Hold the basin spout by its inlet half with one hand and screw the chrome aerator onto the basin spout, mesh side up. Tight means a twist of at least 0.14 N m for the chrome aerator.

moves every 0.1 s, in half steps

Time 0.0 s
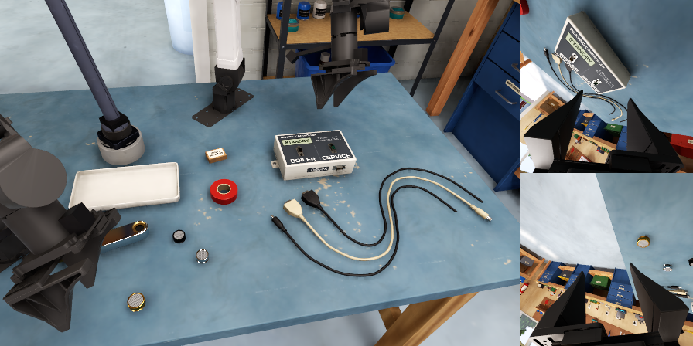C546 R442621297547583469496537593075 L543622421509585448562536570075

hold
R497500510501498506500
R493500527502496514500
R484500552507492529500
R475500576511486540497
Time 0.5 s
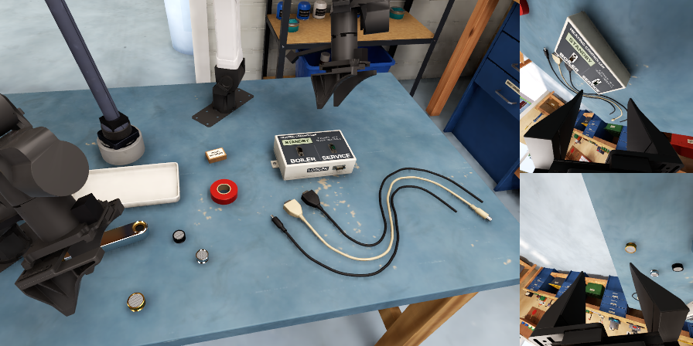C546 R440622304536589474486533594072 L542622421509585448562536570075

R469508589512484550500
R467516595514482554492
R465528595516482554500
R463540594516482554494
R466550589517484548500
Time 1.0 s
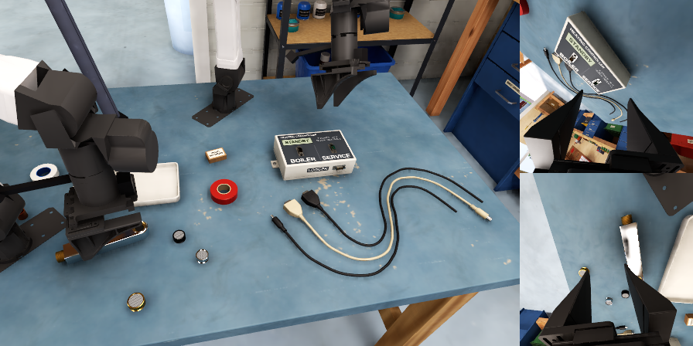C546 R432628325500599488463511592058 L543622421509585448562536570075

R471552577513486540500
R475546556509492527500
R478536536
R488524521
R495514511502500504500
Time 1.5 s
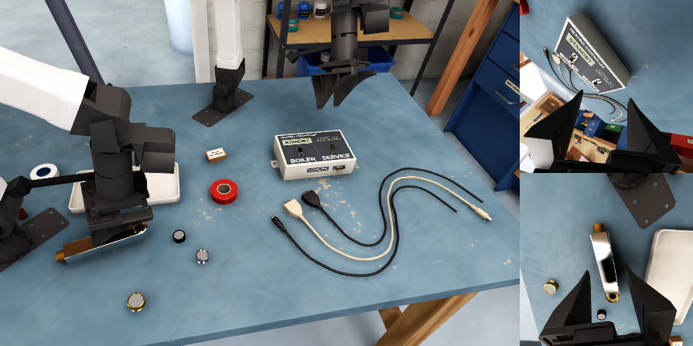C546 R427637337481598494456497590058 L543622421509585448562536570075

hold
hold
R498508504502502500497
R496514498498500502497
R493520491496498502497
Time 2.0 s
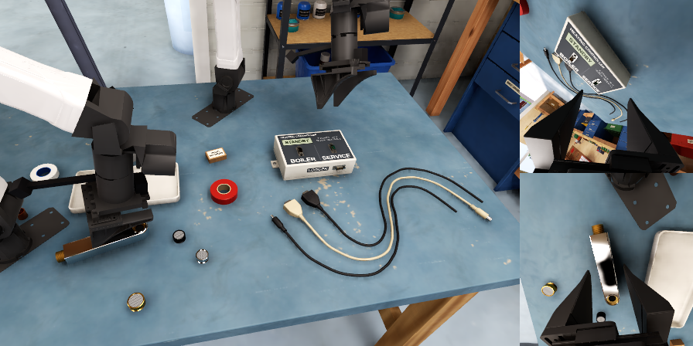C546 R427638337480598493456498590052 L542622421509585448562536570075

R491530489494498503500
R489538491496496504497
R491540491496498502500
R495534493
R498528496
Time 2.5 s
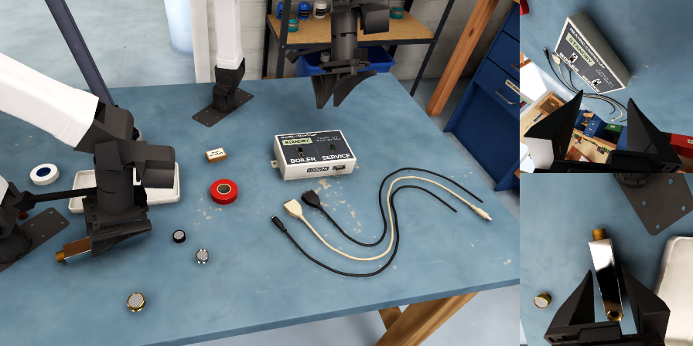C546 R425645336480598490455499589049 L543622421509585448562536570075

R498522496
hold
hold
hold
R498506496498498502460
R498506496498498502460
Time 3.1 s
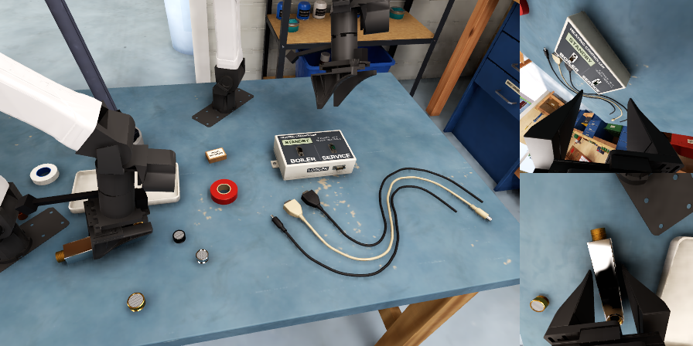C546 R425647336480597490455499589044 L543622421509585448562536570075

R498506496498500502460
R498506496498500500490
R498506496498498500490
R498506496498498500490
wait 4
R504490498498496500500
R514476502498492498500
R530470505500478500500
R545474509500468500500
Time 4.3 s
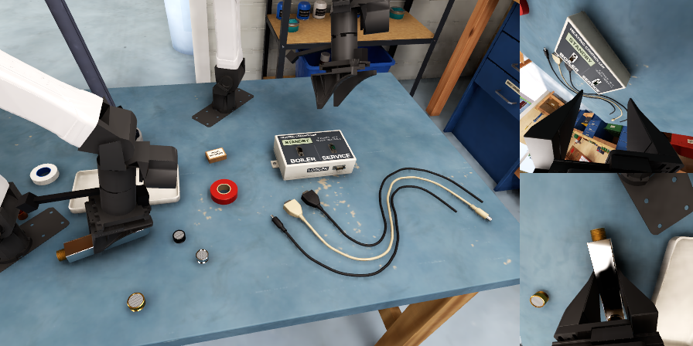C546 R427645336480597490449499586031 L542622421509585448562536570075

R545494507498468498500
R536510504498474498500
R514516498496482502500
R501512494496492504500
R495506493496496504500
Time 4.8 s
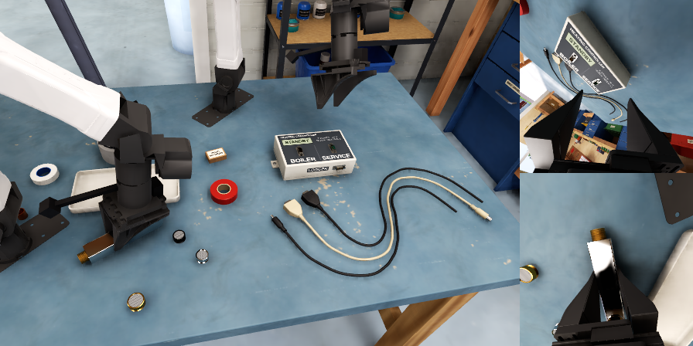C546 R434647338483598487436499577032 L542622421509585448562536570075

R495506493
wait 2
R495506493498496504516 L490500485500504498500
R495506493498496502517 L476500467501508494500
R496502498505498495500 L456502445501512492500
R496496498514500484503 L442502427501516490500
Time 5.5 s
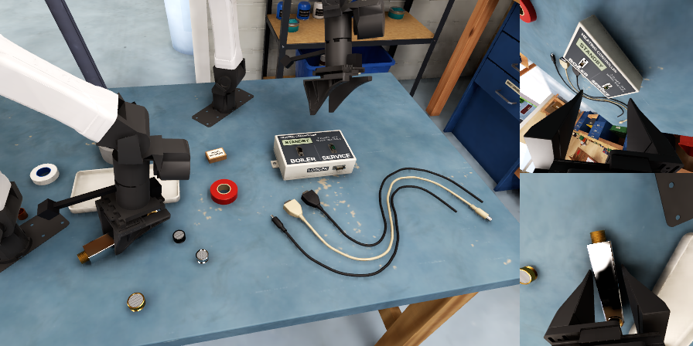C546 R433647338484598489436498576051 L537622413508584447567535566075

R495488495524502471500 L435504416501520488500
R491486491531502461500 L435504416501522488500
R487488488533500458500 L432506413501522488500
R485490490535498458500 L432504412501520488500
R485492490535500458500 L434502408501520488500
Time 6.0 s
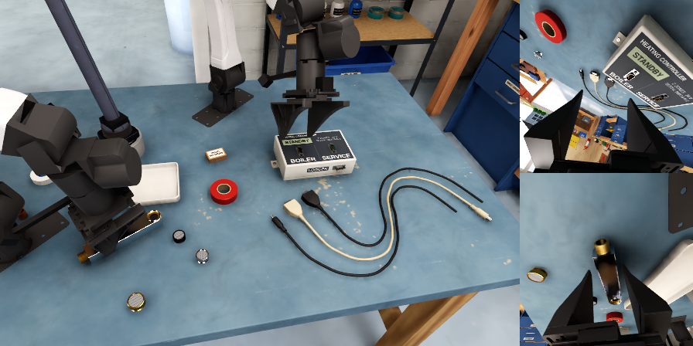C546 R430644335516597516436498577051 L520623391506584446582527551075

R487496492537500458503 L439498404499520488500
R484498496537500458500 L439500400501522488500
R484498498537500460500 L437500398499522488494
R482498498537500462500 L437508398499522488500
R484502500536500464495 L437516402499520488493
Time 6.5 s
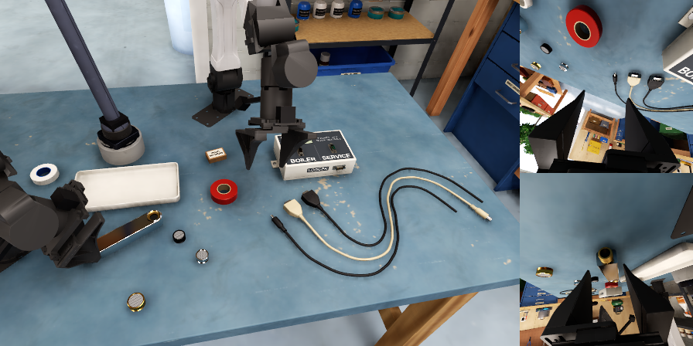C546 R427643333547577542436498577054 L504625368502584446592519534062

R487506505530500471500 L437522404499522488500
R491508505520500480500 L434524406499522490493
R496510504512500487500 L434526406499524488500
R498512504505500495500 L434528406499524488493
R499510506 L434530412501524488500
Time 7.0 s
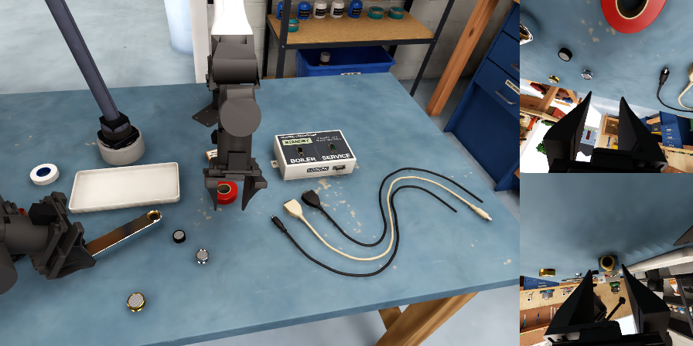C546 R427644332557566549436499577049 L488631347499585447598511515048

L437532416501524488496
L443532421501520490500
L452532432499514492500
L467528454
L481522474
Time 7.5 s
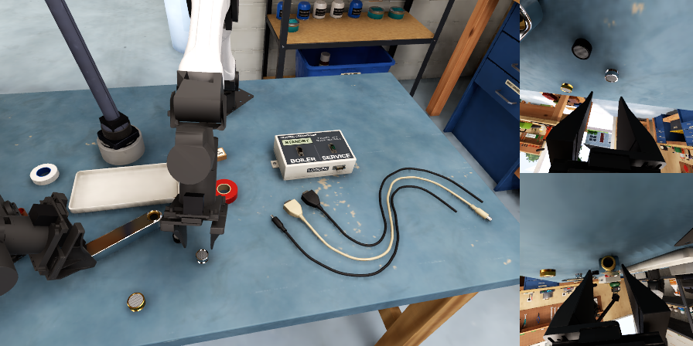C546 R427644332557566548436499577049 L477638333498585447600505504044

hold
L495506487498500500500
hold
hold
R499504506 L502514496500500498500
R501506508504500498500 L506526503500500496497
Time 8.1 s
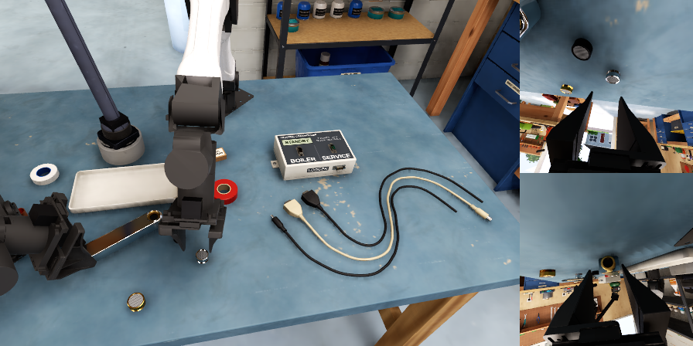C546 R427644332557566549436499577049 L477638332498585447600505504043

R501508512506500499500 L505540507503500494500
R502508514506500499500 L509548511
R502508514508500499500 L511544509
R503508512 L507540507502500496500
R503508510506500499500 L507534505
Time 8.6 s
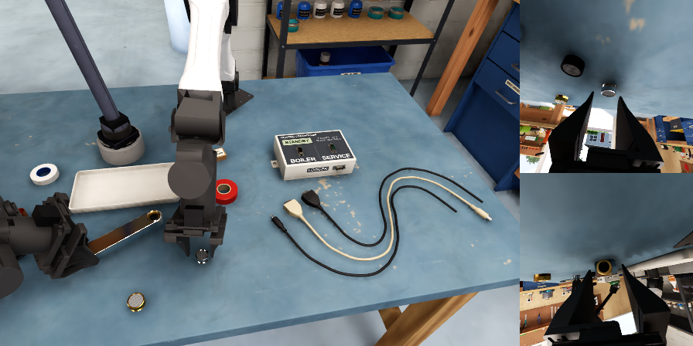C546 R427646334558564551436497577049 L478645333499585447600503504041

L507528505
R503504506
hold
hold
hold
R499502506504500498460 L506516503
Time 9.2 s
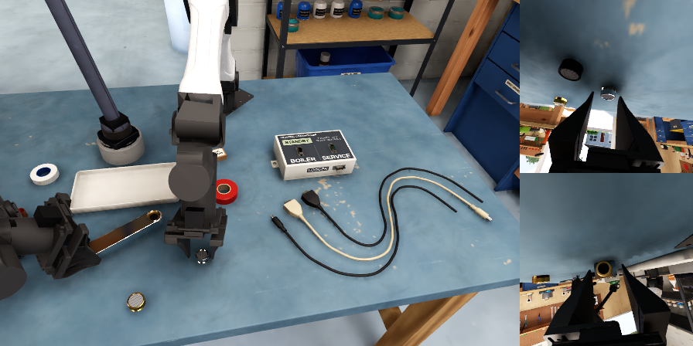C546 R427646335558563551436496577049 L478646333500585447600503504041

R499502506504500498460 L508516503
R499502506502500500460
R499504506502500500468 L509516505
hold
L509518505
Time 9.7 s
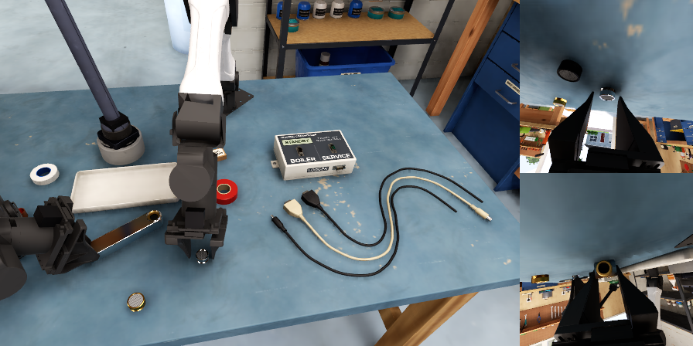C546 R428646335558563552436496577031 L478646333500585447600503504041

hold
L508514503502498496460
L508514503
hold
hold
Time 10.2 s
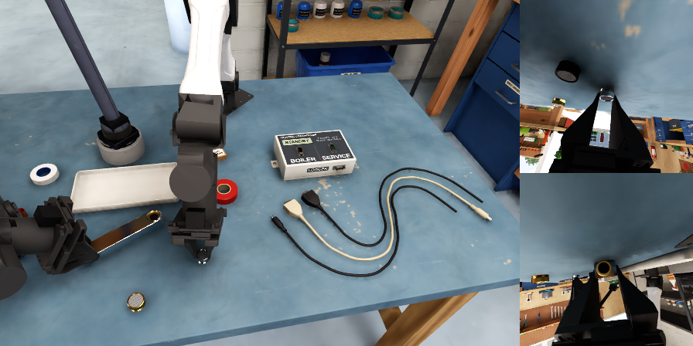C546 R428646335558563552436496577031 L478647333501585447600502504022

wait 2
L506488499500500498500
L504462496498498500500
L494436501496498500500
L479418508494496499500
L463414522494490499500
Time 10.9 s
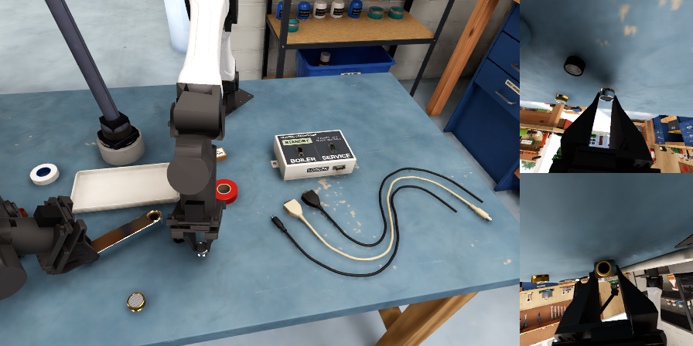C546 R428646335558563552436496577031 L477641335501586449600502505023

L441426535496488500500
L426450550496486500500
L418478561496484500500
L420498561498482500500
L430506546498484500500
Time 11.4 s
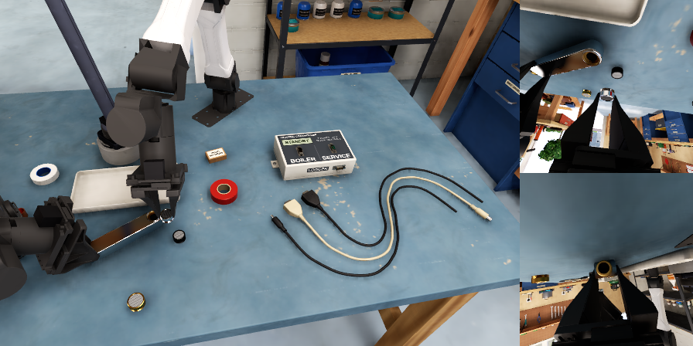C546 R428646335558563552436496577031 L459632347507585448599503517022

L450510530496490500500
L467512522
L480510514496498500500
L489508505
hold
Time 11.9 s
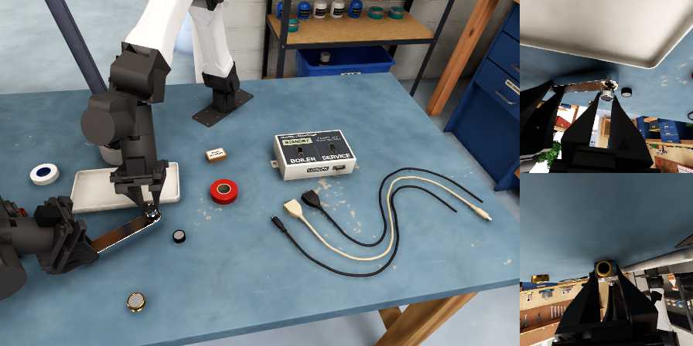C546 R428646335558563552436496577031 L452637352509585449598502521022

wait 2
L498496500
L498498498
L498502498494500497500
L498504498
L498508500
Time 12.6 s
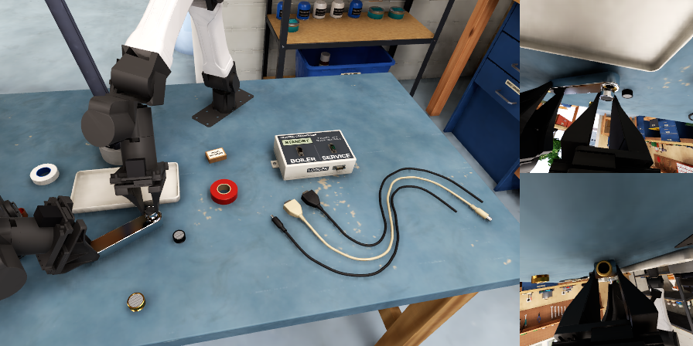C546 R428646335558563552436496577031 L452639352510585448598502521022

L498508498
L500508498498504500500
L500506500498512502500
L498504502498526502500
L500500502498538502500
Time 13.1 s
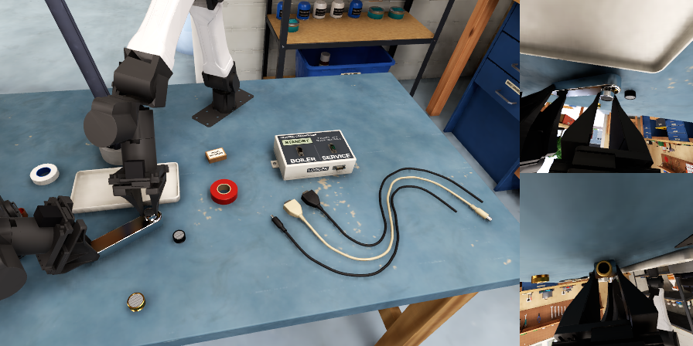C546 R428646335558563552436496577031 L451640351505584445599503513022

L500500502498546500500
L502500502498552500500
L504500502500552500500
L504502502500550500500
L506504503500538500500
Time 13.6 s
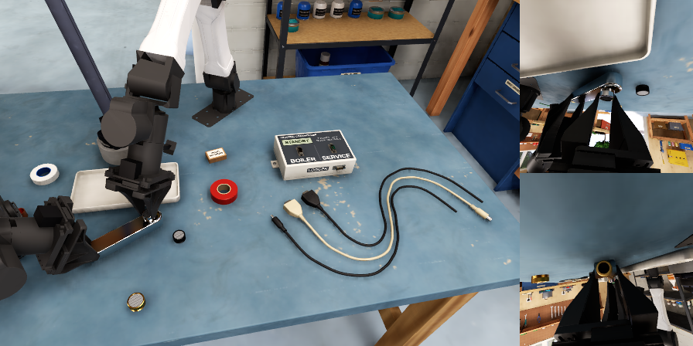C546 R428646335558563552436496577031 L450640351481583448596503471022

L504508502502526498500
L502510502504514498500
L502508502
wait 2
L502506500
L500504500
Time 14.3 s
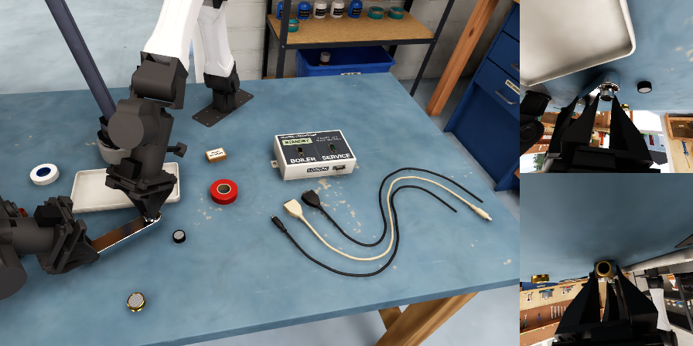C546 R428646335558563552436496577031 L451640351476583450591502460022

hold
L502502500504502502500
L504502500506502503500
L504502502
L502504500504500500500
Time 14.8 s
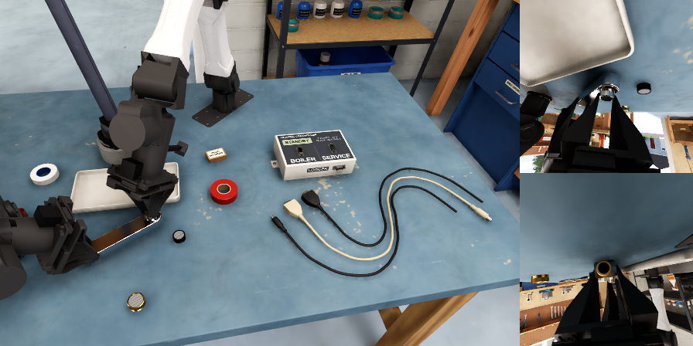C546 R428646335558563552436496577031 L451640352475584452591504459022

L502506502504500500500
L502512504
L504516504
L503518506
L503520506
hold
hold
L503516508
L503514508
L505512509506500499500
hold
L507514509
L507516511506500497500
L509516509
L509518507504500496500
L509520507
hold
hold
L509516507
L509514507
L511512507
L511510507
L511512509507498495500
L511514511
L509516509
L509518509
L509520507504500496500
L509520507
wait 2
L505504507502500498500
L504492504498500502500
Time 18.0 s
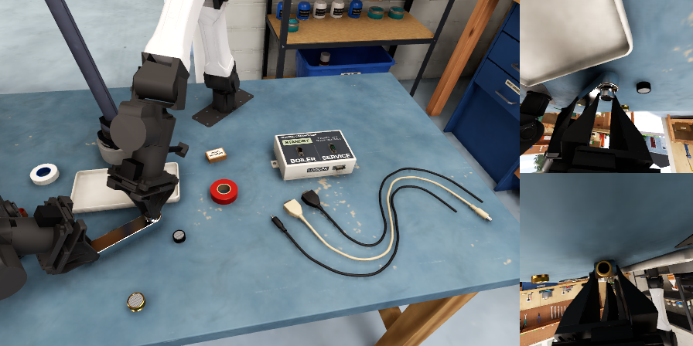C546 R428646335558563552436496577031 L451640351475584451591503459022

L505490505
L505492507
hold
L505494505
hold
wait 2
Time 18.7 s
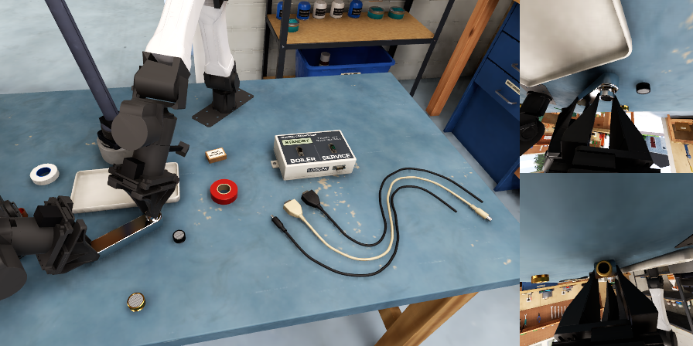C546 R428646335558563552436496577031 L451640352475584451591503459022

L507494505
L509494505
L507496505
L506496501
hold
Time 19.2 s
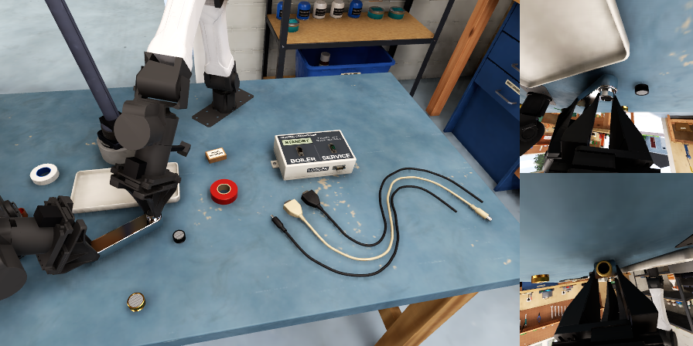C546 R428646335558563552436496577031 L452640352475584451591503459022

L506494501
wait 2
L502496500498504502500
L500498500498508502500
L500502498500520502500
L500506498502534502500
L500506498502546502500
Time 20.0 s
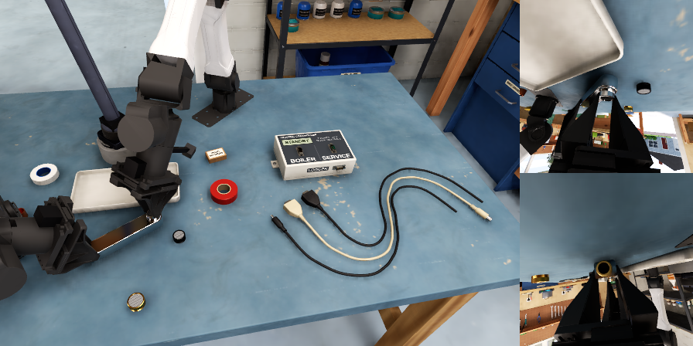C546 R428646335558563552436496577031 L452640353469584455585504448022

L500506498500554504500
L500506496500556504500
L500504496500552504500
L501504494500540504500
L501506494500528504500
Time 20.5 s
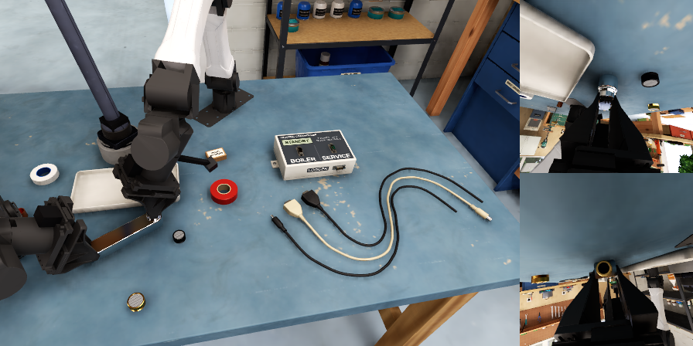C546 R428646335558563552436496577031 L451640353451583472555505417022

L501506492500516502500
hold
hold
L501506492500500504522
hold
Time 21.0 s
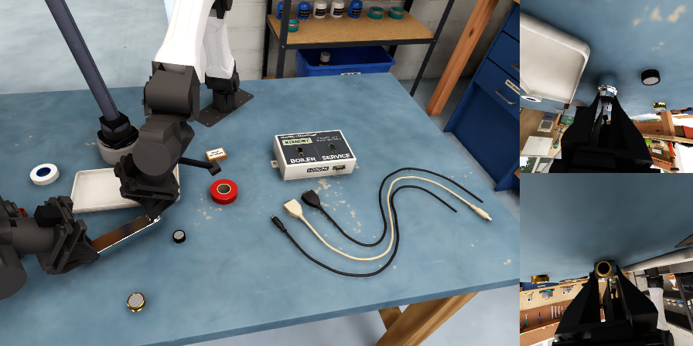C546 R428646335558563552436496577031 L451640353449583476549505413027

hold
hold
L501506494502500500500
L500504498507492491500
L500500502514480482500
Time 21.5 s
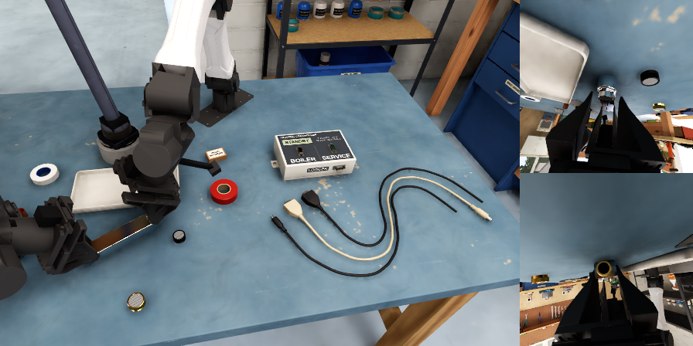C546 R428646335558563552436496577031 L451640353451584476551505414044

L500494502521462474500
L496492502526446471500
L496494502527436473500
L496498502529430477500
L498500502528428481500
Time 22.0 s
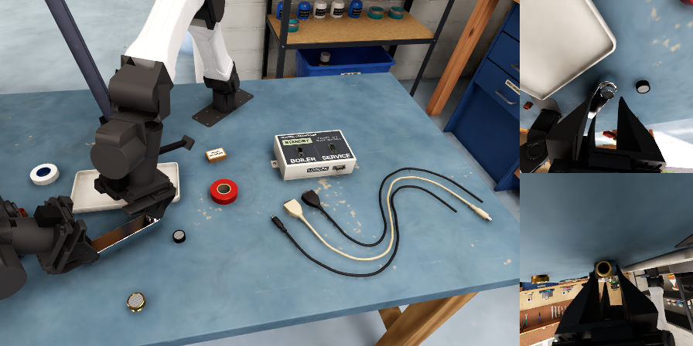C546 R428646335558563552436496577031 L451638353481596479585506448044

L500502502526428485500
L504504502525424489500
L506506501523422493500
L502508500523422497500
L506508499523420497500
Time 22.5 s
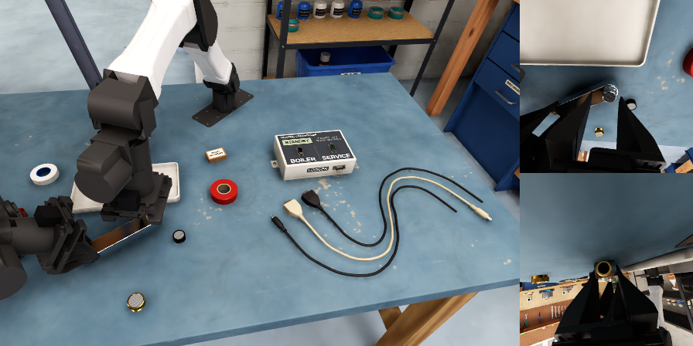C546 R428646335558563552436496577031 L451638354497600493599504511044

L506508499522420499500
L504506500520420500500
L500500498512420501500
L498494496504420500500
L498494500502418500500
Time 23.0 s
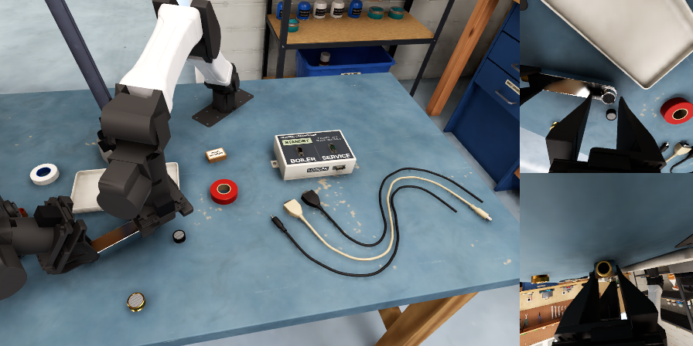C546 R428646335558563552436496577031 L451638353498600504570499572044

L500492502502418500500
L500490498498420498500
L500490498498418498500
L500492498498420498500
L498496500498426498500
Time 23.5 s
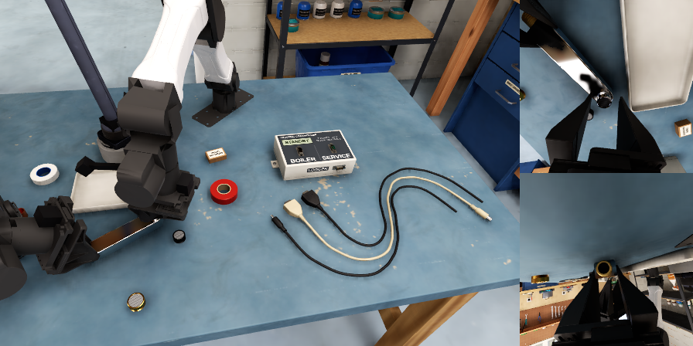C546 R428646335558563552436496577031 L451640354498600505508495600044

L498496500498442500500
L500496500498458500500
L498492498496478500500
hold
L494490499496498502500
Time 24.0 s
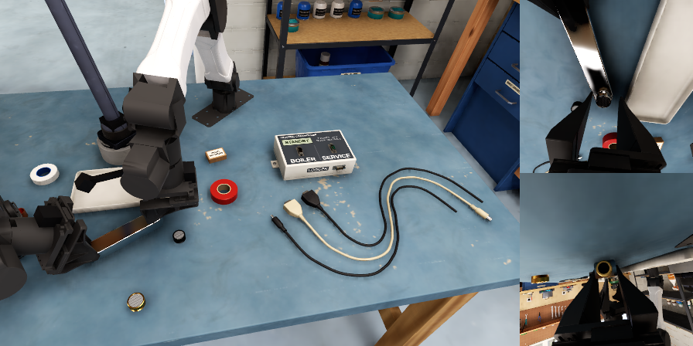C546 R428646335558563552436496577031 L451640354498600505477495597044

hold
L496490500496500500497
L498490498
L502490496494500497495
L507490495492500497500
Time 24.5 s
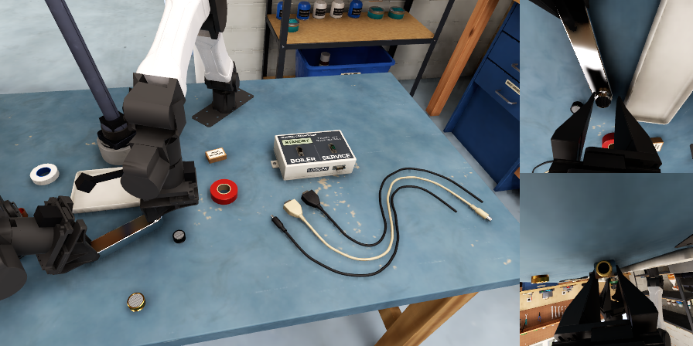C546 R428646335558563552436496577031 L451641354498600504476495597037

L511490493493500495500
L509492495
L507492495494502497500
hold
L504490496494502499497
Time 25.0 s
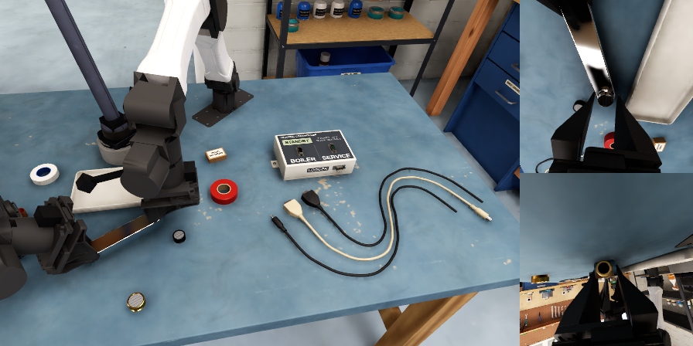C546 R428646335558563552436496577031 L453641353500600503476498597037

L504490498496500500497
L504492498496500498500
hold
hold
hold
L504490498496500500466
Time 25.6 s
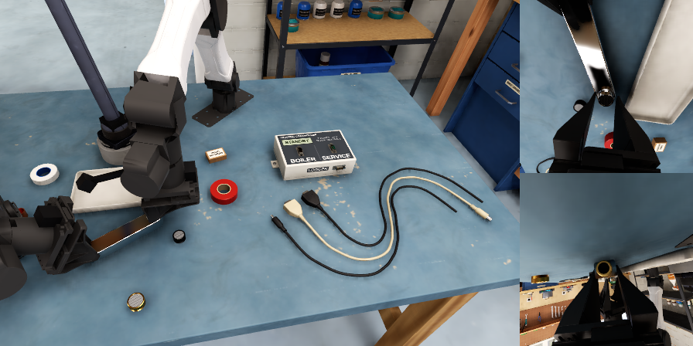C546 R428646335558563552436496577031 L453641353500600502477498597034

hold
L504492498
hold
L504494500498514500500
L504500500500540500500
R498504504 L502504500502572500500
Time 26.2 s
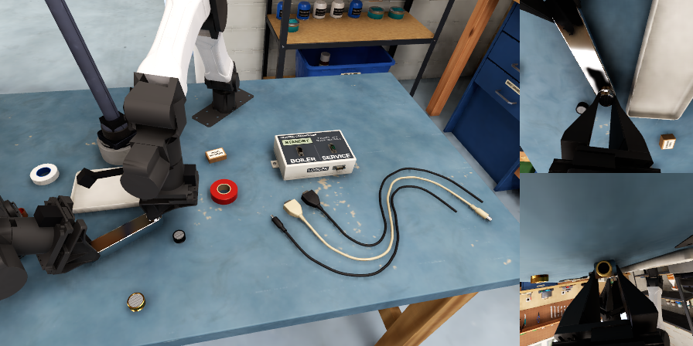C546 R428646335558563552436496577031 L453641354500600502494498600022

L500506500504598500500
L500506500504612502500
L500506500504616504500
L500508500502616502500
L502510498502618502500
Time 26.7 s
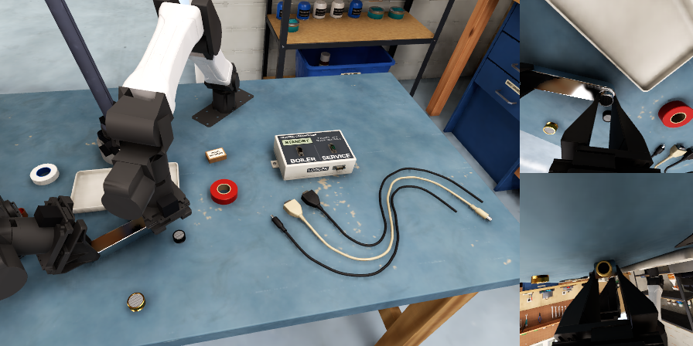C546 R428646335558563552436495577031 L452640354500600503579498561022

L502510498502616502500
L502512496502614504500
L502512496502616504500
L502512496502618504500
L501508494500616504500
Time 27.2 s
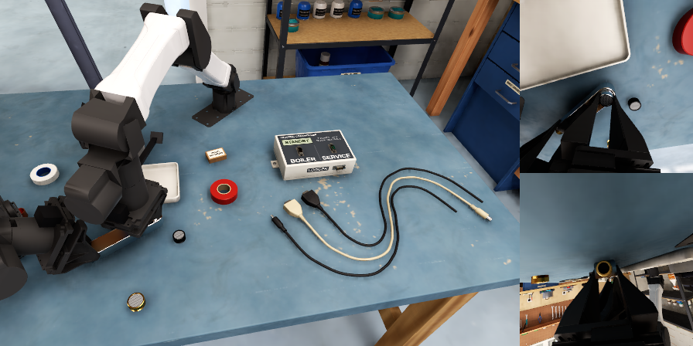C546 R428646335558563552437495577031 L452640354500600503594501466022

L501500492496616504500
L499496492496616504500
L497498492495618505500
L495498491495618505500
L495498491495618505500
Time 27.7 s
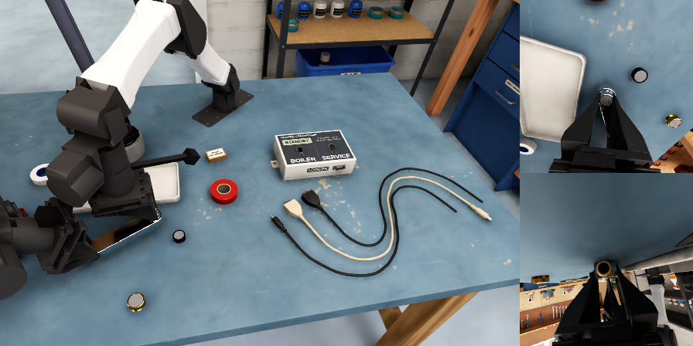C546 R428646335558563552437495577031 L453640354501600503522503403022

L493498491495618505500
L491498491495618507500
L491498491495610507500
L495498491495592505500
L493496493495564505500
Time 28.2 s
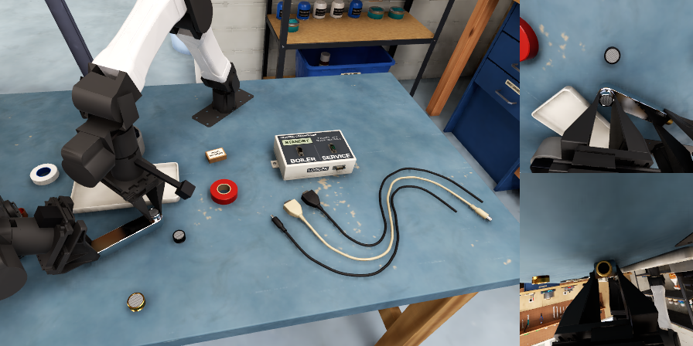C546 R428646335558563552437495578031 L454640353501600503440503420022

L493496493495532505500
hold
hold
L500500500500500500500
hold
hold
hold
L500500500500500500500
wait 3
L500500500500500500513
hold
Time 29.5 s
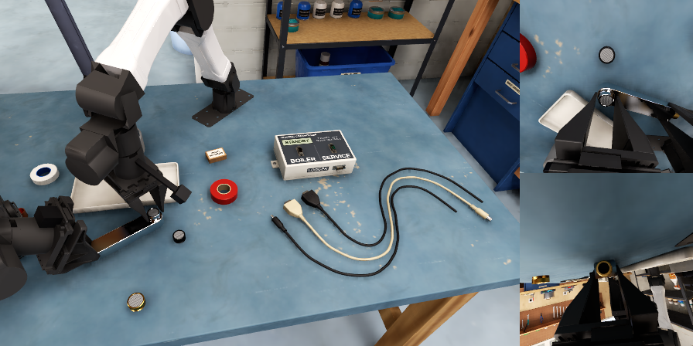C546 R428646335558563552437495578031 L454641354501600503434503425035

hold
L500502500500486502500
L496504502502460502500
L492504501502432500500
L494504497502410498500
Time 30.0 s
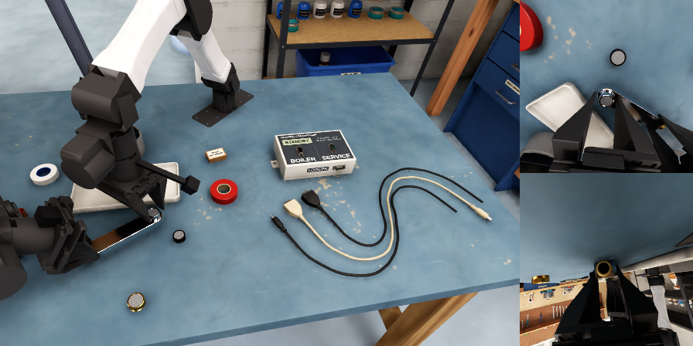C546 R428646335558563552437495577031 L454640354500600503462503407035

L494506499502398496500
L498508500502396496500
L498508502502394498500
L500506502502394498500
L502504500502392496500
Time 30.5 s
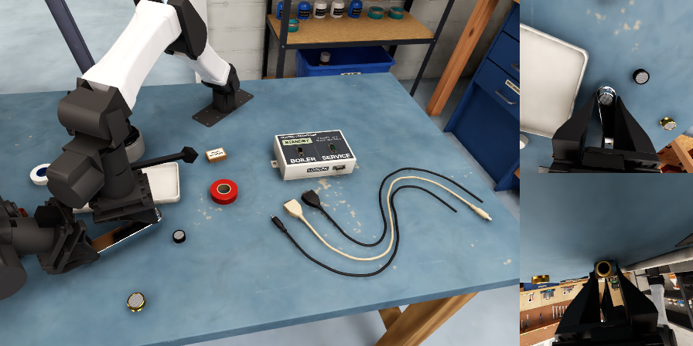C546 R428646335558563552437495577031 L453640354499600503550502413035

L502506498502392496500
L500506500502394498500
L502506500504394498500
L502500498502394498500
L502494496500394498500
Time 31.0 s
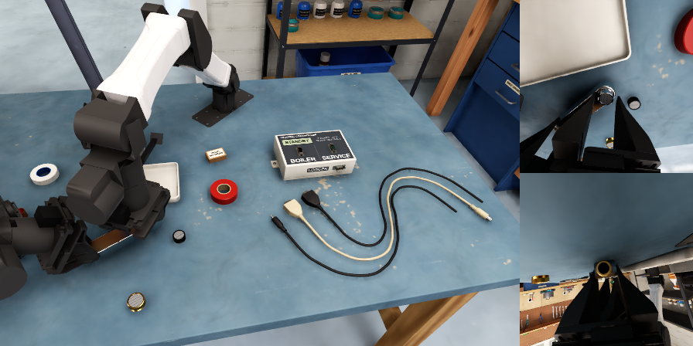C546 R428646335558563552437495577031 L453640353499600502599501487035

L502492496498394500500
L502490498498394500500
L504488498498394500500
L502486496498394500500
L503486494496394498500
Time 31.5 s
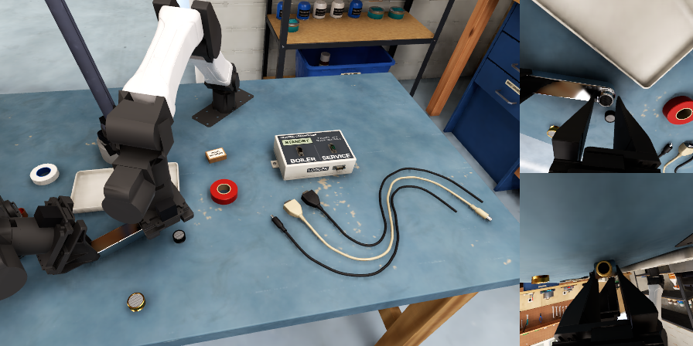C546 R428646335558563552437495577031 L453641353499600503571499571035

L503486494496394498500
L502490496496394498500
L504492496496394498500
L504494496496406498500
L502494498496422498500
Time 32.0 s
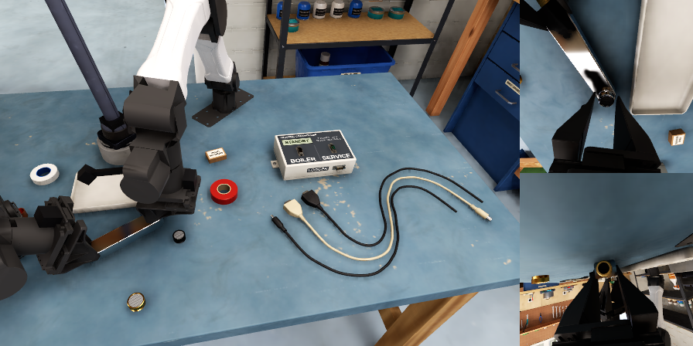C546 R428646335558563552437495577031 L452641353499600502492498600035

L502494498496448498500
L502492498498476498500
hold
hold
L498490498496500498465
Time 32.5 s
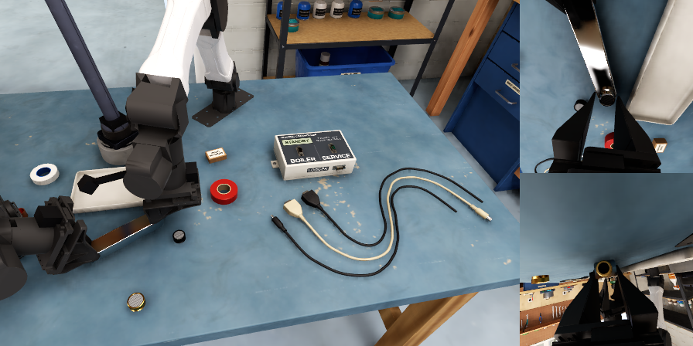C546 R428646335558563552437495577031 L453641353500600502476498597035

hold
hold
hold
L500492496496506500500
L504500496498530500500
L504506496500560500500
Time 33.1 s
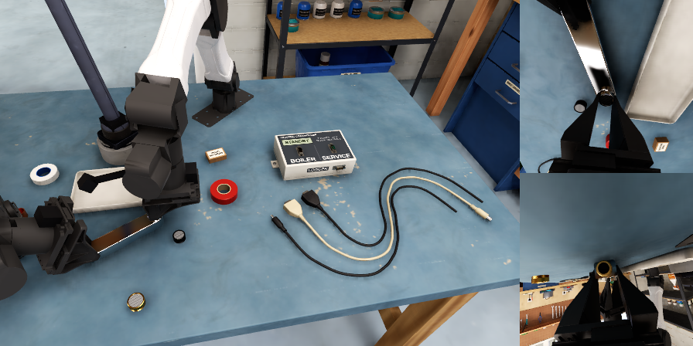C546 R428646335558563552436496577031 L453641353500600502483498598023

L502506496502590500500
L500508498502606502500
L500508500502614502500
L502508500502616502500
L504510500502616502500
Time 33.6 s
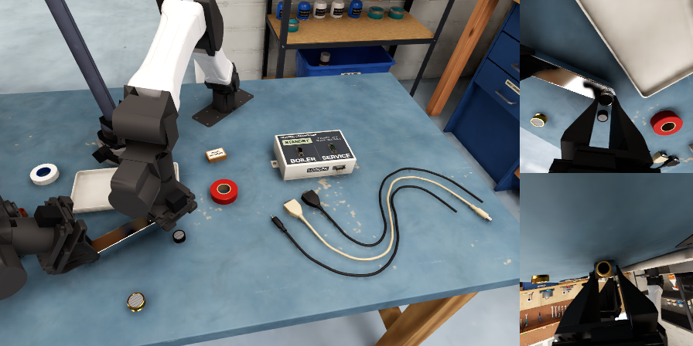C546 R428646335558563552436496577031 L452641354500600503558498581023

L506510499502618500500
L506510499502618500500
L506510499502620500500
L506510499502618502500
L506508499502618502500
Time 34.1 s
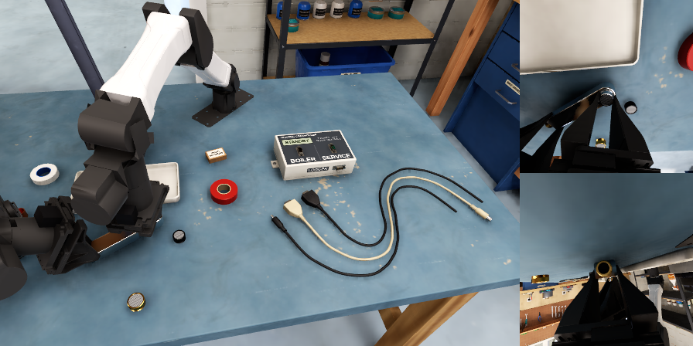C546 R428646335558563552436496577031 L452641354500600502599500485023

L506500497500618500500
L507494495496618500500
L505494495496618502500
L505494495496618502500
L503494494496616500500
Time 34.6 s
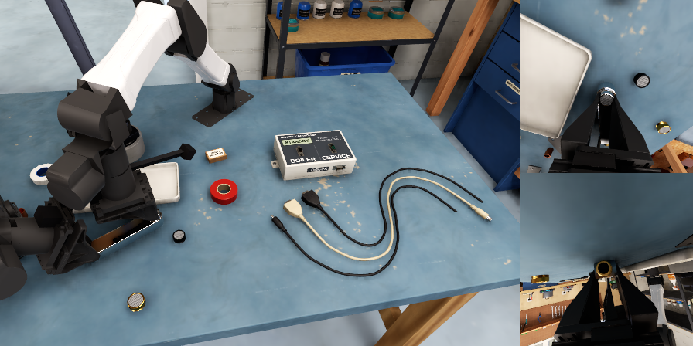C546 R428646335558563552436496577031 L453640354500600502539502408023

L503494494496620500500
L503494494496618502500
L503492494496612502500
L505492493496596500500
L505492495496574500500
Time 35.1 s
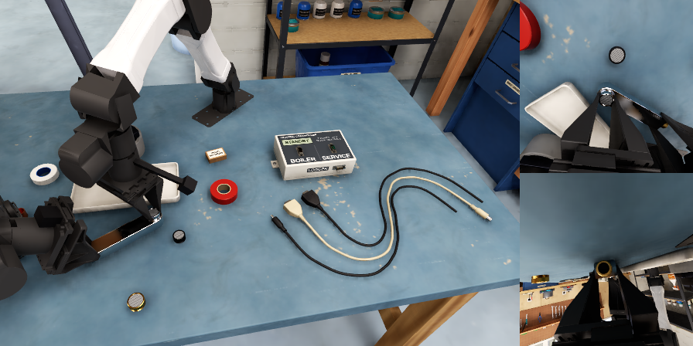C546 R428646335558563552436496577031 L454641354501600502447502415023

L505492495496542502500
hold
hold
L500500500500500500500
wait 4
L500500498500500500512
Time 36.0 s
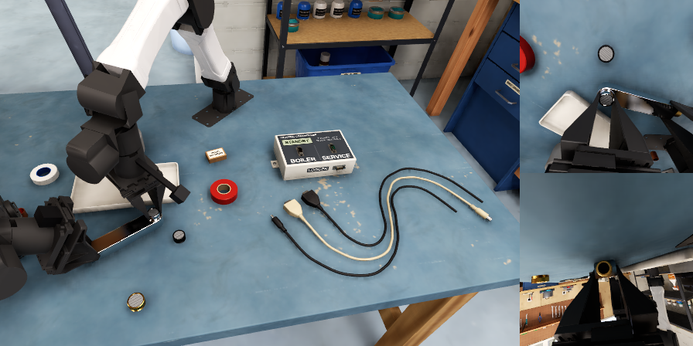C546 R428646335558563552436496577031 L454641354501600502432502426023

hold
L502498498
hold
L498500498498490500500
L498502498498466498500
L498502498500438498500
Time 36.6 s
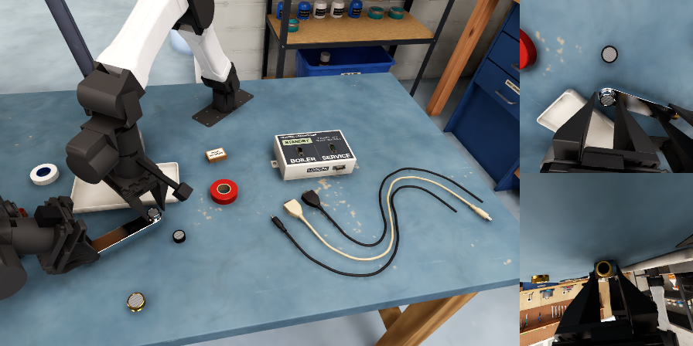C546 R428646335558563552436496577031 L454641354501600502440502420035

L495502495502414498500
L496504500502400498500
L498506502502394496500
L500506504502392498500
L500506500502394498500
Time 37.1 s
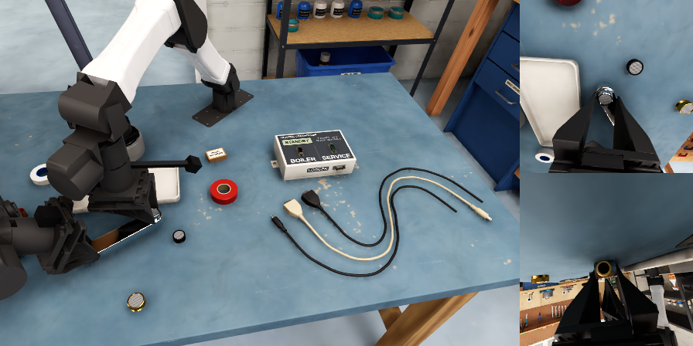C546 R428646335558563552437496577031 L453640354501600502519502402035

L502504498502394498500
L502506498502392498500
L504506500502394498500
L502506500504392498500
L498504498502392498500
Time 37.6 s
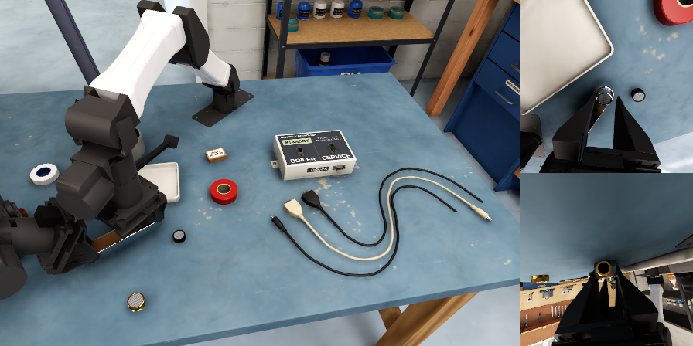C546 R428646335558563552436496577031 L453640354500600502590501456035

L498498498500394500500
L498494498498392500500
L500492500498392500500
L500486500498394500500
L500484496496394500500
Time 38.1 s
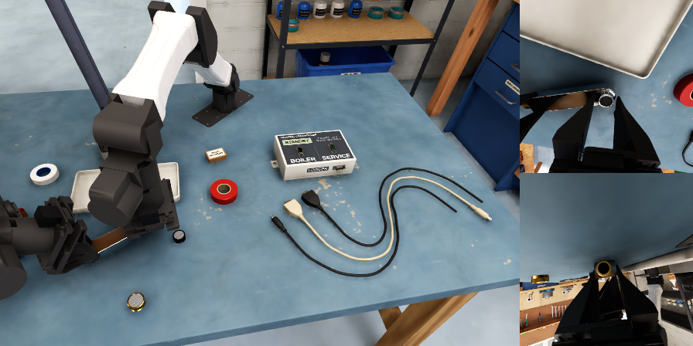C546 R428646335558563552436496577031 L453641354500600503589499545035

L503486494496394500500
L502488496496394500500
L502490496496394500500
L500492496498394500500
L498492498498402502500
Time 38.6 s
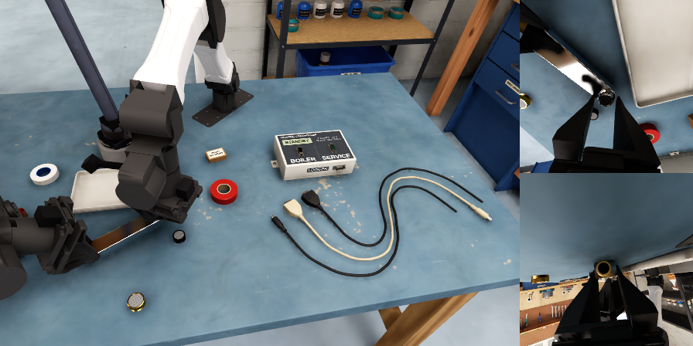C546 R428646335558563552436496577031 L452640353499600502527498596035

L496492500498418502500
L496490502498440500500
hold
L494490499496490502500
hold
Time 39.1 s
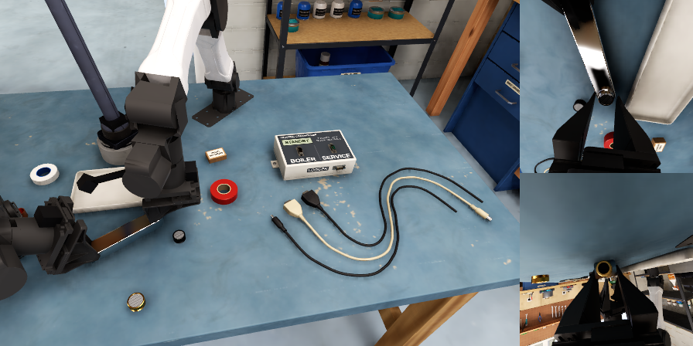C546 R428646335558563552436496577031 L452641353499600502476497597035

hold
L494490499496500502465
hold
hold
hold
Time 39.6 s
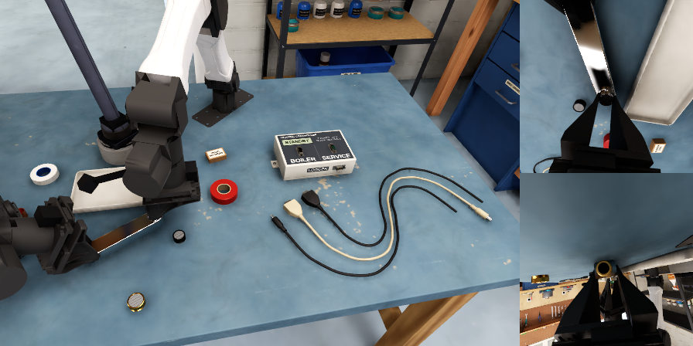C546 R428646335558563552436496577031 L452641353499600502475498597022

L496492500498514502500
L500500500500538502500
L500504500502570502500
L500504500502596502500
L498504502502612502500
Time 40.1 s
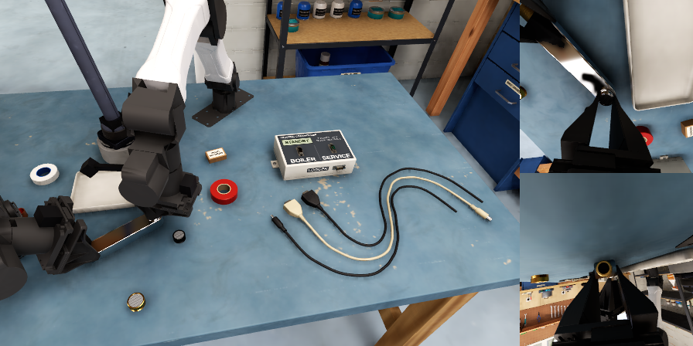C546 R428646335558563552436496577031 L452641354500600502526498596022

L500506502502618502500
L504506502502620502500
L504508500502618502500
L506508501502618500500
L506508499502620500500
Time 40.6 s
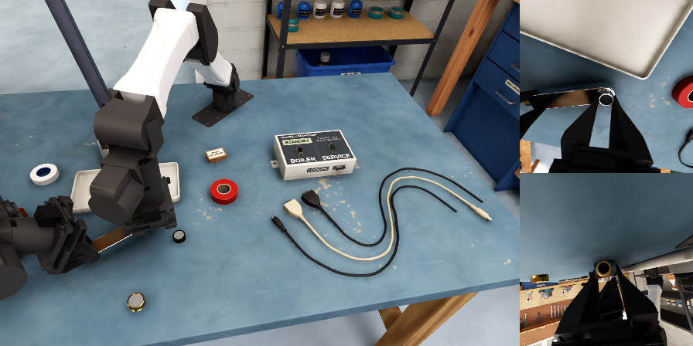C546 R428646335558563552436496577031 L452640354500600502596499529022

L508508499502620500500
L508510499502618500500
L508506497500618502500
L509498493498618500500
L507496493496620500500
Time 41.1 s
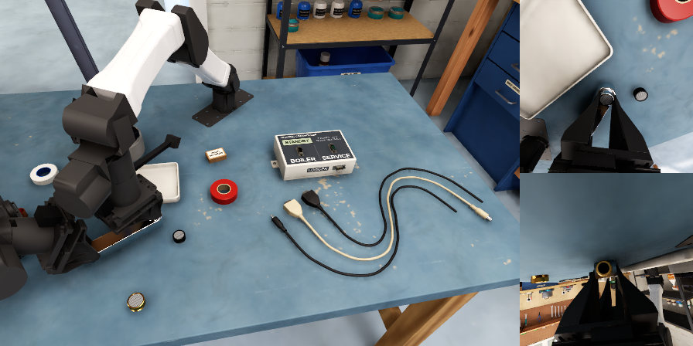C546 R428646335558563552436496577031 L453640354500600502575501434022

L509494493496618502500
L507494493496618502500
L505494493496618500500
L505494493496614500500
L505494493496616502500
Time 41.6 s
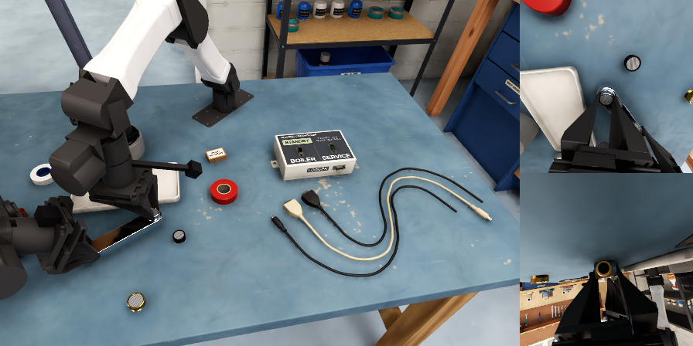C546 R428646335558563552436496577031 L454640354501600502483502401022

L505494493496608502500
L507494493496590500500
L509492493496562500500
L507492493496532500500
hold
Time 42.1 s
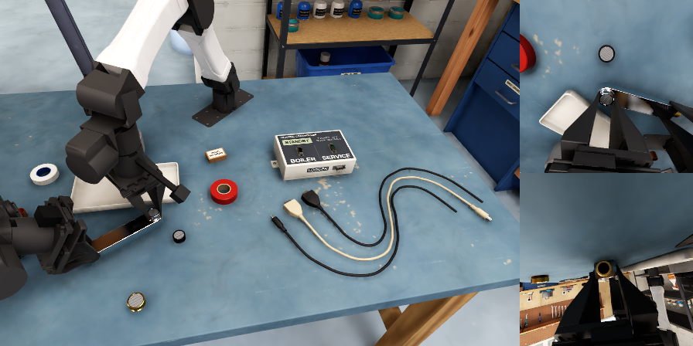C546 R428646335558563552436495577031 L454641354501600502433502426022

hold
L507492493494502499512
hold
hold
hold
L506494497498498500500
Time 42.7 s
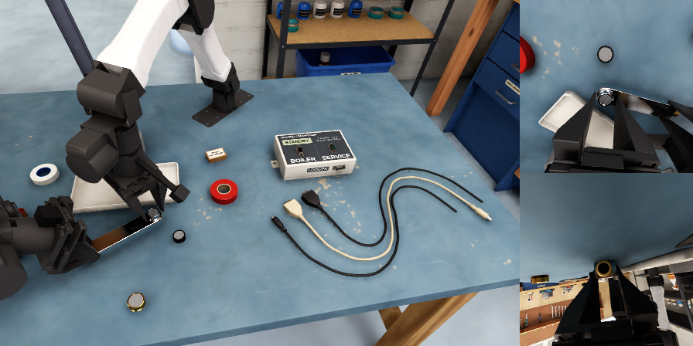C546 R428646335558563552436495577031 L454640353501600501432502426034

L502498498500478498500
L498504500502450498500
L496506498502422498500
L496508500502406496500
L498508502502398496500
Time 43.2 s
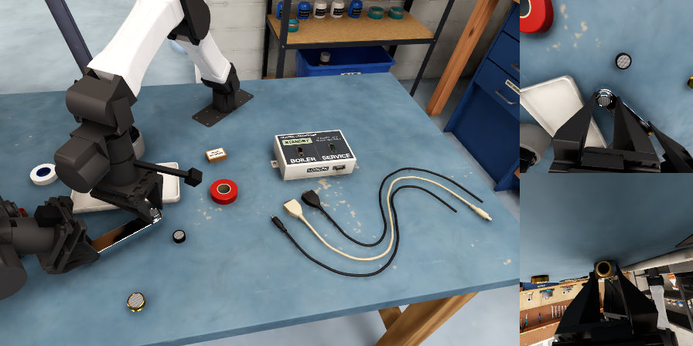C546 R428646335558563552436496577031 L454640353501600502483502401034

L500508502502394498500
L498506502500394498500
L500506500500394498500
L502506500502392498500
L502506500502392498500
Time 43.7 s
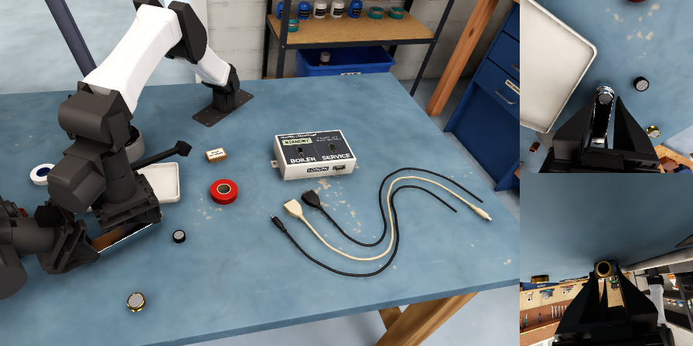C546 R428646335558563552436496577031 L453640354501600502568501427034

L502506502502392498500
L500506500502394500500
L500500498500396500500
L498494496498394500500
L498492498498394500500
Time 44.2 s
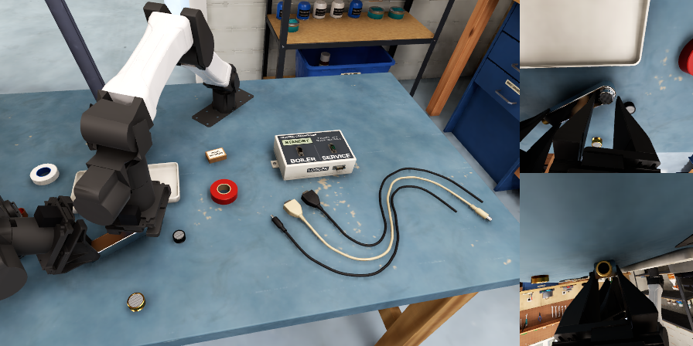C546 R428646335558563552436496577031 L453641353500600501600500510034

L500490500498394502500
L502486498498392502500
L503484494496394500500
L503488494496394500500
L502490496496394500500
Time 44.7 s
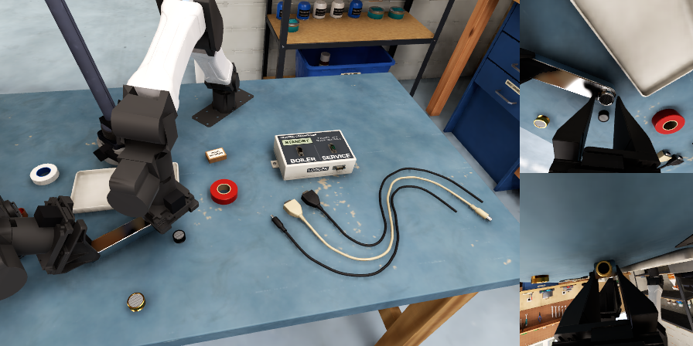C546 R428646335558563552436496577031 L453641353500600502553499585034

L500490496498392502500
L498490496498396502500
L498492498498410502500
L496492502498428502500
L496490500498458502500
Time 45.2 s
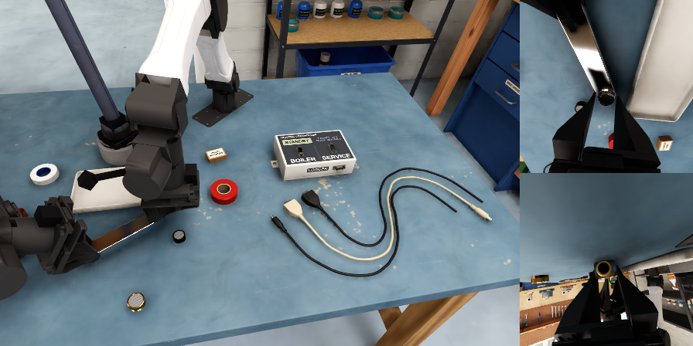C546 R428646335558563552436496577031 L452641354499600502480498598034

L494490499498482502500
hold
hold
L494490501496500502465
hold
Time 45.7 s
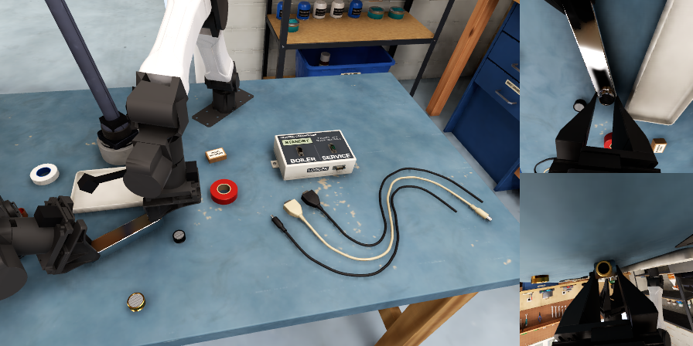C546 R428646335558563552436496577031 L452641354499600502476498597022

hold
L492490499
L494494499498512502500
L500500498500538502500
L502504496502570502500
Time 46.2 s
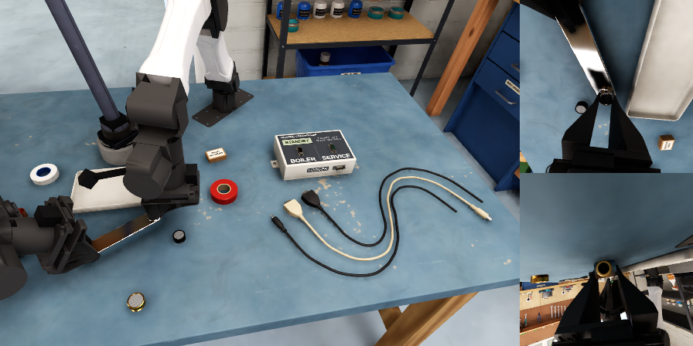C546 R428646335558563552436496577031 L453641354499600502485498599021

L498506498502596502500
L498506500502610502500
L502508500502616502500
L502508500502616502500
L504510498502618502500
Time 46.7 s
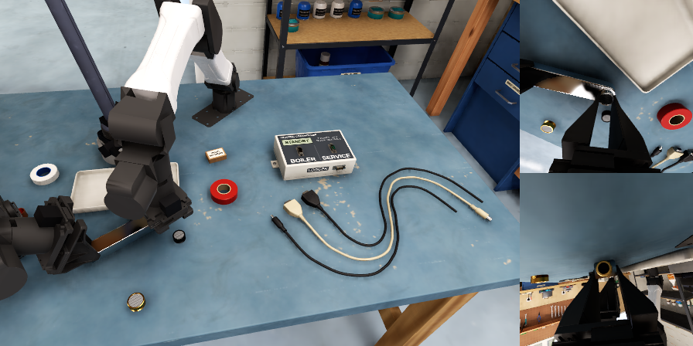C546 R428646335558563552436496577031 L452641354500600503576499565021

L504510498502620502500
L506510499502620500500
L508510499502618500500
L508510497502618502500
L508506497500618502500
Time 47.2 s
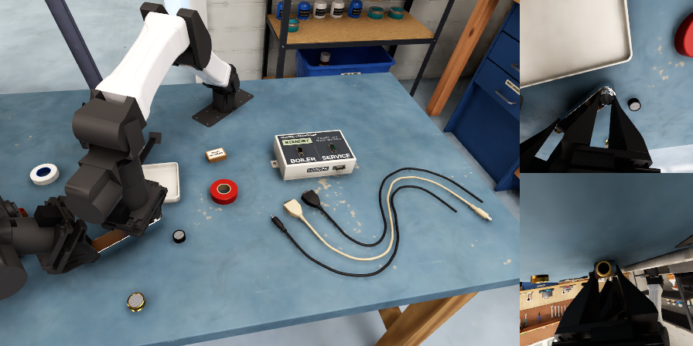C546 R428646335558563552436496577031 L452640354500600502595501469021

L507500495498618502500
L507496493496618502500
L507494493496616500500
L505494493496618500500
L505494493496618502500
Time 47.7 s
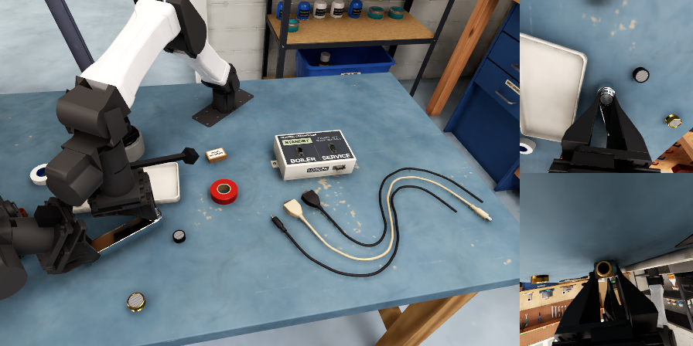C546 R428646335558563552436495577031 L453640354501600502523502403021

L505494493496618502500
L503494492496616502500
L503494492496608502500
L507494493496592502500
L507494493496566502500
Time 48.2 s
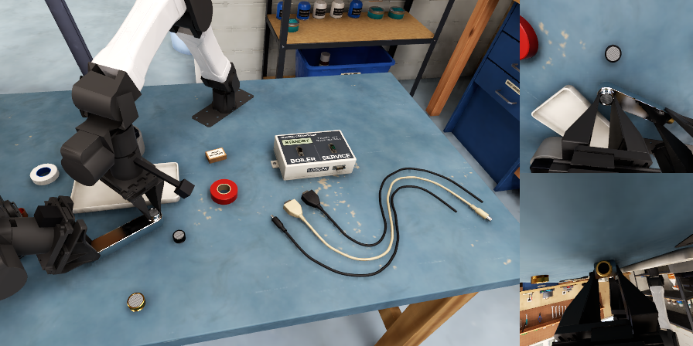C546 R428646335558563552437495577031 L454641354501600502439502421021

hold
L507492493494510499500
hold
hold
L500500500500500500500
hold
hold
hold
L500500500500500500500
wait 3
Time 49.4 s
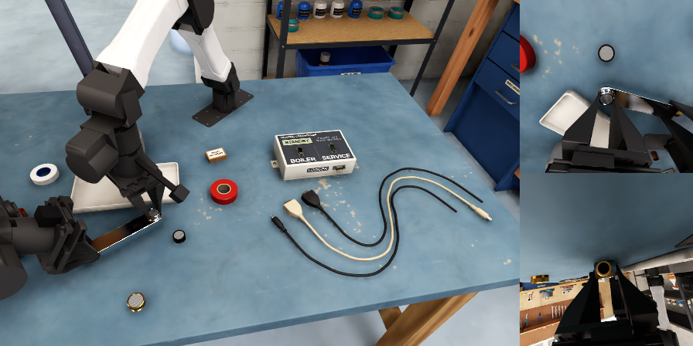C546 R428646335558563552436495577031 L453641354501600502432502427021

L500500500500500500514
hold
hold
hold
L500500500498496500500
L500502500498474500500
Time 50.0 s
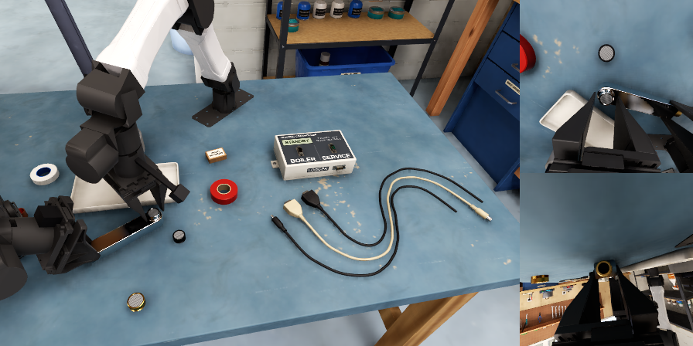C546 R428646335558563552436495577031 L453641354501600502432502426035

L500504500500448498500
L496502498502422498500
L495504495502404498500
L496506500502394498500
L498506502502392498500
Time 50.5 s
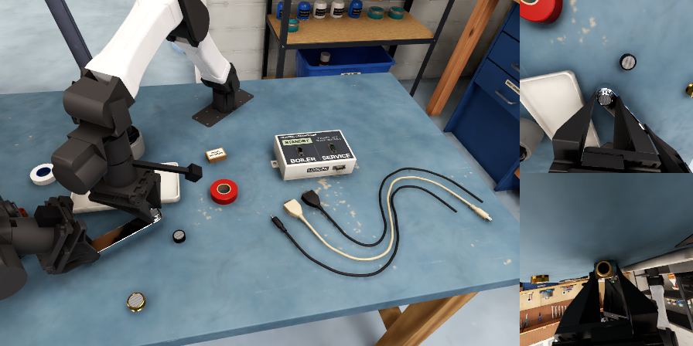C546 R428646335558563552437495577031 L454640354501600502494502400035

L498506502502394498500
L500506500502392500500
L502506500502394500500
L502506498504392498500
L500506498504394498500
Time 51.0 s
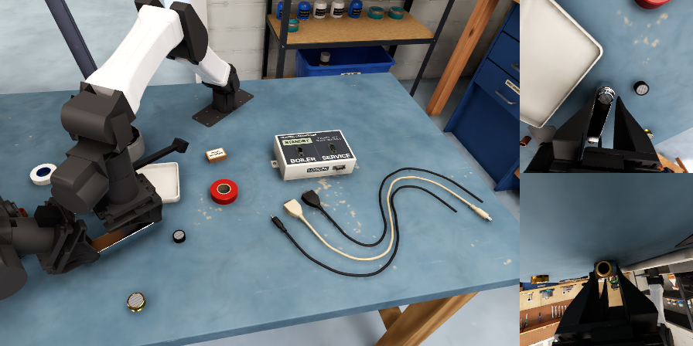C546 R428646335558563552436495577031 L453640354500600502576502435035

L500504500504394498500
L500498500502394500500
L498494496498394500500
L498494496498394500500
L500490498498392500500
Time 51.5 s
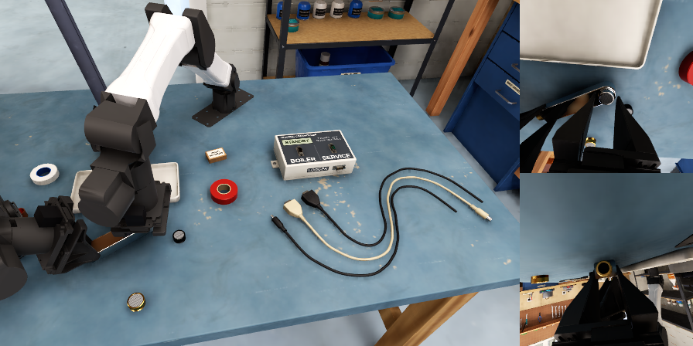C546 R428646335558563552436495577031 L453641354499600502598500521035

L502484498498394502500
L503484494496392502500
L501488494498394500500
L498490496498394500500
L500492498498394500500
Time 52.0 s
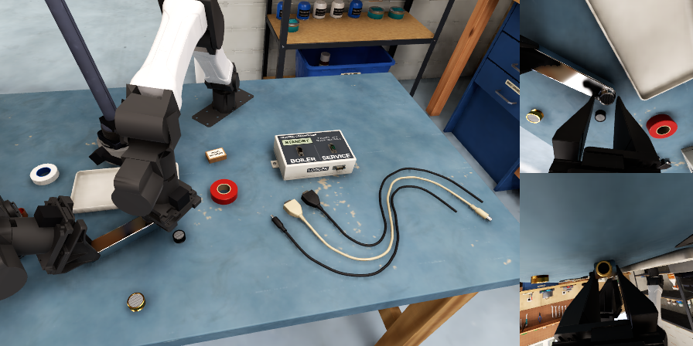C546 R428646335558563552436495577031 L452640353499600502543498590035

L500492498498396500500
L498492498498408500500
L496492498498430500500
L496492500498458500500
hold
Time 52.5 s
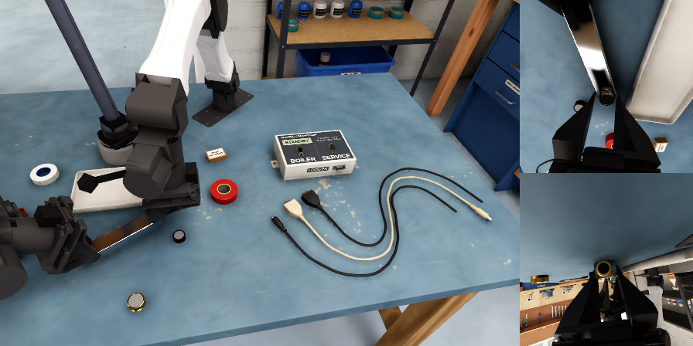C546 R428646335558563552436495577031 L452641353499600503476497597035

hold
L494490499496500502500
hold
L494490499496500502465
hold
hold
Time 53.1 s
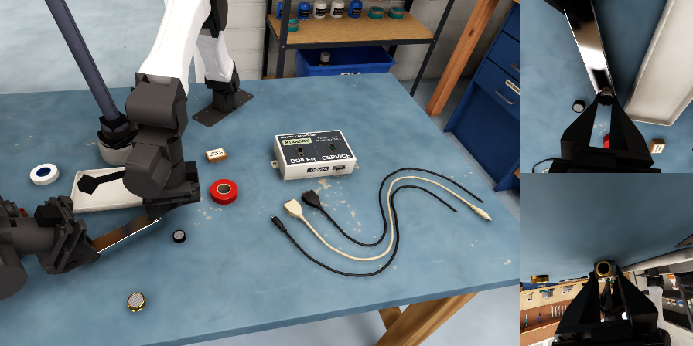C546 R428646335558563552436496577031 L452641354499600503475497597023

hold
L496490500496504502500
L498496500498528502500
L502504500500556502500
L500504500502588502500
L498506502502608502500
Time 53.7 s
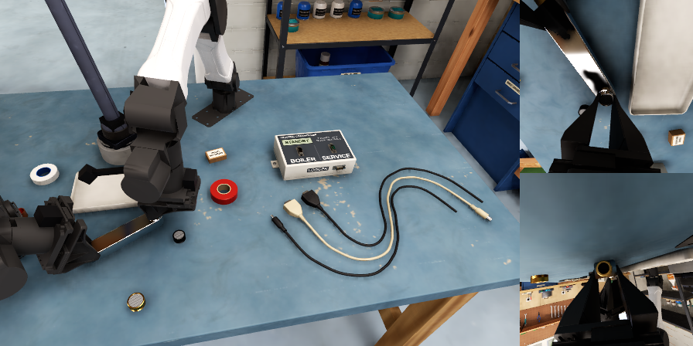C546 R428646335558563552436496577031 L452641354499600503508497600022

L500506502502618502500
L504508502502618500500
L506508501500618500500
L506510501502618502500
L508510501502618500500
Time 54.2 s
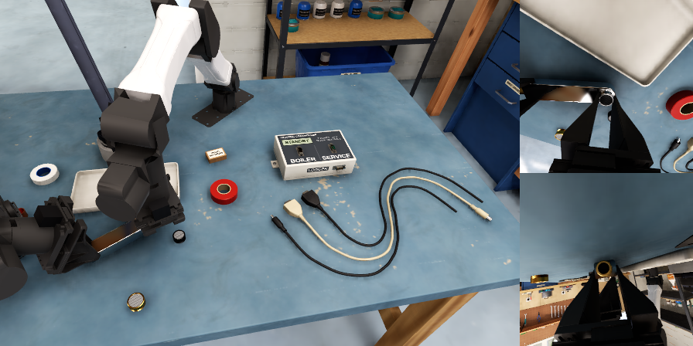C546 R428646335558562552436496577031 L452641354500600502589499546022

L510510499502618500500
L510510499502618500500
L510508499502618500500
L510502497500618500500
L509496495498618500500
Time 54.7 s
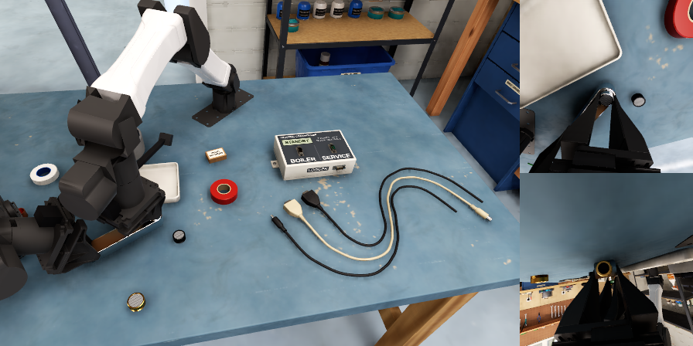C546 R428646335558562552436496577031 L453640354500600502586501448022

L509494495496616500500
L507494493496618500500
L505494493496618500500
L505494493496616502500
L505494493496618502500
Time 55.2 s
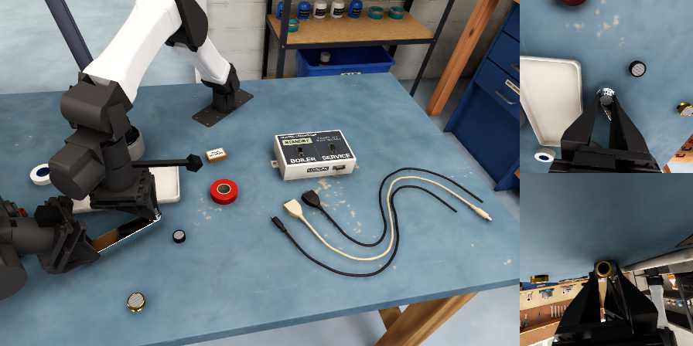C546 R428646335558562552436496577031 L453641354500600502502502400022

L503494492496616500500
L505492493496598500500
L509492493496574502500
L507492493496544502500
hold
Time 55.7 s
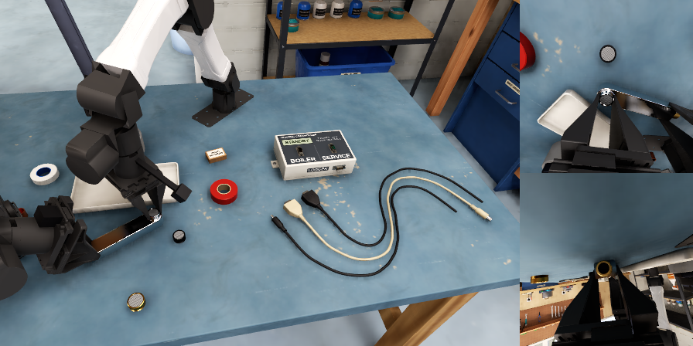C546 R428646335558562552436496577031 L454641354500600502433502426022

hold
hold
L500500500500500500500
hold
hold
hold
L500500500
hold
hold
hold
L500500500
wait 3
L500500500500500500512
hold
hold
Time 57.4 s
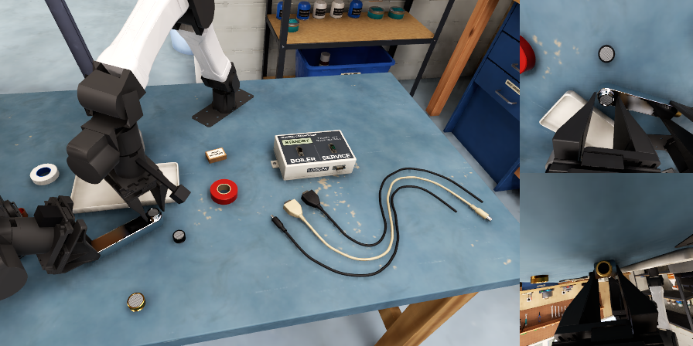C546 R428646335558562552436496577031 L454641354501600502432502427034

hold
L500500500500498500500
L498502500498480500500
L498502500500454498500
L496502498502430498500
L492502497502414500500
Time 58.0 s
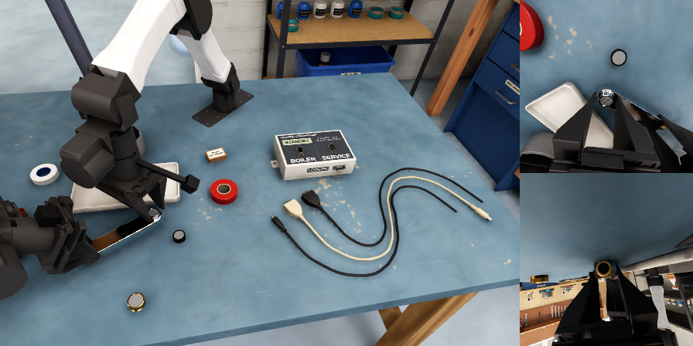C546 R428646335558562552436496577031 L454640354500600502462502407034

L496504500502406500500
L498506500502402498500
L498506502504400498500
L502506502504400498500
L504506500502400498500
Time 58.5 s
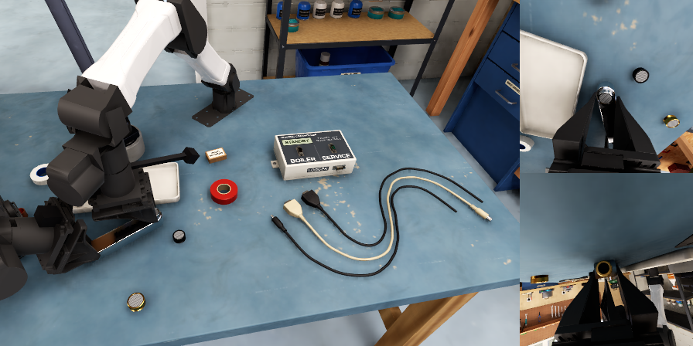C546 R428646335558562552436496577031 L453640354500600503544503410034

L502508500502402498500
L500508500504414498500
L500508500504432498500
L500508500502458500500
L502508500502482500500
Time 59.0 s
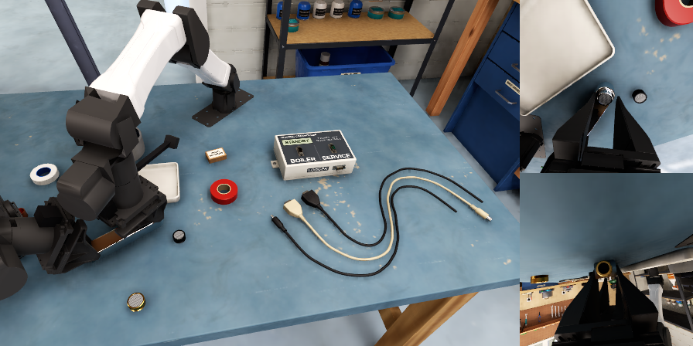C546 R428646335558562552436496577031 L453641354499600502585502448034

L502508502
hold
L502508500504498500465
hold
hold
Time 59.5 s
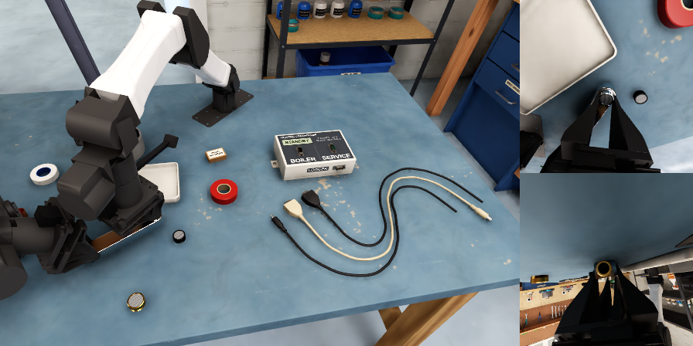C546 R428646335558562552436495577031 L453640354499600503586503448022

L504508498
L504508498500500500500
L500502498498512500500
L496496498496530500500
L500494496496548502500
L500494496496556502500
L500494496496550500500
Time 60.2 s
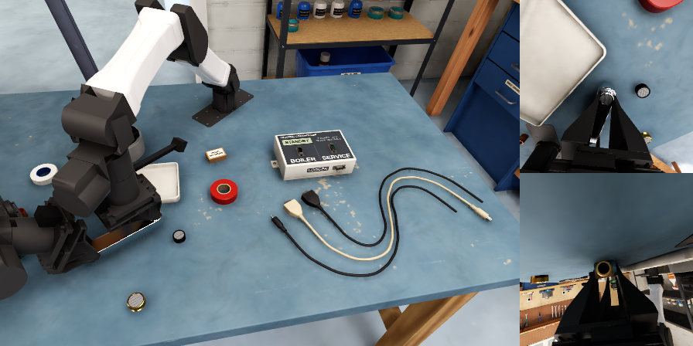C546 R428646335558562552436495577031 L452640354499600503569503427022

L500494496496536500500
L498494496496526500500
L498494496496524500500
L498494496496526500500
L498496496494526499500
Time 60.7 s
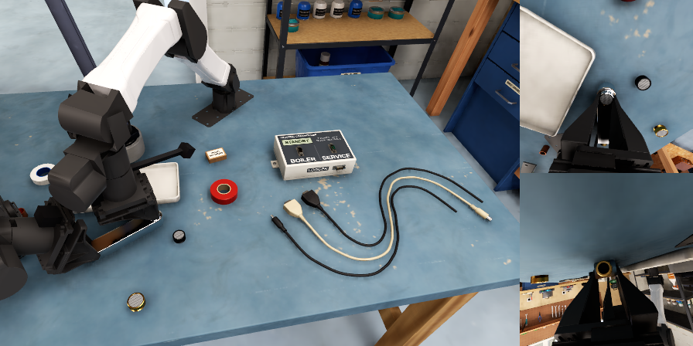C546 R428646335558562552436495577031 L453640354500600503551503414022

L498496496494526499500
L498496496496526500500
R500500500500500500500 L500500500500492500500
hold
hold
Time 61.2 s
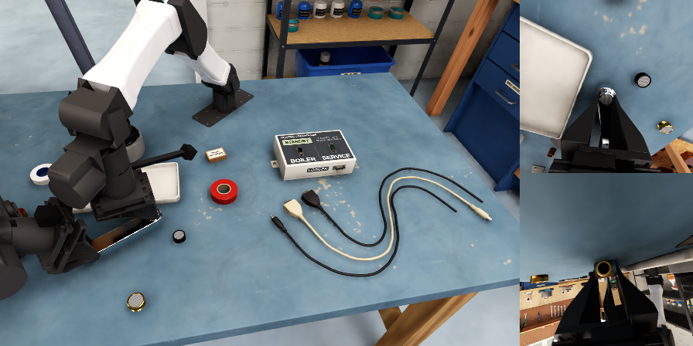C546 R428646335558562552436496577031 L453641355499600503547503412022

hold
hold
L498498498500506500500
L498498498500512500500
L500500498500518500500
L500500498500522500500
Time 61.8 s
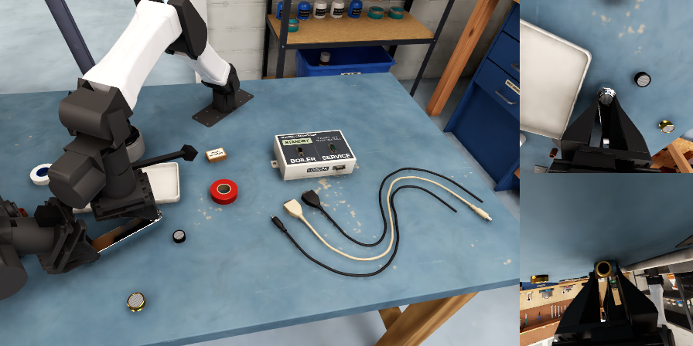C546 R428646335558562552436496577031 L453640354499600503543503410022

L500500500500518500500
hold
hold
L500500500500500500500
hold
hold
hold
L500500500500500500500
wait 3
R500500500500500500520 L500500500500500500522
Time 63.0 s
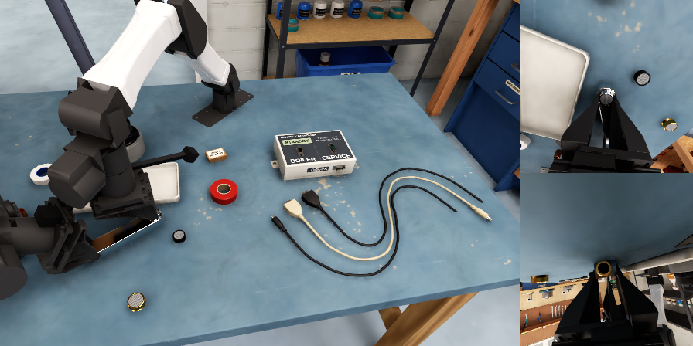C546 R428646335558562552436495577031 L453641354499600503540503408022

hold
hold
hold
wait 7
R498488496 L498482500498496504500
R495476489498500500500 L498464500493492507500
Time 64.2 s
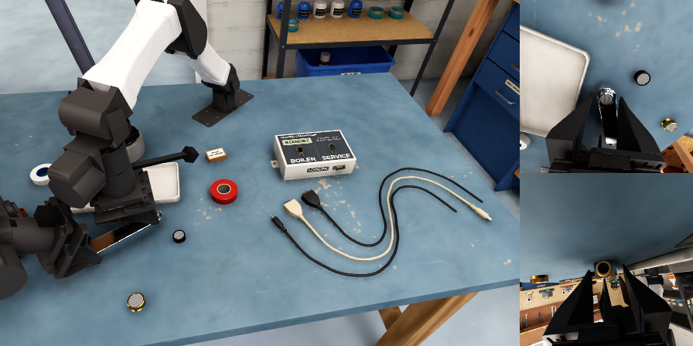C546 R428646335558562552436495577051 L453640355499600503541503409044

R495456475496506502500 L498450502488488513500
R501442460493516505500 L505440509484482518500
R519426444491530509500 L518438520479474524500
R536420436488540513500 L527442527475468527500
R537430444490538513500 L530448534472466529500
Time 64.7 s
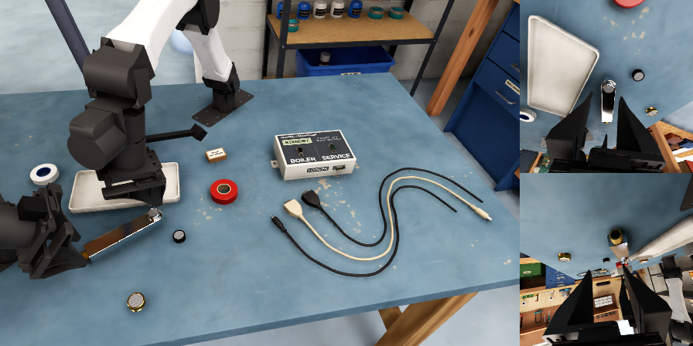C546 R430632325562568538452495588051 L456629358485598489555499417044

R529450461495528509500 L528454535472466531500
R517472476497516506500 L528456537474466531500
R510486485 L526458533477468527500
L521466527481474522500
L514476520486484516500
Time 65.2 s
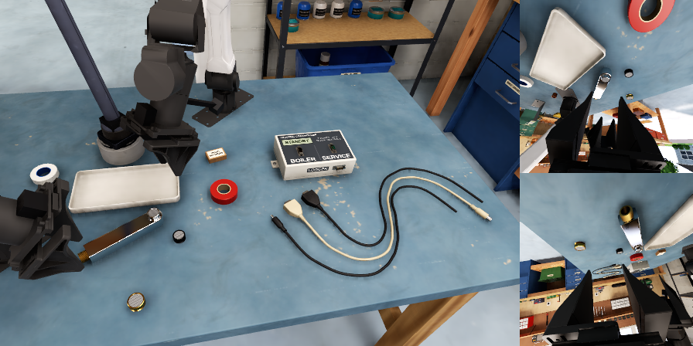C546 R433626321563572530463493593051 L462620365470588464576499434044

hold
L503494506495496505500
hold
hold
hold
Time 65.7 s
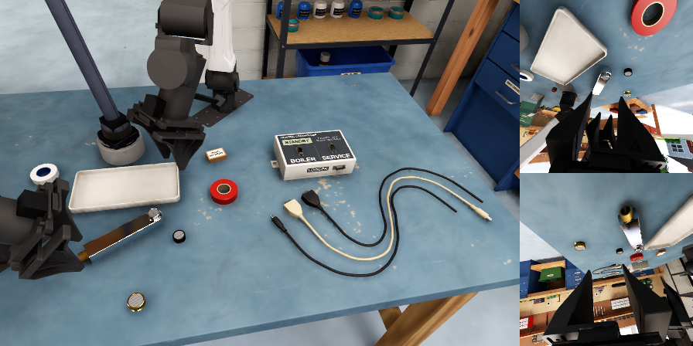C546 R433626321563572530463493593051 L463619367468586460578500437044

hold
hold
hold
hold
hold
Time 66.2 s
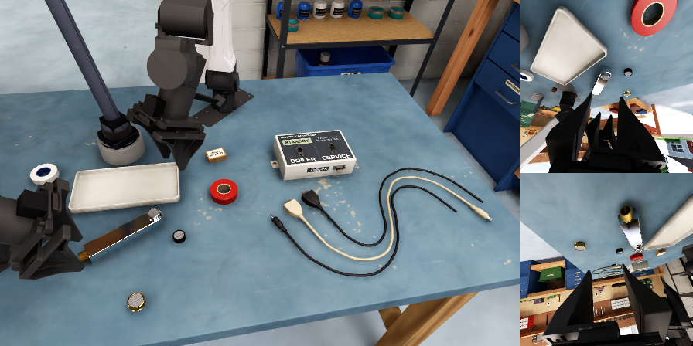C546 R433626321563572530463493593051 L463619367468586460578500437044

hold
hold
hold
hold
hold
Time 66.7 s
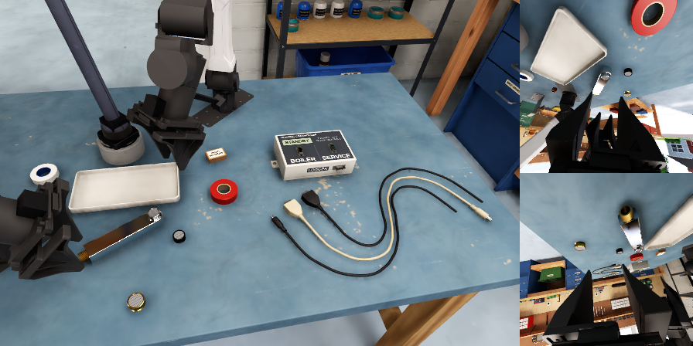C546 R433626321563572530463493593051 L463619367468586460578500437044

done
